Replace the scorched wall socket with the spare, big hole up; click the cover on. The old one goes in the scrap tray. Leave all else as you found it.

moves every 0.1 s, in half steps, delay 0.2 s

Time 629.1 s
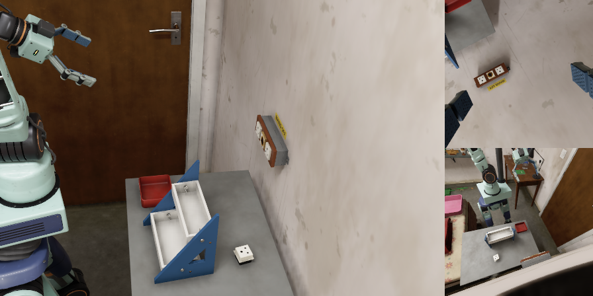C537 R426651533575556536475473593138e401576433

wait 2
Re515498506
Re524498511
R502500501500500500460e522498510
R509502504500502504460e513500505
R523506507501504509460e507502498
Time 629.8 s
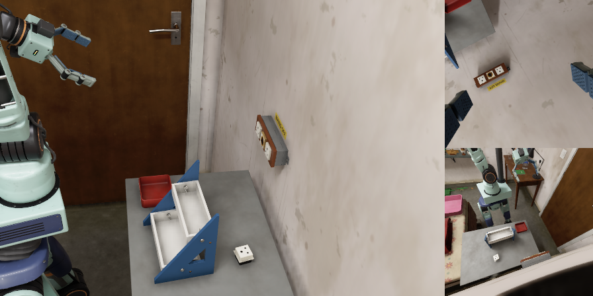C537 R425651533575556536474474593138e404576434

R548512514500506517460
R574520524501508526472
R592526528503512531500
R598528529504512534500
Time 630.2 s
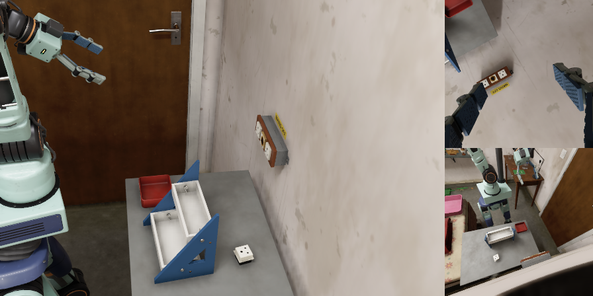C537 R431653535572561534479472594094e406576434

R601530527507514533500
R602534526510514531500
R602538524513516528500e507486556
R601540521514518525500e507488567
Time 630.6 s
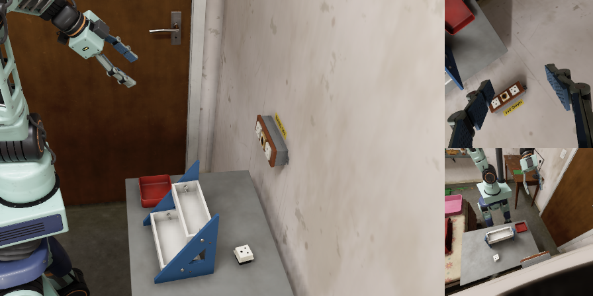C537 R451659541558576530496466594080e405574438

R598544518518520520500
R594548516521522517500
R590550511524524511500
R585550507526526504500
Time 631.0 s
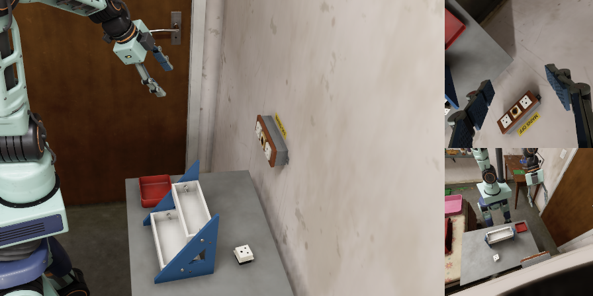C537 R473668546546583531516458589080e406572454

R577550501527528497500
R570548496524528492500
R560546493524528488500
R552546492523528485500
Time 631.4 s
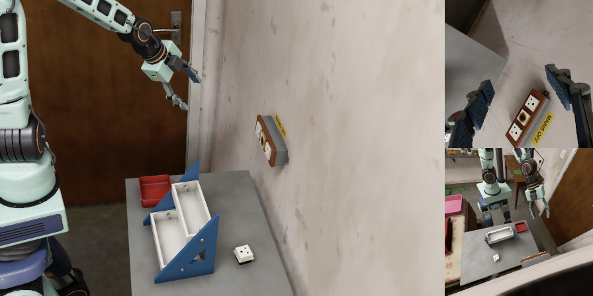C537 R489677548547580537533446577080e404572474

R544544491523528485500
R538540491522528483500
R536538490520528480500e501540599
R534534489519526479500e499548604
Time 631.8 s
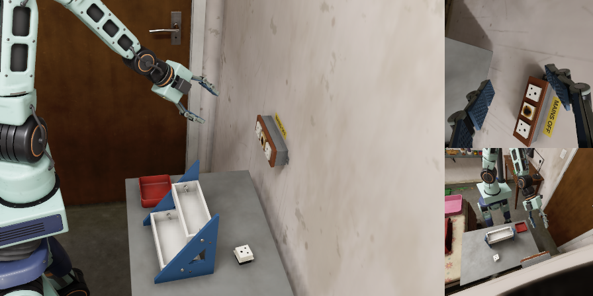C537 R503688546563567538542429556080e408576490

R530532488516526480500e496556601
R528530487514528480500e494564600
R528528489513528477500
R528526489513528477500
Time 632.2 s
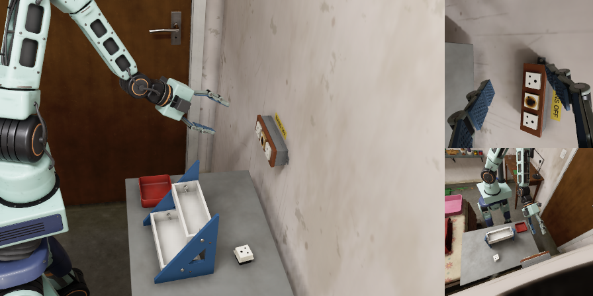C537 R511696544579552532540416536080e409586511

R525524490513528477500
R525522490513528477500
R527520491511528476500
R527518491509530476500
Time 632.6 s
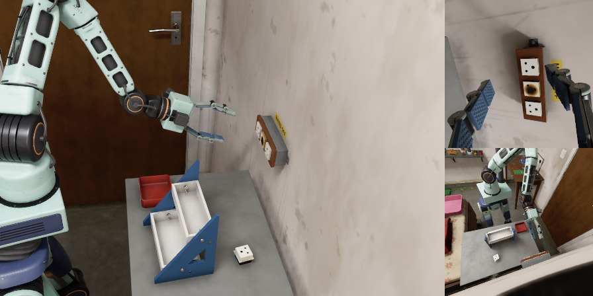C537 R517701541592535518531407519080e406602531

R527516491508530478500
R528512494508528478500
R531510492508528479500
R529508492506528479500
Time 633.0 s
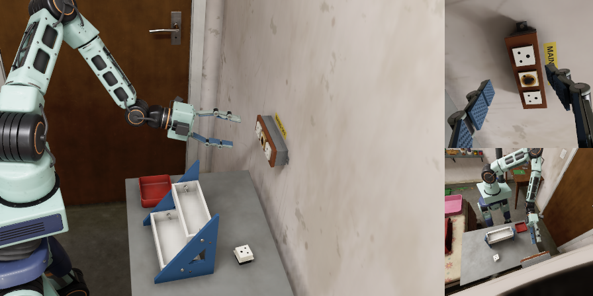C537 R523705539599517499517402507080e403622544

R522504491504524484500
R515502493502516490500
R508500497502508494500
hold
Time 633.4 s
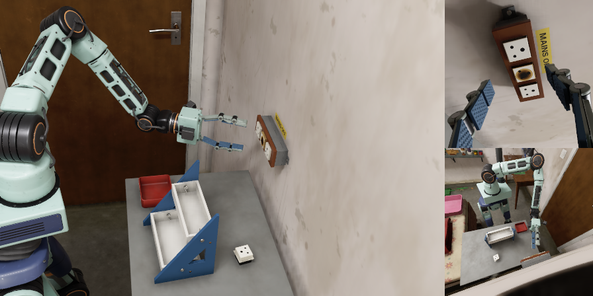C537 R529707538598502480502400501080e407636549

hold
R517496494
R535494486
R552494477
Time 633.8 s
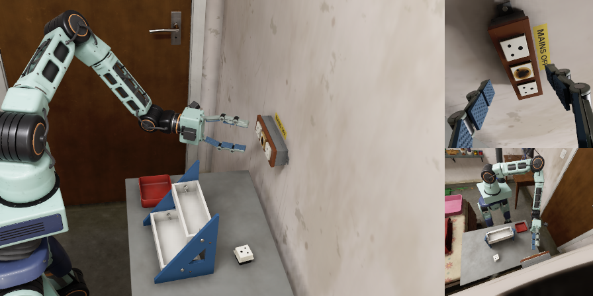C537 R530707537597500476500400500080e408637549

R555494478501500498500
R542496484
R524498492
hold
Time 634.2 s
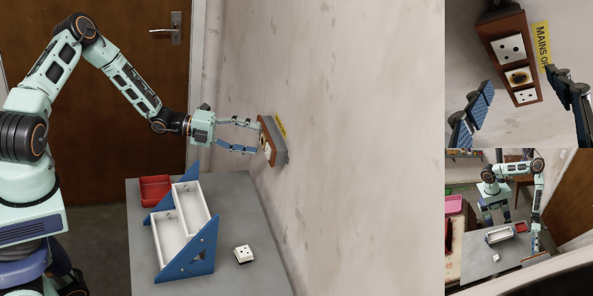C537 R540706533597499476499400500080e415639549

hold
hold
R500500500500500500460
R500500500500500500460
R500500500500500500460
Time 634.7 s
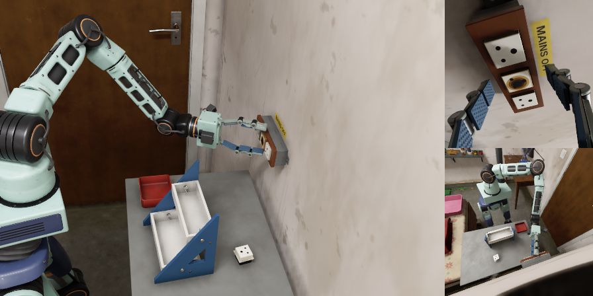C537 R543705532597499476499400500080e417640549

R500500500500500500460
R500500500500500500460
R500498500498500499490
R500498500498500499490
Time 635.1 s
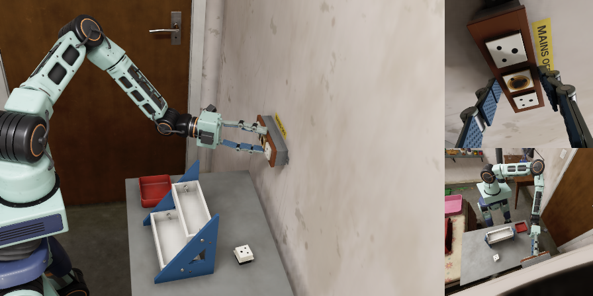C537 R543706532597500476499400500058e417640549

R500498500500500500490
R498498499
R494498498
R484498496
R472498494
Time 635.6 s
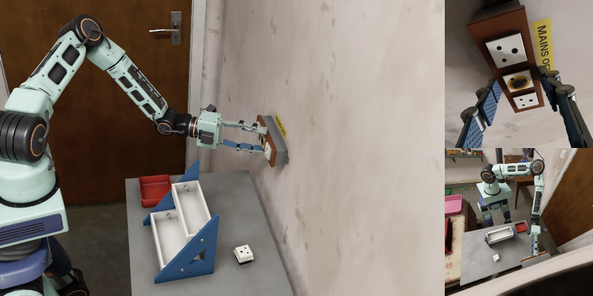C537 R543706532597500476499400500058e417640549

R466498494
R474500496
R482502497
hold
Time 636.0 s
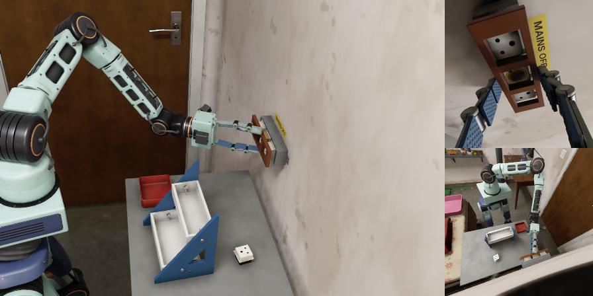C537 R538705531597500476499400500058e414638549

hold
hold
R494502500498500506500
R488504498494498511500
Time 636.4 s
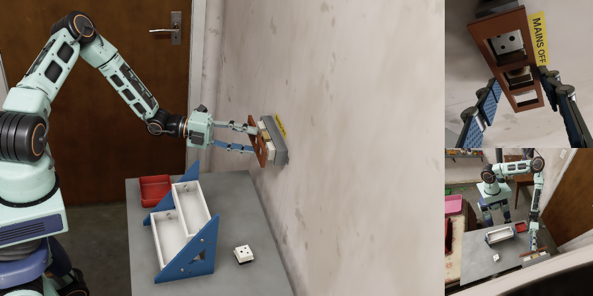C537 R536705531597499476499400500058e412637549

R480504497491494518500
R476508495489492524500
R474512495487492529500
R476516495486490531500
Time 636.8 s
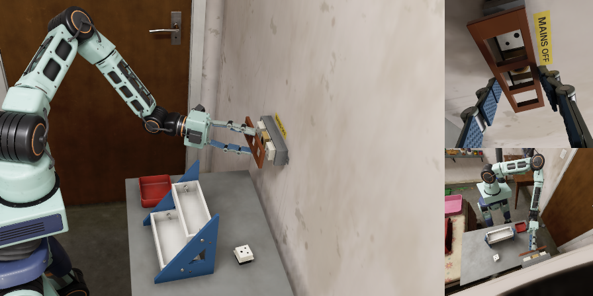C537 R534706531597504477505400503058e411633548

R481518495485488533500
R483520494485488533500
R488522493486490531500
R491524495484490530500
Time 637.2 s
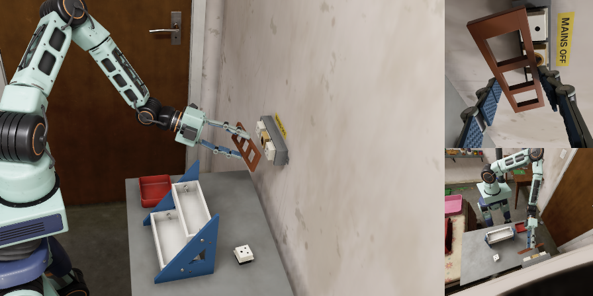C537 R528709529595527484529406516058e410620543

R496526494484488532500
R498528493486488531500
R502530490486488531500
R505532491484486530500
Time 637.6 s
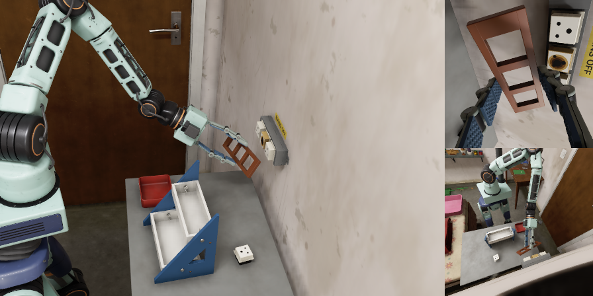C537 R526715528587547487548418529058e412611537

R506534489484486530500
R507536488484486530500
R508538484482486530500
R511542483482486530500
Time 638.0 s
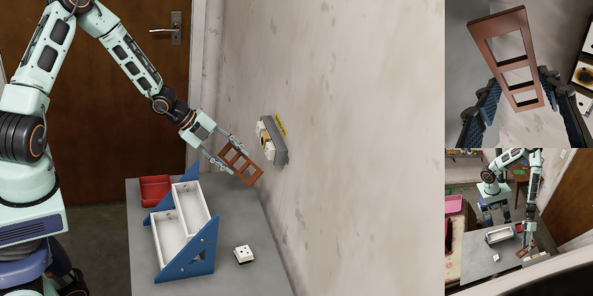C537 R527722526575565489562435543058e418609534

R510544480483486528500
R508548478483486528500
R505552474481486527500
R504556474480488529500e538550512
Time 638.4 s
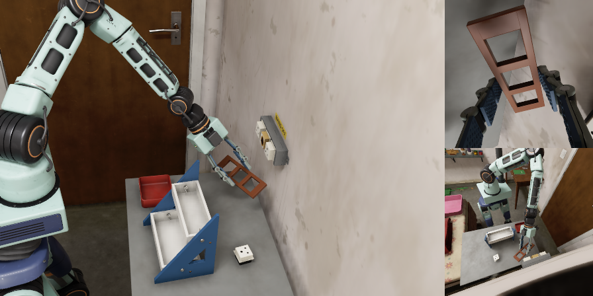C537 R529731523560579487569456558058e424615536

R500558472480488529500e536554512
R495560473481486527500e537556510
R495558474483488523500e531552508
R494554481484490520500
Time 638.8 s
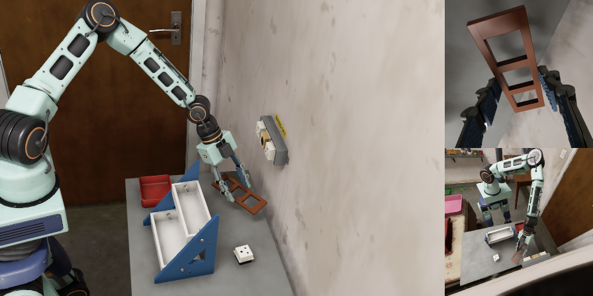C537 R529742518546587481570478568058e432625538

R497544490489494511500
R499530497496498505500
R498520499
R498510499
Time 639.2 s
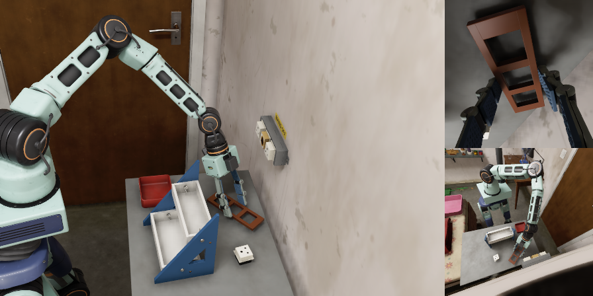C537 R528755513532591473566499575058e438636540

R498506499
hold
hold
R498506499497500501517
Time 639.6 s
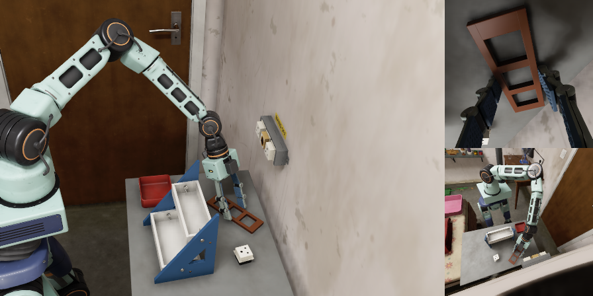C537 R528757513532591473566499575058e439637540

hold
hold
R499504502500500500500
hold
hold
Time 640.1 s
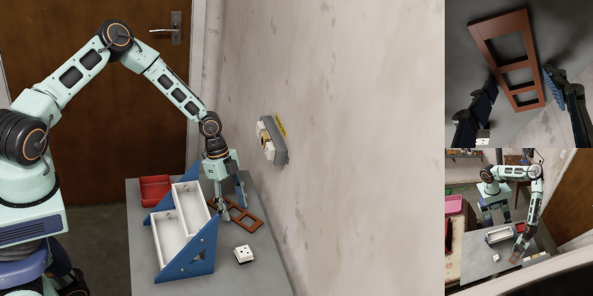C537 R528757512532591472566500575072e439638540

hold
hold
R499494502501500498500
R500482504503500497500
R502464507506502489500
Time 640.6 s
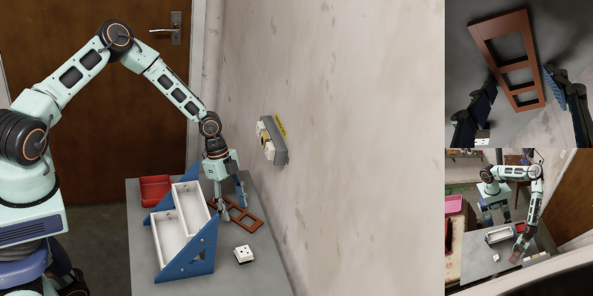C537 R528757512532591472566500575075e439638540

R504450512511506483479
R502444522513510477500e461458502
R504442529517512472500e451460505
R501442530518510470500
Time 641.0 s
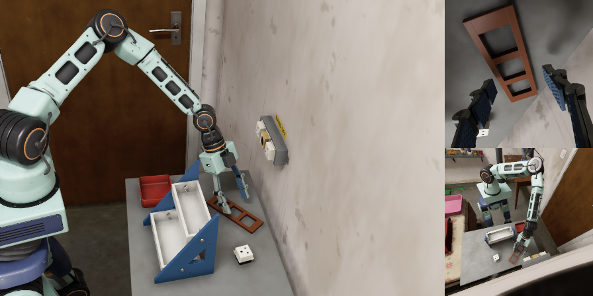C537 R529749515540589476568489573068e436631539

R501440530516510470500
R499442530516512470500
R498446529518512468500
R495450524518510468500
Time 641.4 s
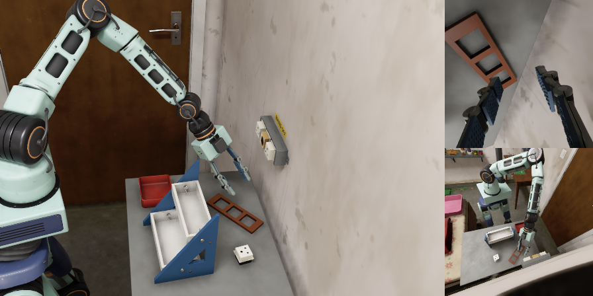C537 R529737520555582483568468566054e425622539

R497454520516510470500
R497458518516510470500
R500462517518512470500e485486494
R501464515518512468500e485494499
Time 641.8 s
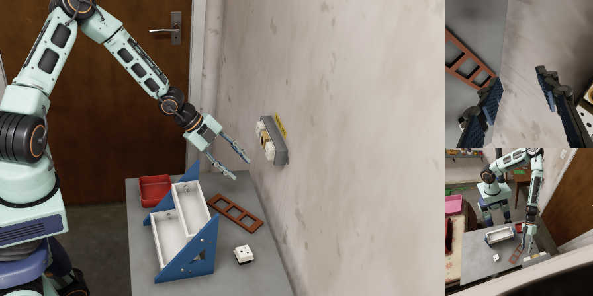C537 R528725526573567488562442553054e417615539

R501468515518512468500e481508510
R503470516518510468500
R504472512518510470500
R504474512518512470500
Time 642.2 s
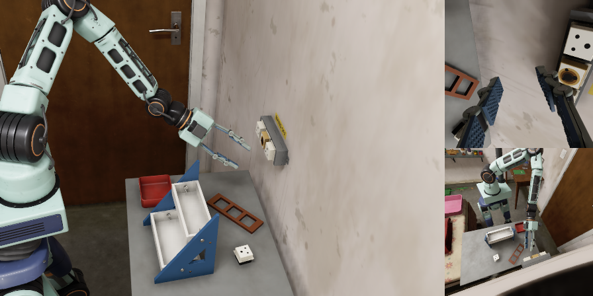C537 R528717530586549489550422538054e413614539

R506474513518512470500
R508478512518512470500
R511480511518512468500
R511480511516512468500
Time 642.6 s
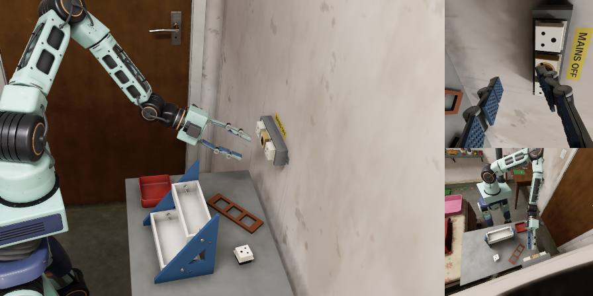C537 R529711532594531486533409523054e409620543

R512482509516512470500
R513486505517512472500
R514488503516510474500
R512492502512506479500
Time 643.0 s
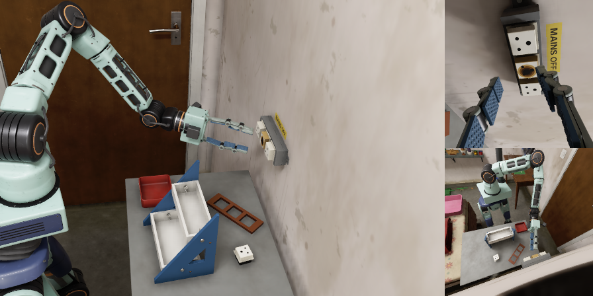C537 R532707534597511480513401509054e408631547

R509496499507504488500
R504498500502502494500
hold
hold
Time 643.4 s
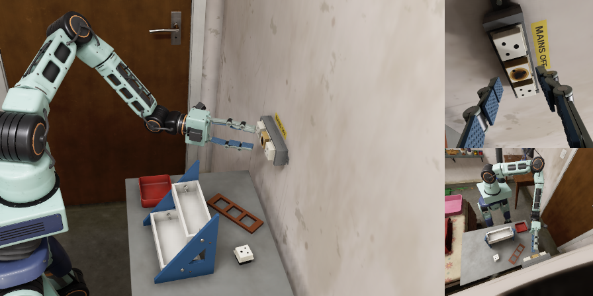C537 R534706534597500475500400500054e409639550

hold
hold
R510500497
R520500493503500499500
R531498490
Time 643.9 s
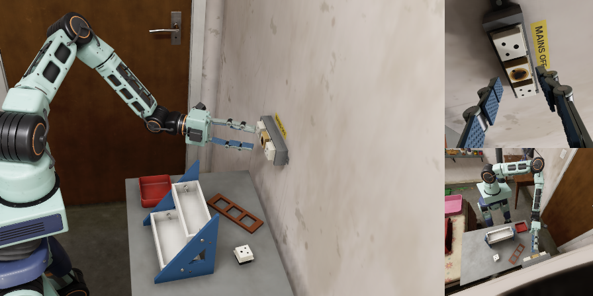C537 R534706534597500475500400500054e410639550

R534498489
R526500493
R515500495
R505500498e497504501
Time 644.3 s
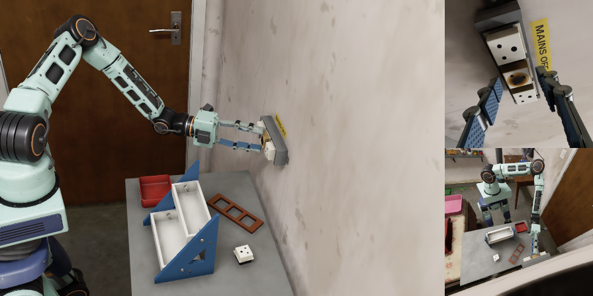C537 R541705532597499475499400499054e414641549

hold
R499500502
R502500501500500500460
R500500500500500500460
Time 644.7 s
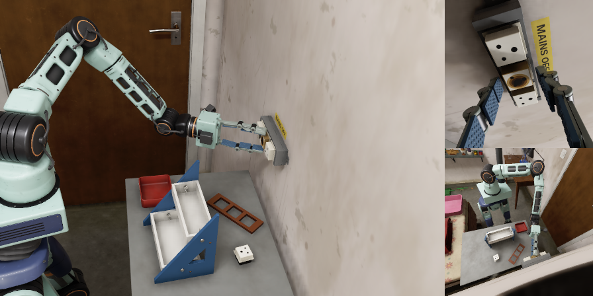C537 R542706532597499475499400499054e414642550

R500500500500500500460
R500500500500500500460
R500500500500500500490
R500500500500500500490
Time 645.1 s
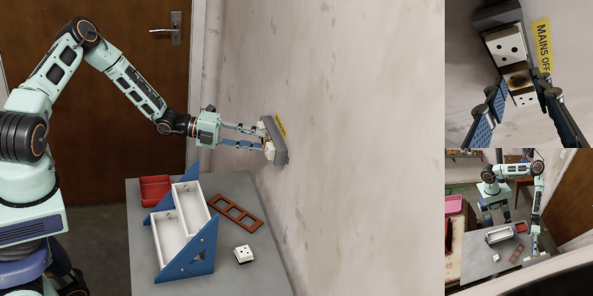C537 R542706532597499475499400499037e415642550

R500500500500500500490
R496500500
R488500498
R476500495
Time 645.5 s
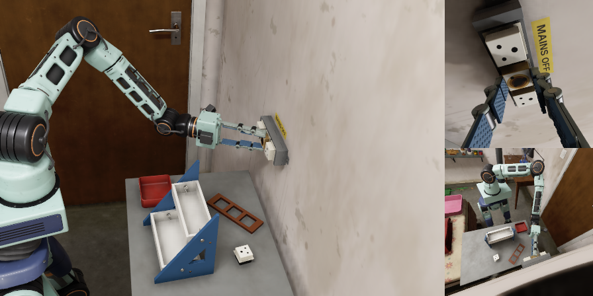C537 R542706532597499475499400499037e415642550

R462500492
R462498494
R475500497
R488502498
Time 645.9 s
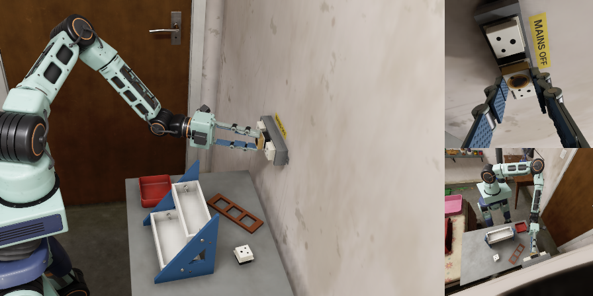C537 R537705531597499476499400499037e412641550

hold
hold
hold
R493502497503502503500
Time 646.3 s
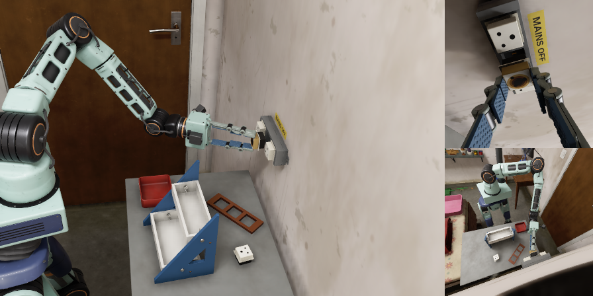C537 R534706531597499475499400499037e409640550

R482504496508504507500
R468510494517510513500
R456516492524514516500
R448522491525514518500
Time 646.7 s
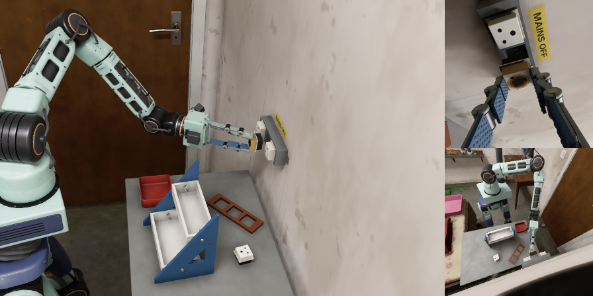C537 R532706530596504473503400495037e409637549

R444526490526514521500
R442530491528516521500e492444476
R442532491528516521500
R439532492526516521500
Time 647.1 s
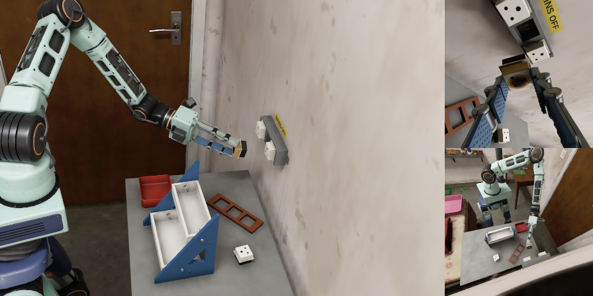C537 R520712528591524466515405474037e407624545

R438532494526516521500
R436532493528516521500
R436532493528516523500
R436530493526516523500
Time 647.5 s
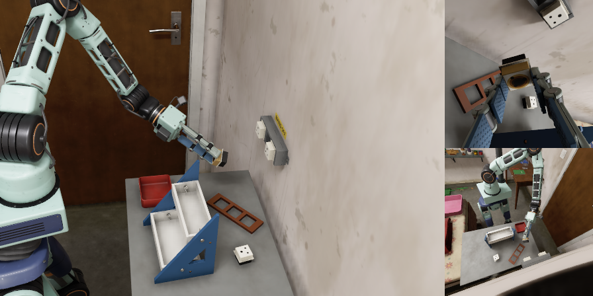C537 R506719527582545463525415453037e407613539

R438530494526516523500e506460466
R439528496526516523500e506462466
R441526497526516523500
R446524497526516523500
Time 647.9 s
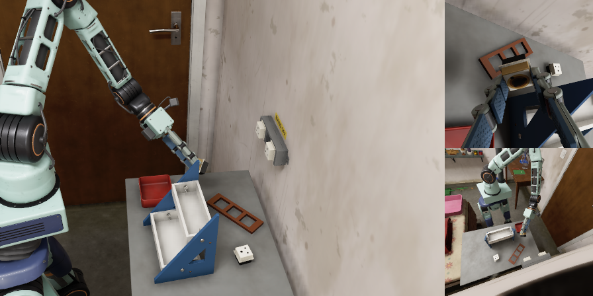C537 R492725525568564465531432434037e408603531

R447524499526518523500
R451524501525518524500
R457522501525518524500
R463522501525518524500
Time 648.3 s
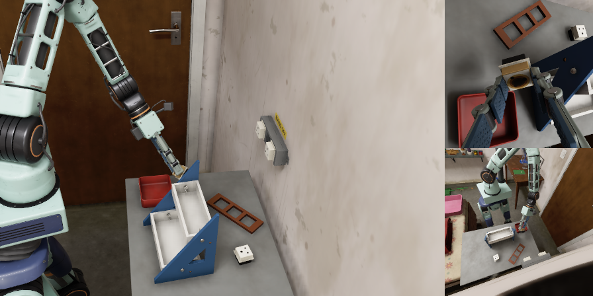C537 R480730525552581472531451418037e411596524

R465522502525518524500
R471524502523516524500
R475524503523518524500
R480524503524518522500
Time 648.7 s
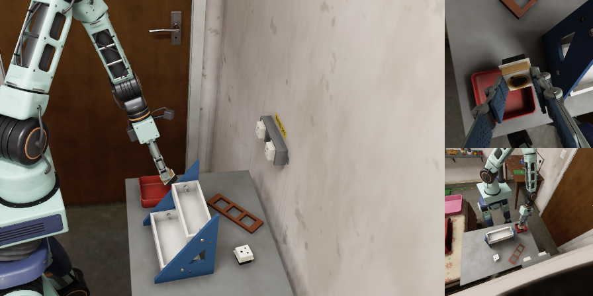C537 R472735526534592482526473407037e420591515

R486524503526518523500
R490528503524518522500e586508443
R493532502522516521500e590516442
R497534503517512517500e573524459
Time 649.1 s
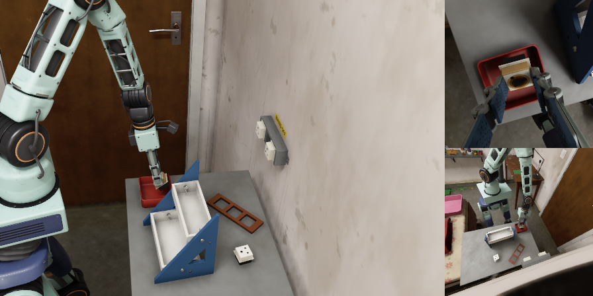C537 R468740527517599496516493401037e432590506

R499534502511506511500e551526483
R499528502e530520501
R500516500
R500506500
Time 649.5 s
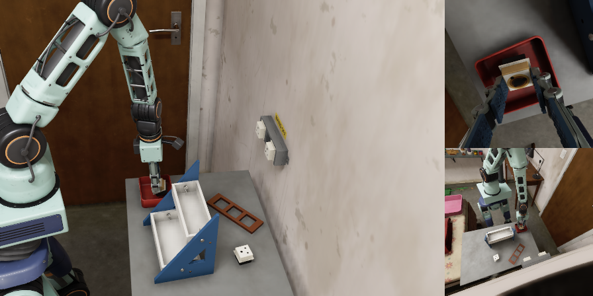C537 R467748527506600506508505400037e448594498

R500504500500502500500
hold
hold
R500504500500500500515
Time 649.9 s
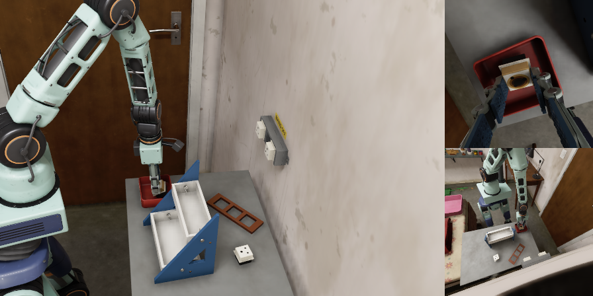C537 R467749527506600506507505400037e449595499

hold
hold
hold
hold
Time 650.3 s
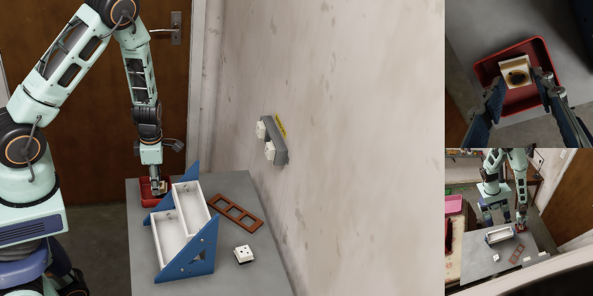C537 R467749527506600506507505400049e449596499

hold
hold
hold
R498492499
R500480500503500499500
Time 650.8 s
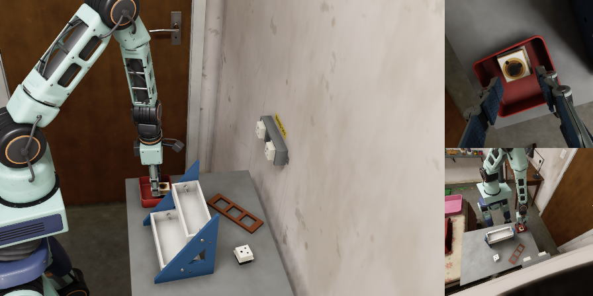C537 R467749527506600506507505400052e449596499

R511464504508504495500
R525452507514508492500
R544446513519514488500
R561446519525518486500
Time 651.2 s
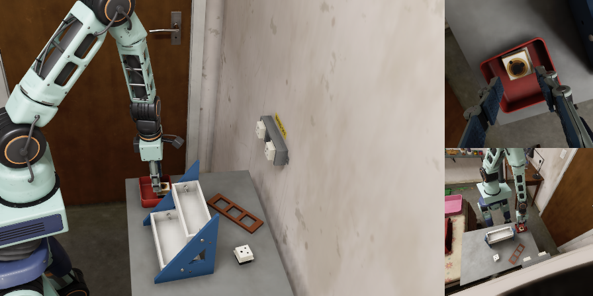C537 R469743528509599510506509401052e447593496

R574446524527518485500
R583448525528520487500
R590450521530522490500
R592452518529522492500
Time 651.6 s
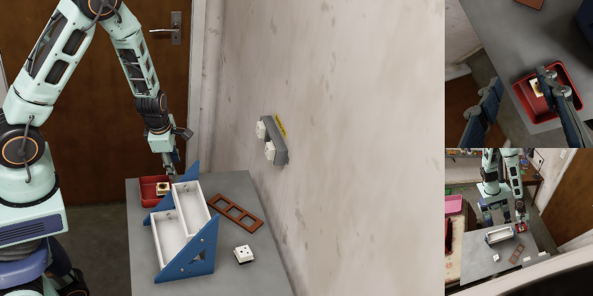C537 R483732532522594526495527404052e442586488

R590456511526524495500
R593460503527526497500
R588470488525526503500
R582478475523526507500
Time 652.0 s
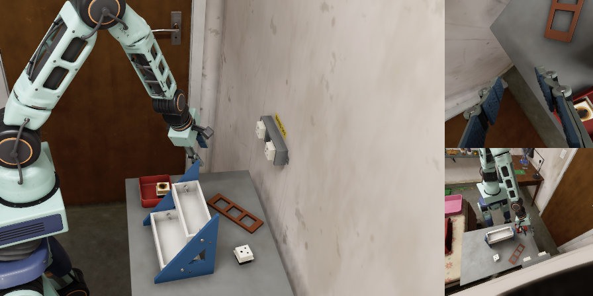C537 R503722536532586539480547414052e446586478

R575488460519528512500
R567498446516528519500
R558508430512526524500e547568359
R550514418510524525500
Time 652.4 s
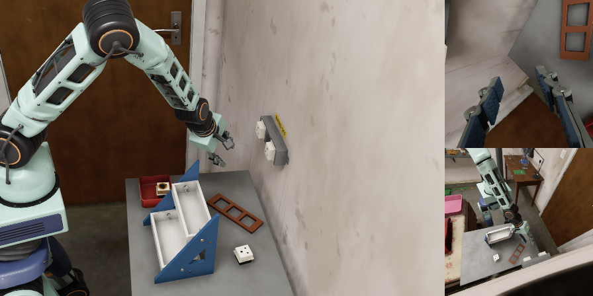C537 R520718530535582545459556428052e456591460

R537524413506520528500
R531530407504520529500
R527534401501520530500
R520536403499518532500e508558445
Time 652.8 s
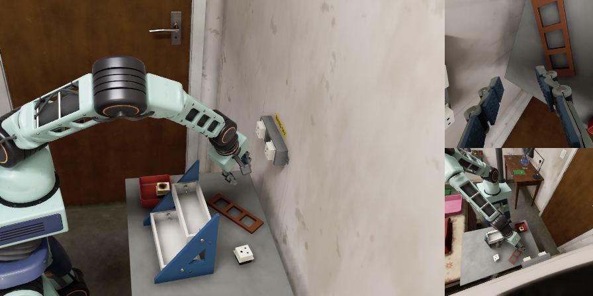C537 R530721512525586545437549440052e464607432

R516540401498516533500
R514542401498516533500e510568457
R514542396495516535500e510570463
R511542397494516534500e514562480
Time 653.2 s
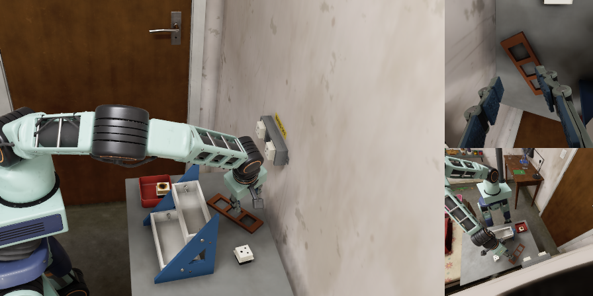C537 R534729491509590543420532450052e465621417

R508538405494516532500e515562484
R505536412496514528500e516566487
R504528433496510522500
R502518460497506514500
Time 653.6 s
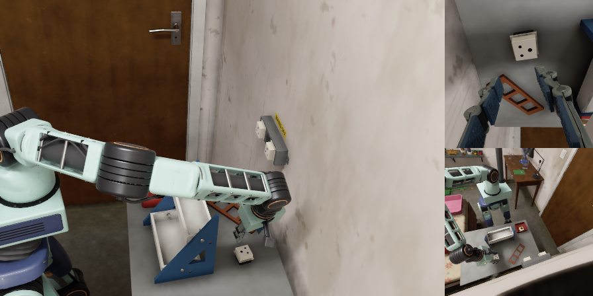C537 R536737472493591540410511458052e468636411

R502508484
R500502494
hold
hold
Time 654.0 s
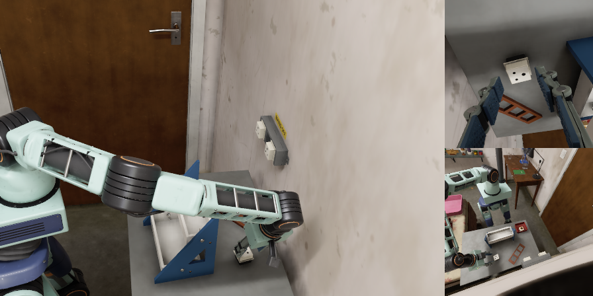C537 R537741461484590540407500463052e470644410

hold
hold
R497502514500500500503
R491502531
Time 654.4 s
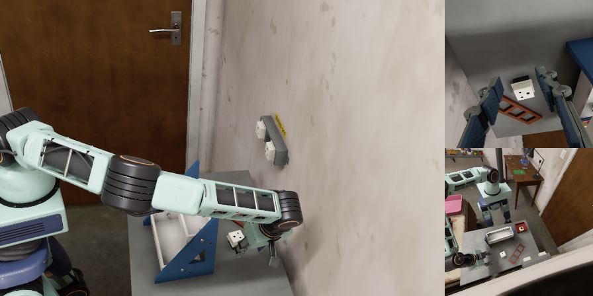C537 R537741461485591539407500463052e470643410

R484504554
R478506569499500502500
R478516569
R481524557
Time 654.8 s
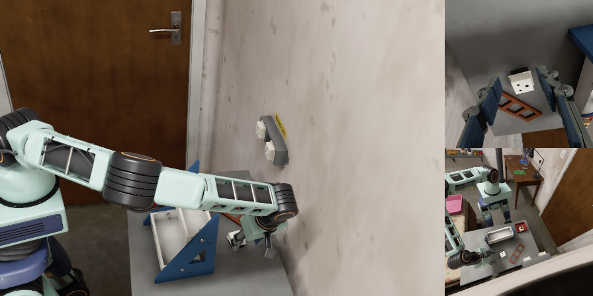C537 R534742470484591539407500463055e471642412

R486532537502500501500
R492534522
R495528513
R497516507
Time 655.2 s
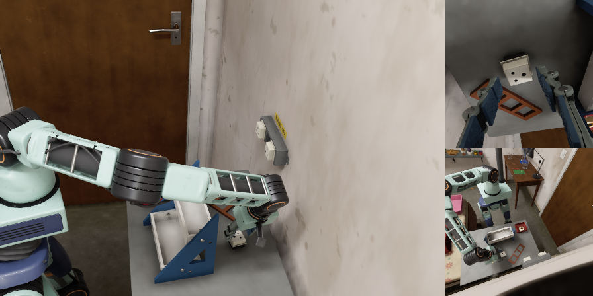C537 R531747480483590539407499463055e473643415

hold
R500502500
R500500500500500500460
R500500500500500500460
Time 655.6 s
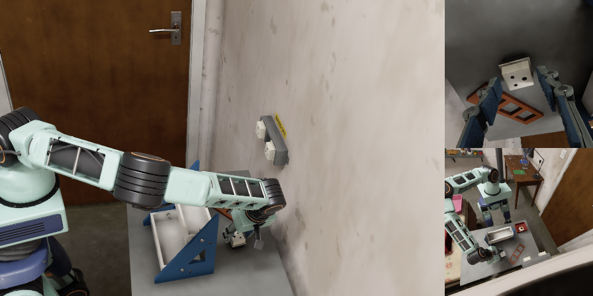C537 R530750482483590539407499463055e474645416

R500500500500500500460
R500500500500500500460
R500500500500500500462
hold
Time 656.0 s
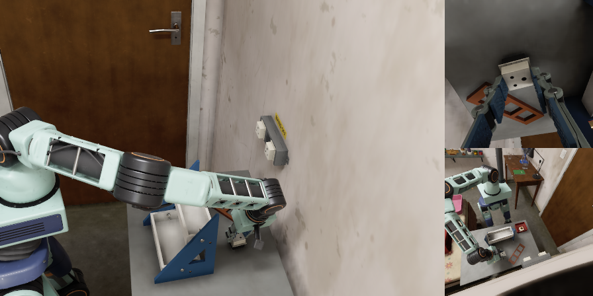C537 R530750482483590539407499463037e474645416

R500498500
R500488500
R500476500
R500472500
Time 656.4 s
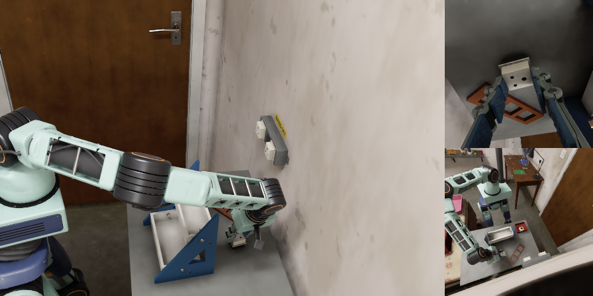C537 R530750482483590539407499463037e474645416

R500472500
R501482498
hold
hold
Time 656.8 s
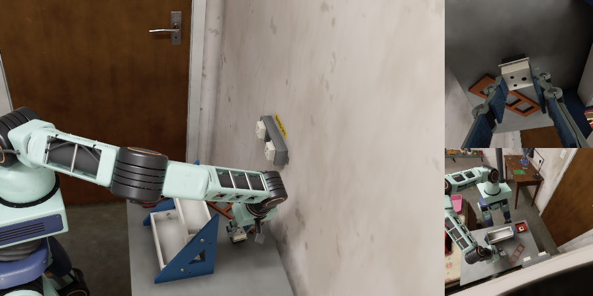C537 R530744482484590539407499463037e473642415

hold
R499498502496496499500
R500494506493490497500
R498490510485484494500e513470535
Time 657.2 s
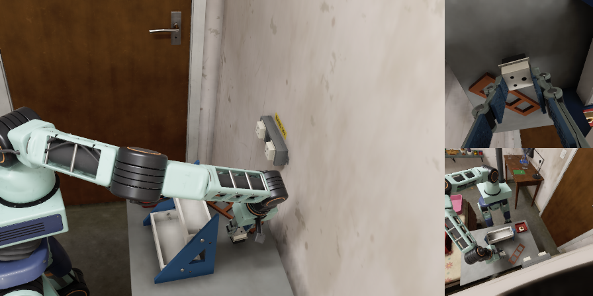C537 R530744482483590539407499463037e473642415

R497486514479478494500e514460548
R496484518477474493500e517464556
R496484518475472493500e514462559
R496482516475472493500
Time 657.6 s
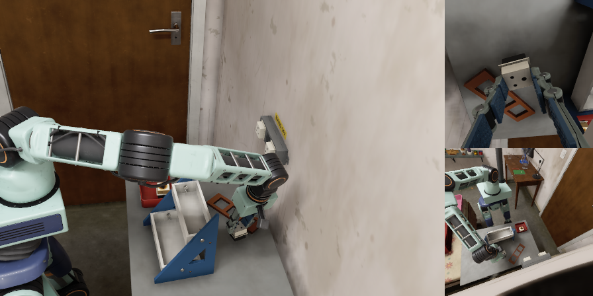C537 R530742483483594528412498453037e475636422

R498482516475472493500
R497484518475472493500
R497482520475472493500
R496482518475474493500
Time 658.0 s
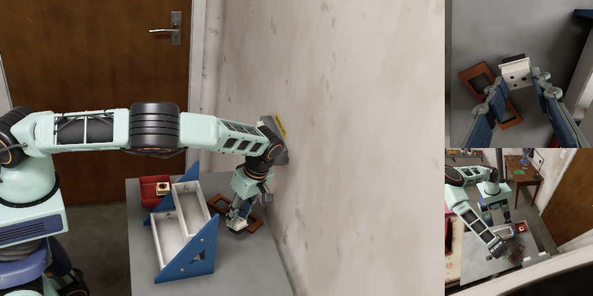C537 R529738487485599504425491434037e478629434

R497484518475474493500
R500482517475472493500
R499484519475472493500
R499482519475474493500
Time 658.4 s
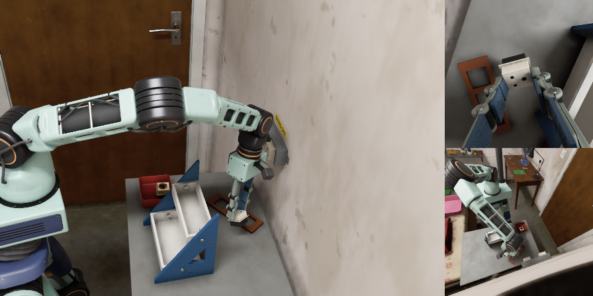C537 R528735491492598483439482423037e479624447

R499484519473474492500
R502484522473472492500
R502484522475474493500
R504482523475474493500
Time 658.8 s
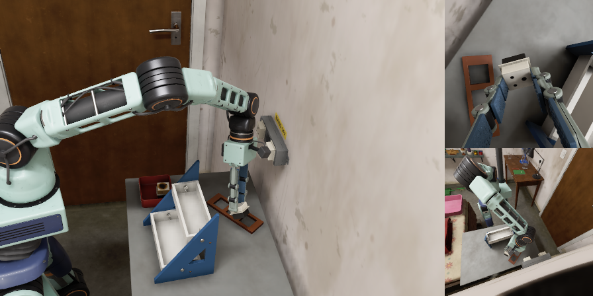C537 R528731495503593464455469416037e479621460

R504484523473474492500
R503484527473472492500
R503484527473474492500
R503480527475474493500
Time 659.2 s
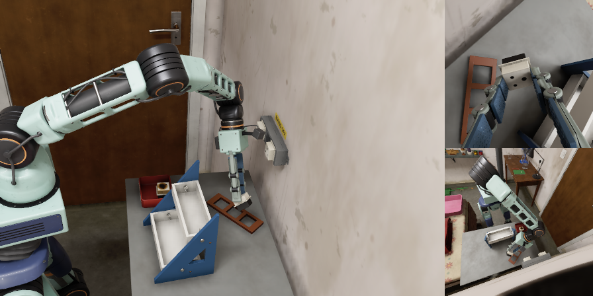C537 R529728500517584448470454416037e478620473

R503480527475474493500
R502480529474474490500
R502482529474474490500
R502480529476474491500
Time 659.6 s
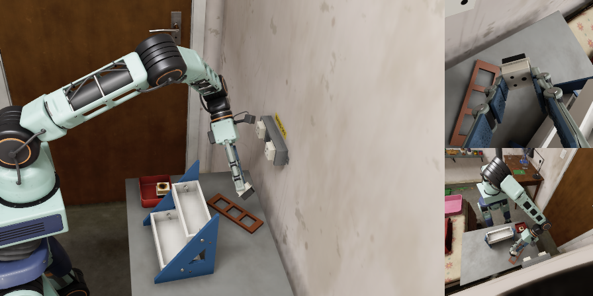C537 R529724506533571438483440422037e476620485

R501480526475474493500
R499480525473474492500
R498480527474474490500
R500480528474474490500
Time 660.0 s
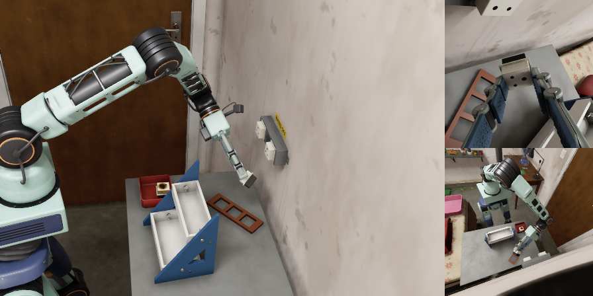C537 R530719512551556434493427432037e473621495

R501480526475474493500
R501480526475474493500
R499480525476474491500
R499482525474474490500
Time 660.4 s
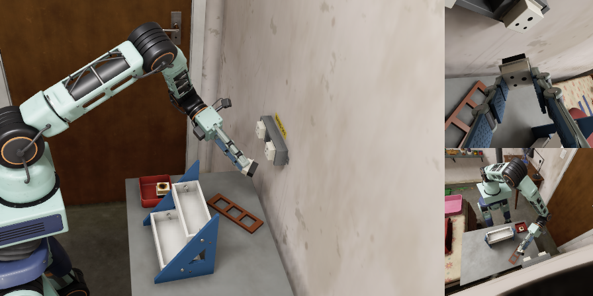C537 R530715518567539437500415447037e469623503

R500484523473474492500
R500484522475474493500e491506518
R502482522475474493500
R502484522475474493500
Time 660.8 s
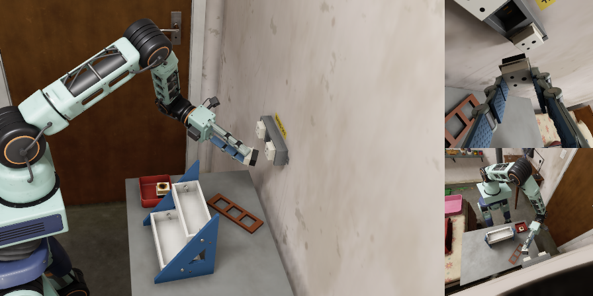C537 R530711523581523446503406465037e466623510

R503486520475474493500
R504488519475474493500
R507488515476474491500
R512492513479478492500
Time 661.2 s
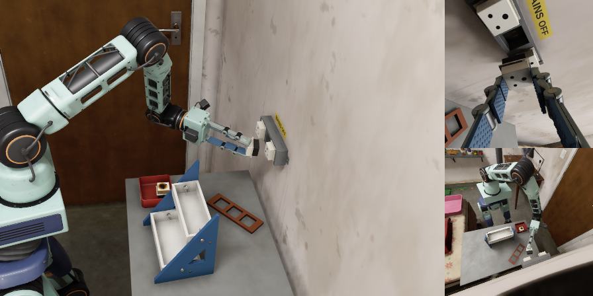C537 R530708528591509460503401485037e464624513

R517494511482482496500
R517498506488488498500
R514498503
R508500501
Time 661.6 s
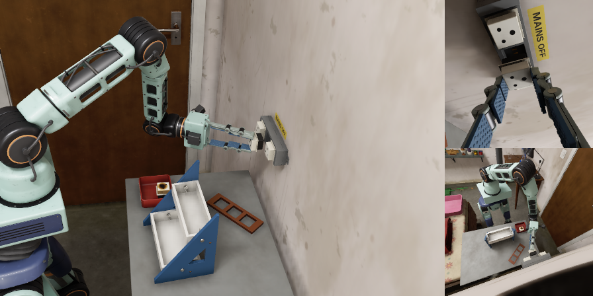C537 R533706530597500475500400500037e462625516

R504500501500500500500
hold
hold
R504498501
R508498501501498498500
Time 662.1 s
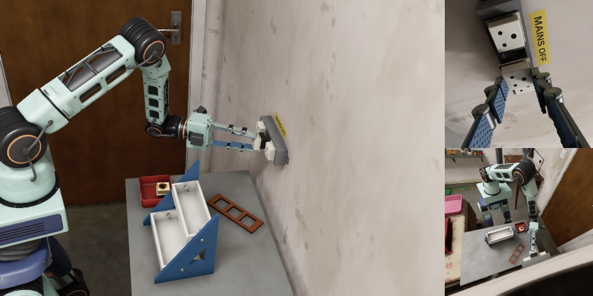C537 R535706531597499476499400501037e462625516

R515498501
R518498503
R520498503
R522500504
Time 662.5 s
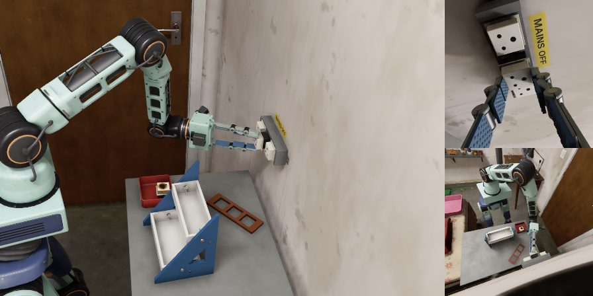C537 R537706531597498477498400501037e463625515

R526500505
R524500505e509506493
R522500504e510506491
R530500505
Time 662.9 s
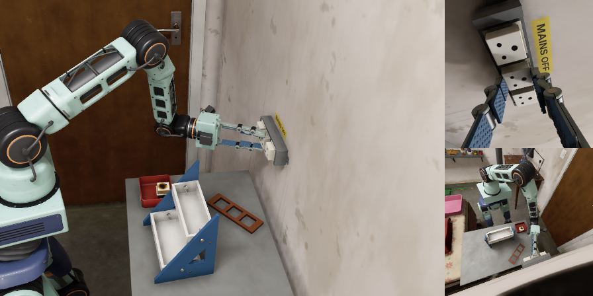C537 R542706532597498476499400501037e463626515

R532500506
R528498506
R518500504
R506500500
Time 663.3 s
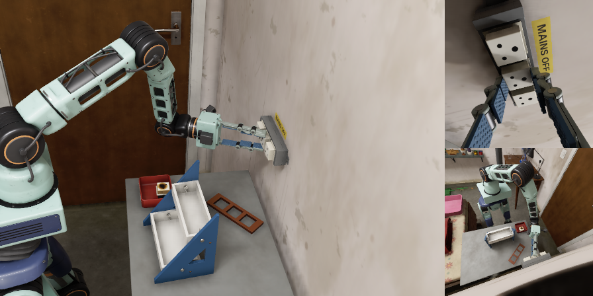C537 R542706532597499476499400501037e464627514

R500500500
R496500499
hold
hold
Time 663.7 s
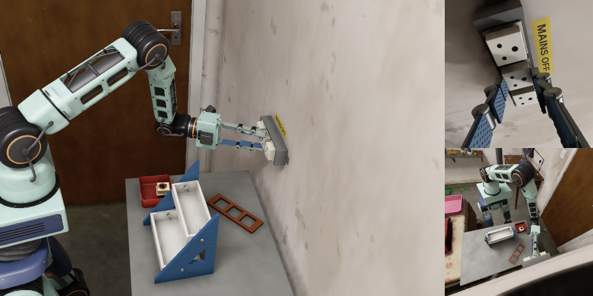C537 R542706532597499476499400501037e464626514

R496500499500498500517
hold
hold
hold
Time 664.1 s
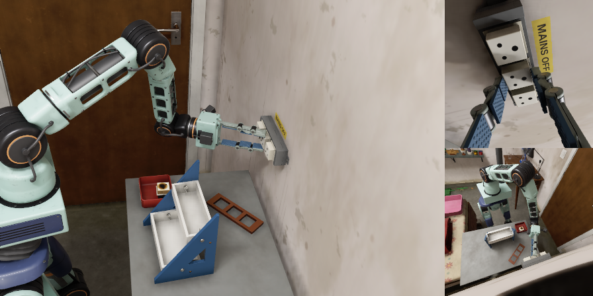C537 R542706532597499476499400501044e464626514

hold
hold
R490500503
R481500506499498502500
R467500509498492506500
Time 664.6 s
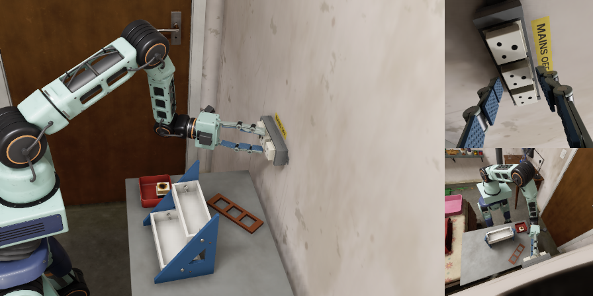C537 R541706532597499477499400501054e464626514

R457500512498488512500
R458498514497482520500
R465498513495478526500
R472500506492476527500
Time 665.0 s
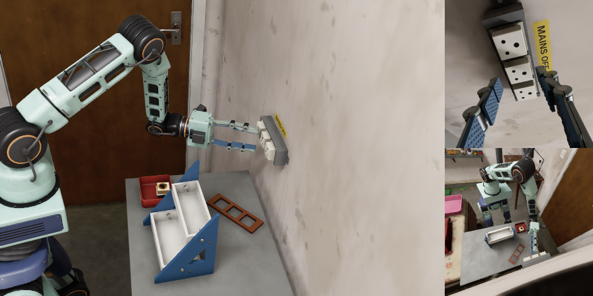C537 R535706534598503482504400502054e461622514

R476502506492476527526e486438452
R483502506492476527500e486442448
R489504502492476527500e482444446
R489506500492476527500e480448445
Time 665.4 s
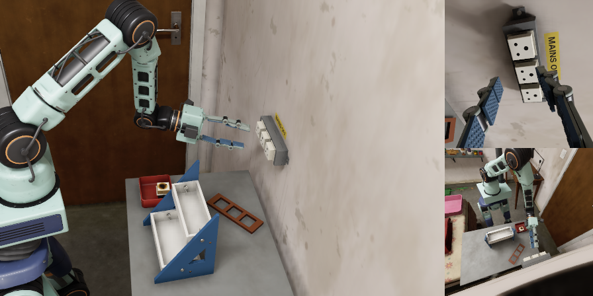C537 R528706536598522499522403510055e457608506

R492508499490476526500
R495512496490478526500
R498516495489478528500
R498520493489478528500
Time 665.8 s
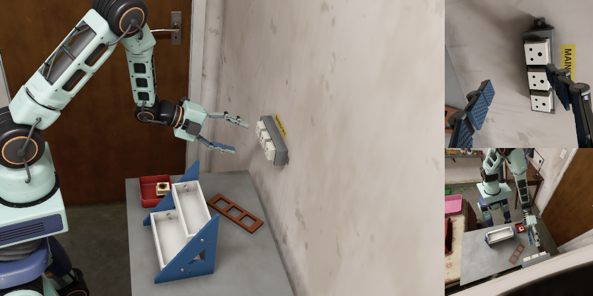C537 R526707536590541514538410521080e453597494

R500522489488478527500
R502528488488478527500
R506532485485480529500
R505538481483482528500
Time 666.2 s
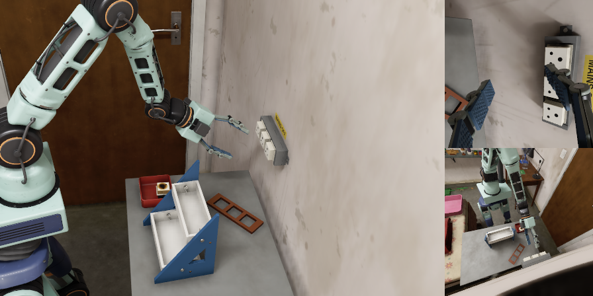C537 R525711535576560523551422536080e450590486

R505540481481482527500
R505548476479484526500
R505554476478486524500
R504558474477488521500
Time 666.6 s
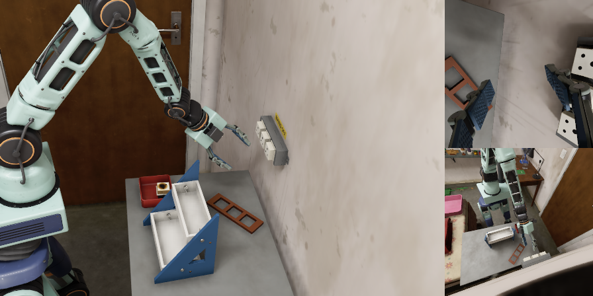C537 R526719531558577525559439553080e450590484

R504558472473490520500
R503556469468494516500
R501554470465498513500
R498554471464502510500
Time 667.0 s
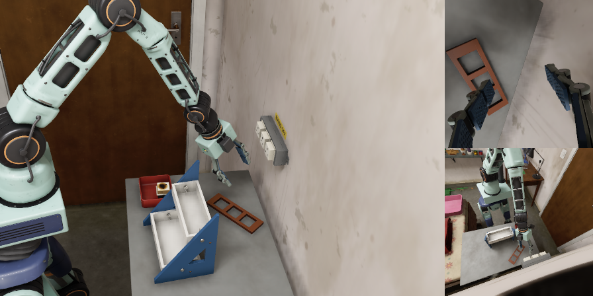C537 R527731525542590515562460568080e451596498

R495548474463504507500e457588619
R490540477464504504500e451590606
R488532481467504502500e455584586
R490524486476502502500e467566558
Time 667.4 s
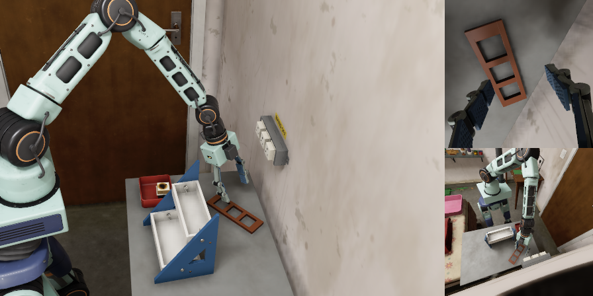C537 R527743519534594491564484575080e444612523

R495514492485502501500e479542533
hold
R498502499498500499500
hold
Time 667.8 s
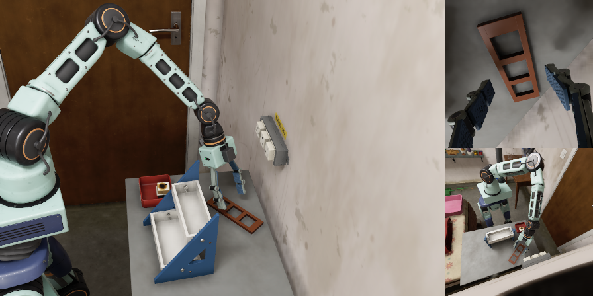C537 R525748516532591473565499576080e437626536

hold
R506512496499500502500
R509524493497500503500
R512536490
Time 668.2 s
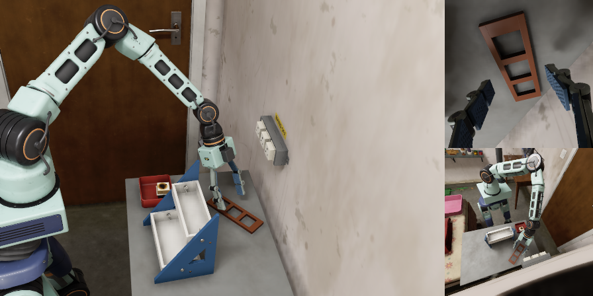C537 R525748516532591473565500576080e437627537

R513538488
R511528489
R506516496500498500500
R503506499
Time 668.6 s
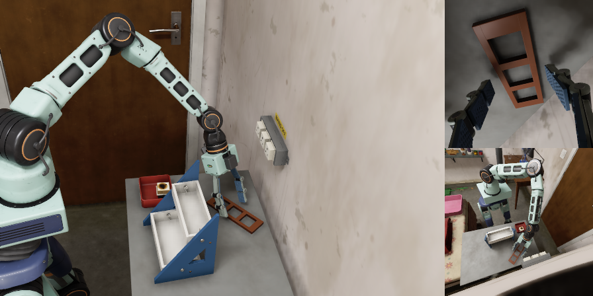C537 R527755513531591471566502575080e441632537

R502502501
hold
R500500500500500500460
R498500499500500500460
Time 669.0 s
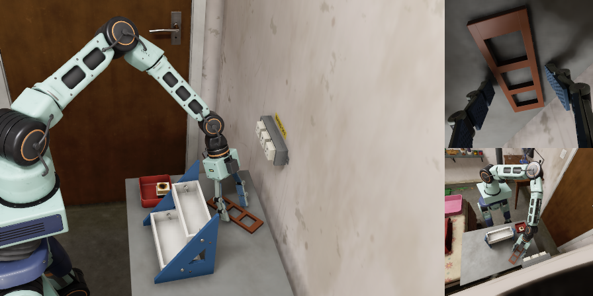C537 R528757513531591471565502576080e443634537

R498500499500500500460
R498502499499500502460
R500502500499500502490
R501502498499500502490
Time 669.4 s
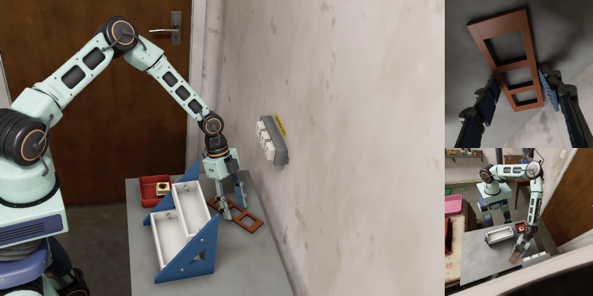C537 R528757513531591472565501576059e443633536

R499500497500500500490
R499490497
R500478500
R501472503
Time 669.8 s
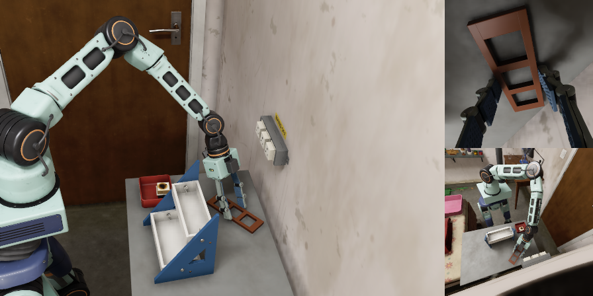C537 R528757513531591471565502576058e443633536

R501472503
R500484500
hold
R501500498
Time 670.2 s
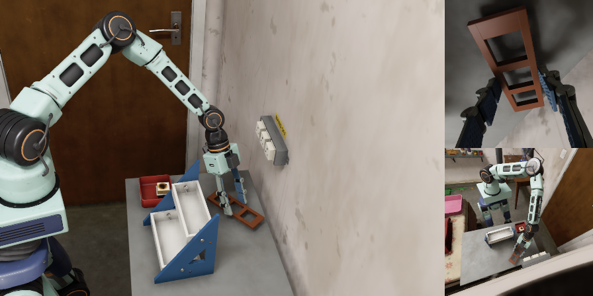C537 R528752513531591472565502576058e441629536

hold
R500498500
R500492504503502497500
R498482510507504492500
R497466518513506483500e468472505
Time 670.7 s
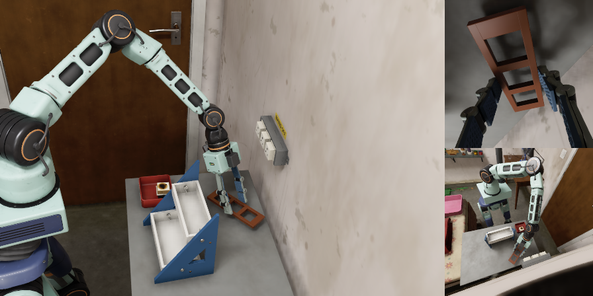C537 R528751513531591471565502576058e441629536

R495454526515510478500e456462505
R491446531518512475500e451454499
R489446530521512474500e448454497
R488446527521512472500
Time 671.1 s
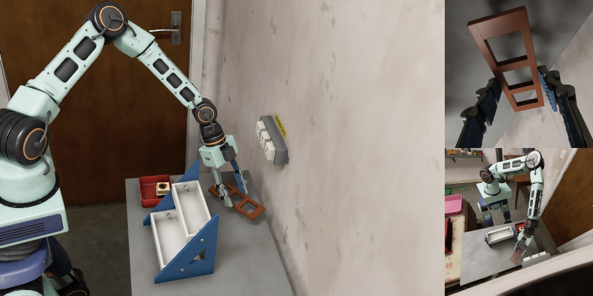C537 R528744516540589477568488572058e435623536

R486448525520512471500
R487452523520512471500
R488458519520512471500
R492462514519512473500
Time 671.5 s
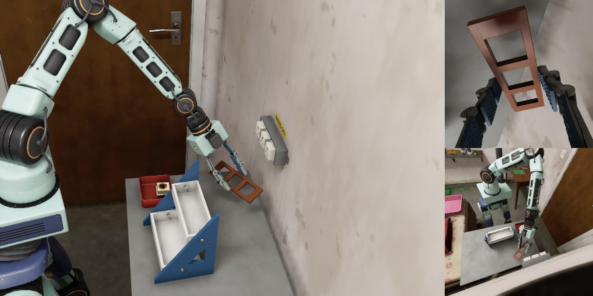C537 R525732522556581486569463562058e424613535

R494464515520512471500
R498468512518512470500
R500470511516514470500e471510515
R505470510516514470500e474518518
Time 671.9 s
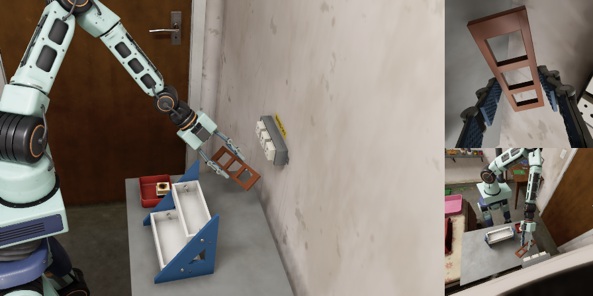C537 R523724526570571491564443551058e416609534

R508472507516514470500e472528524
R508474507516512470500e473536526
R510474508516512470500
R512474507516514470500
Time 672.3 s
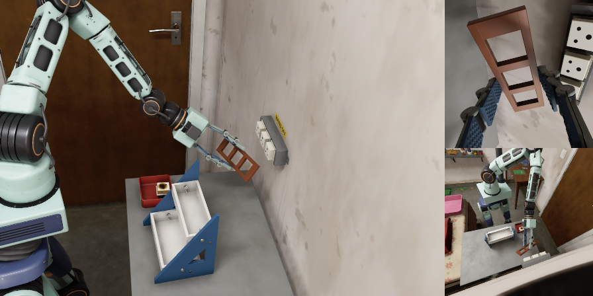C537 R524717528585552491552421534058e410612538

R514476508514514469500
R516478508515514467500
R518480509514512469500
R521480506514512469500
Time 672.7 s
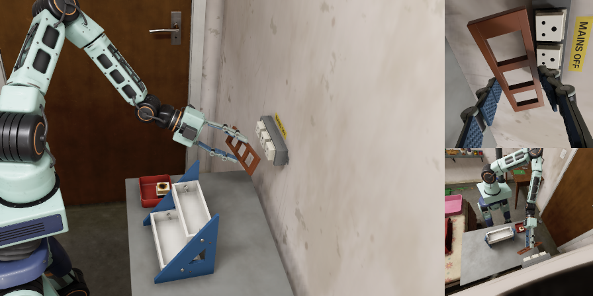C537 R526712529593535487537409521058e404622544

R523482507516512470500
R528488506512512473500
R529492507510510478500
R524496505507504488500
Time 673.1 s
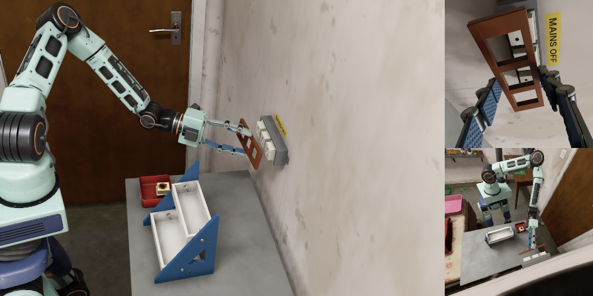C537 R531707531597512480513401506058e404634549

R516498502
R508498501
R504500501
hold
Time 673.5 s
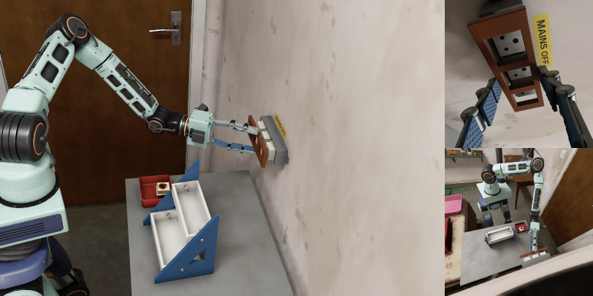C537 R536706532597502476502400501058e408641550

hold
R503498499501502496500
R503498497500504494500
R505498498500504496500
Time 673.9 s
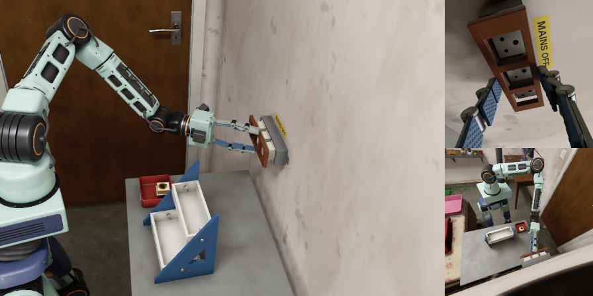C537 R537706532597502476502400501058e408641550

R506500500
R512500502
R518500503
R522500504
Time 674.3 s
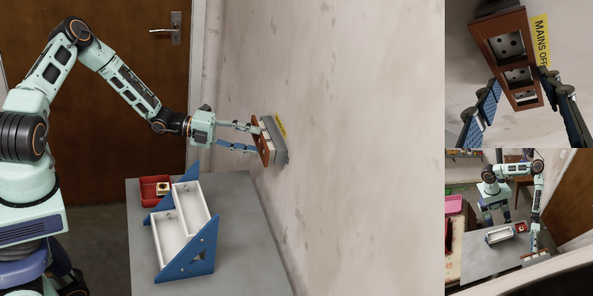C537 R538706532596500474500400501058e410642550

R526500505
R528500504
R528498506
R528498506
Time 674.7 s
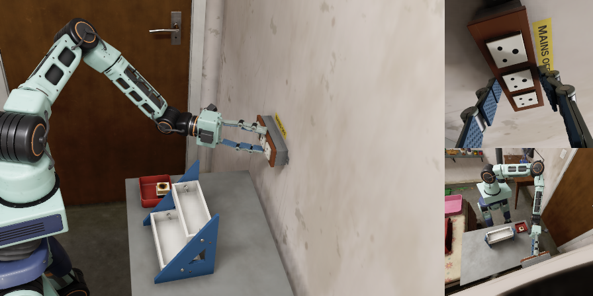C537 R542706532596500473500400501058e413643550

R526498505
R516498504
R504500501
R500500500
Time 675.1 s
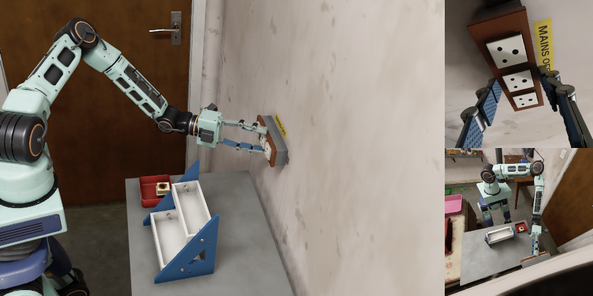C537 R543706532596501473501400501058e414643550

R496500499
R496500499
hold
hold
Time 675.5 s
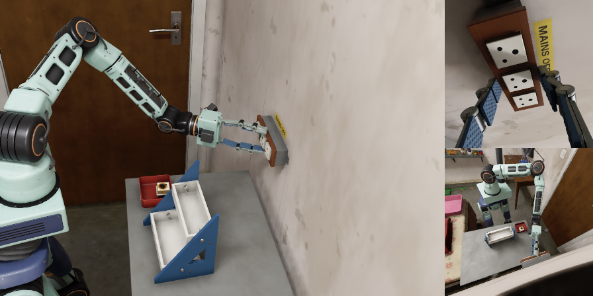C537 R543706532596500473501400501058e414642550

R496500500501498498518
hold
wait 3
R496500500
hold
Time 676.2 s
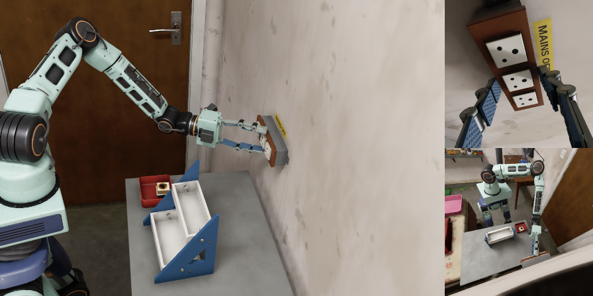C537 R542705532596500473500400501064e414642550

hold
R495500502500500500524
R486500503
R467494509
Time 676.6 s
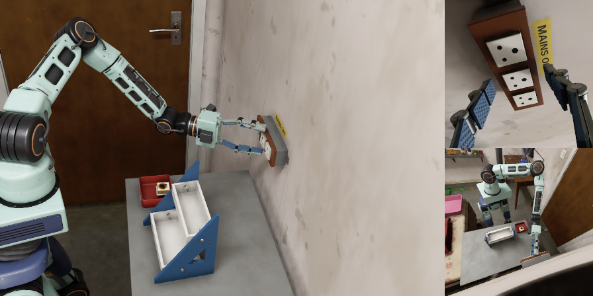C537 R542705532597500474500400501076e413643550

R445486516
R431478519e446468497
R424472520e441462493
R436470516e452464490
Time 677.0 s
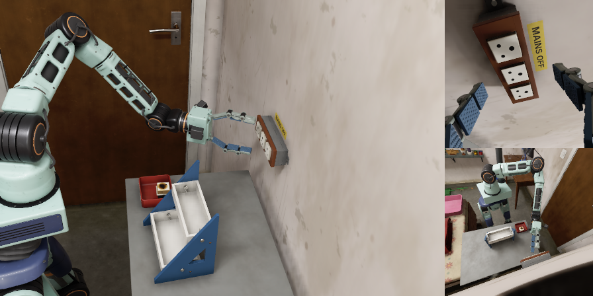C537 R533704535597500474500400501100e408640550

R457478512
R476488506
hold
hold
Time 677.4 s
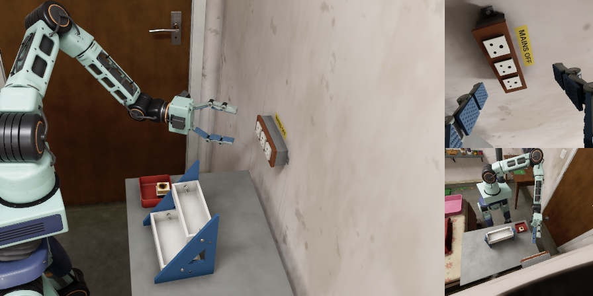C537 R521698538597500474500400501100e397632548

hold
hold
hold
hold
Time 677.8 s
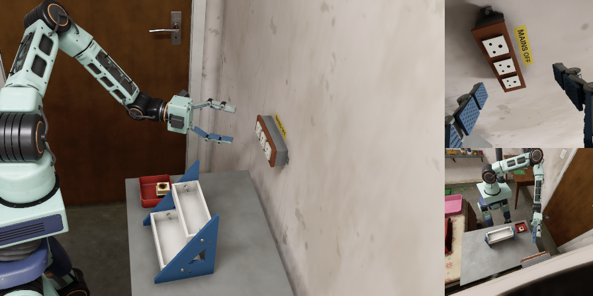C537 R520698538596500474500400501100e397631548

hold
hold
hold
hold
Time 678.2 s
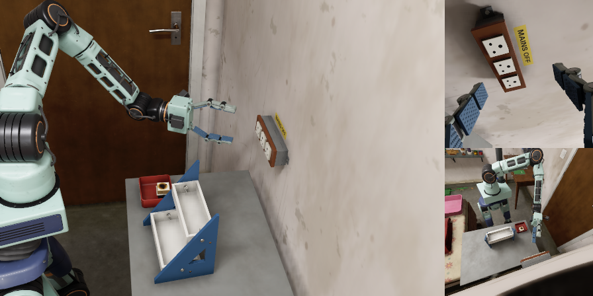C537 R520698538596500474500400501100e397631548

done
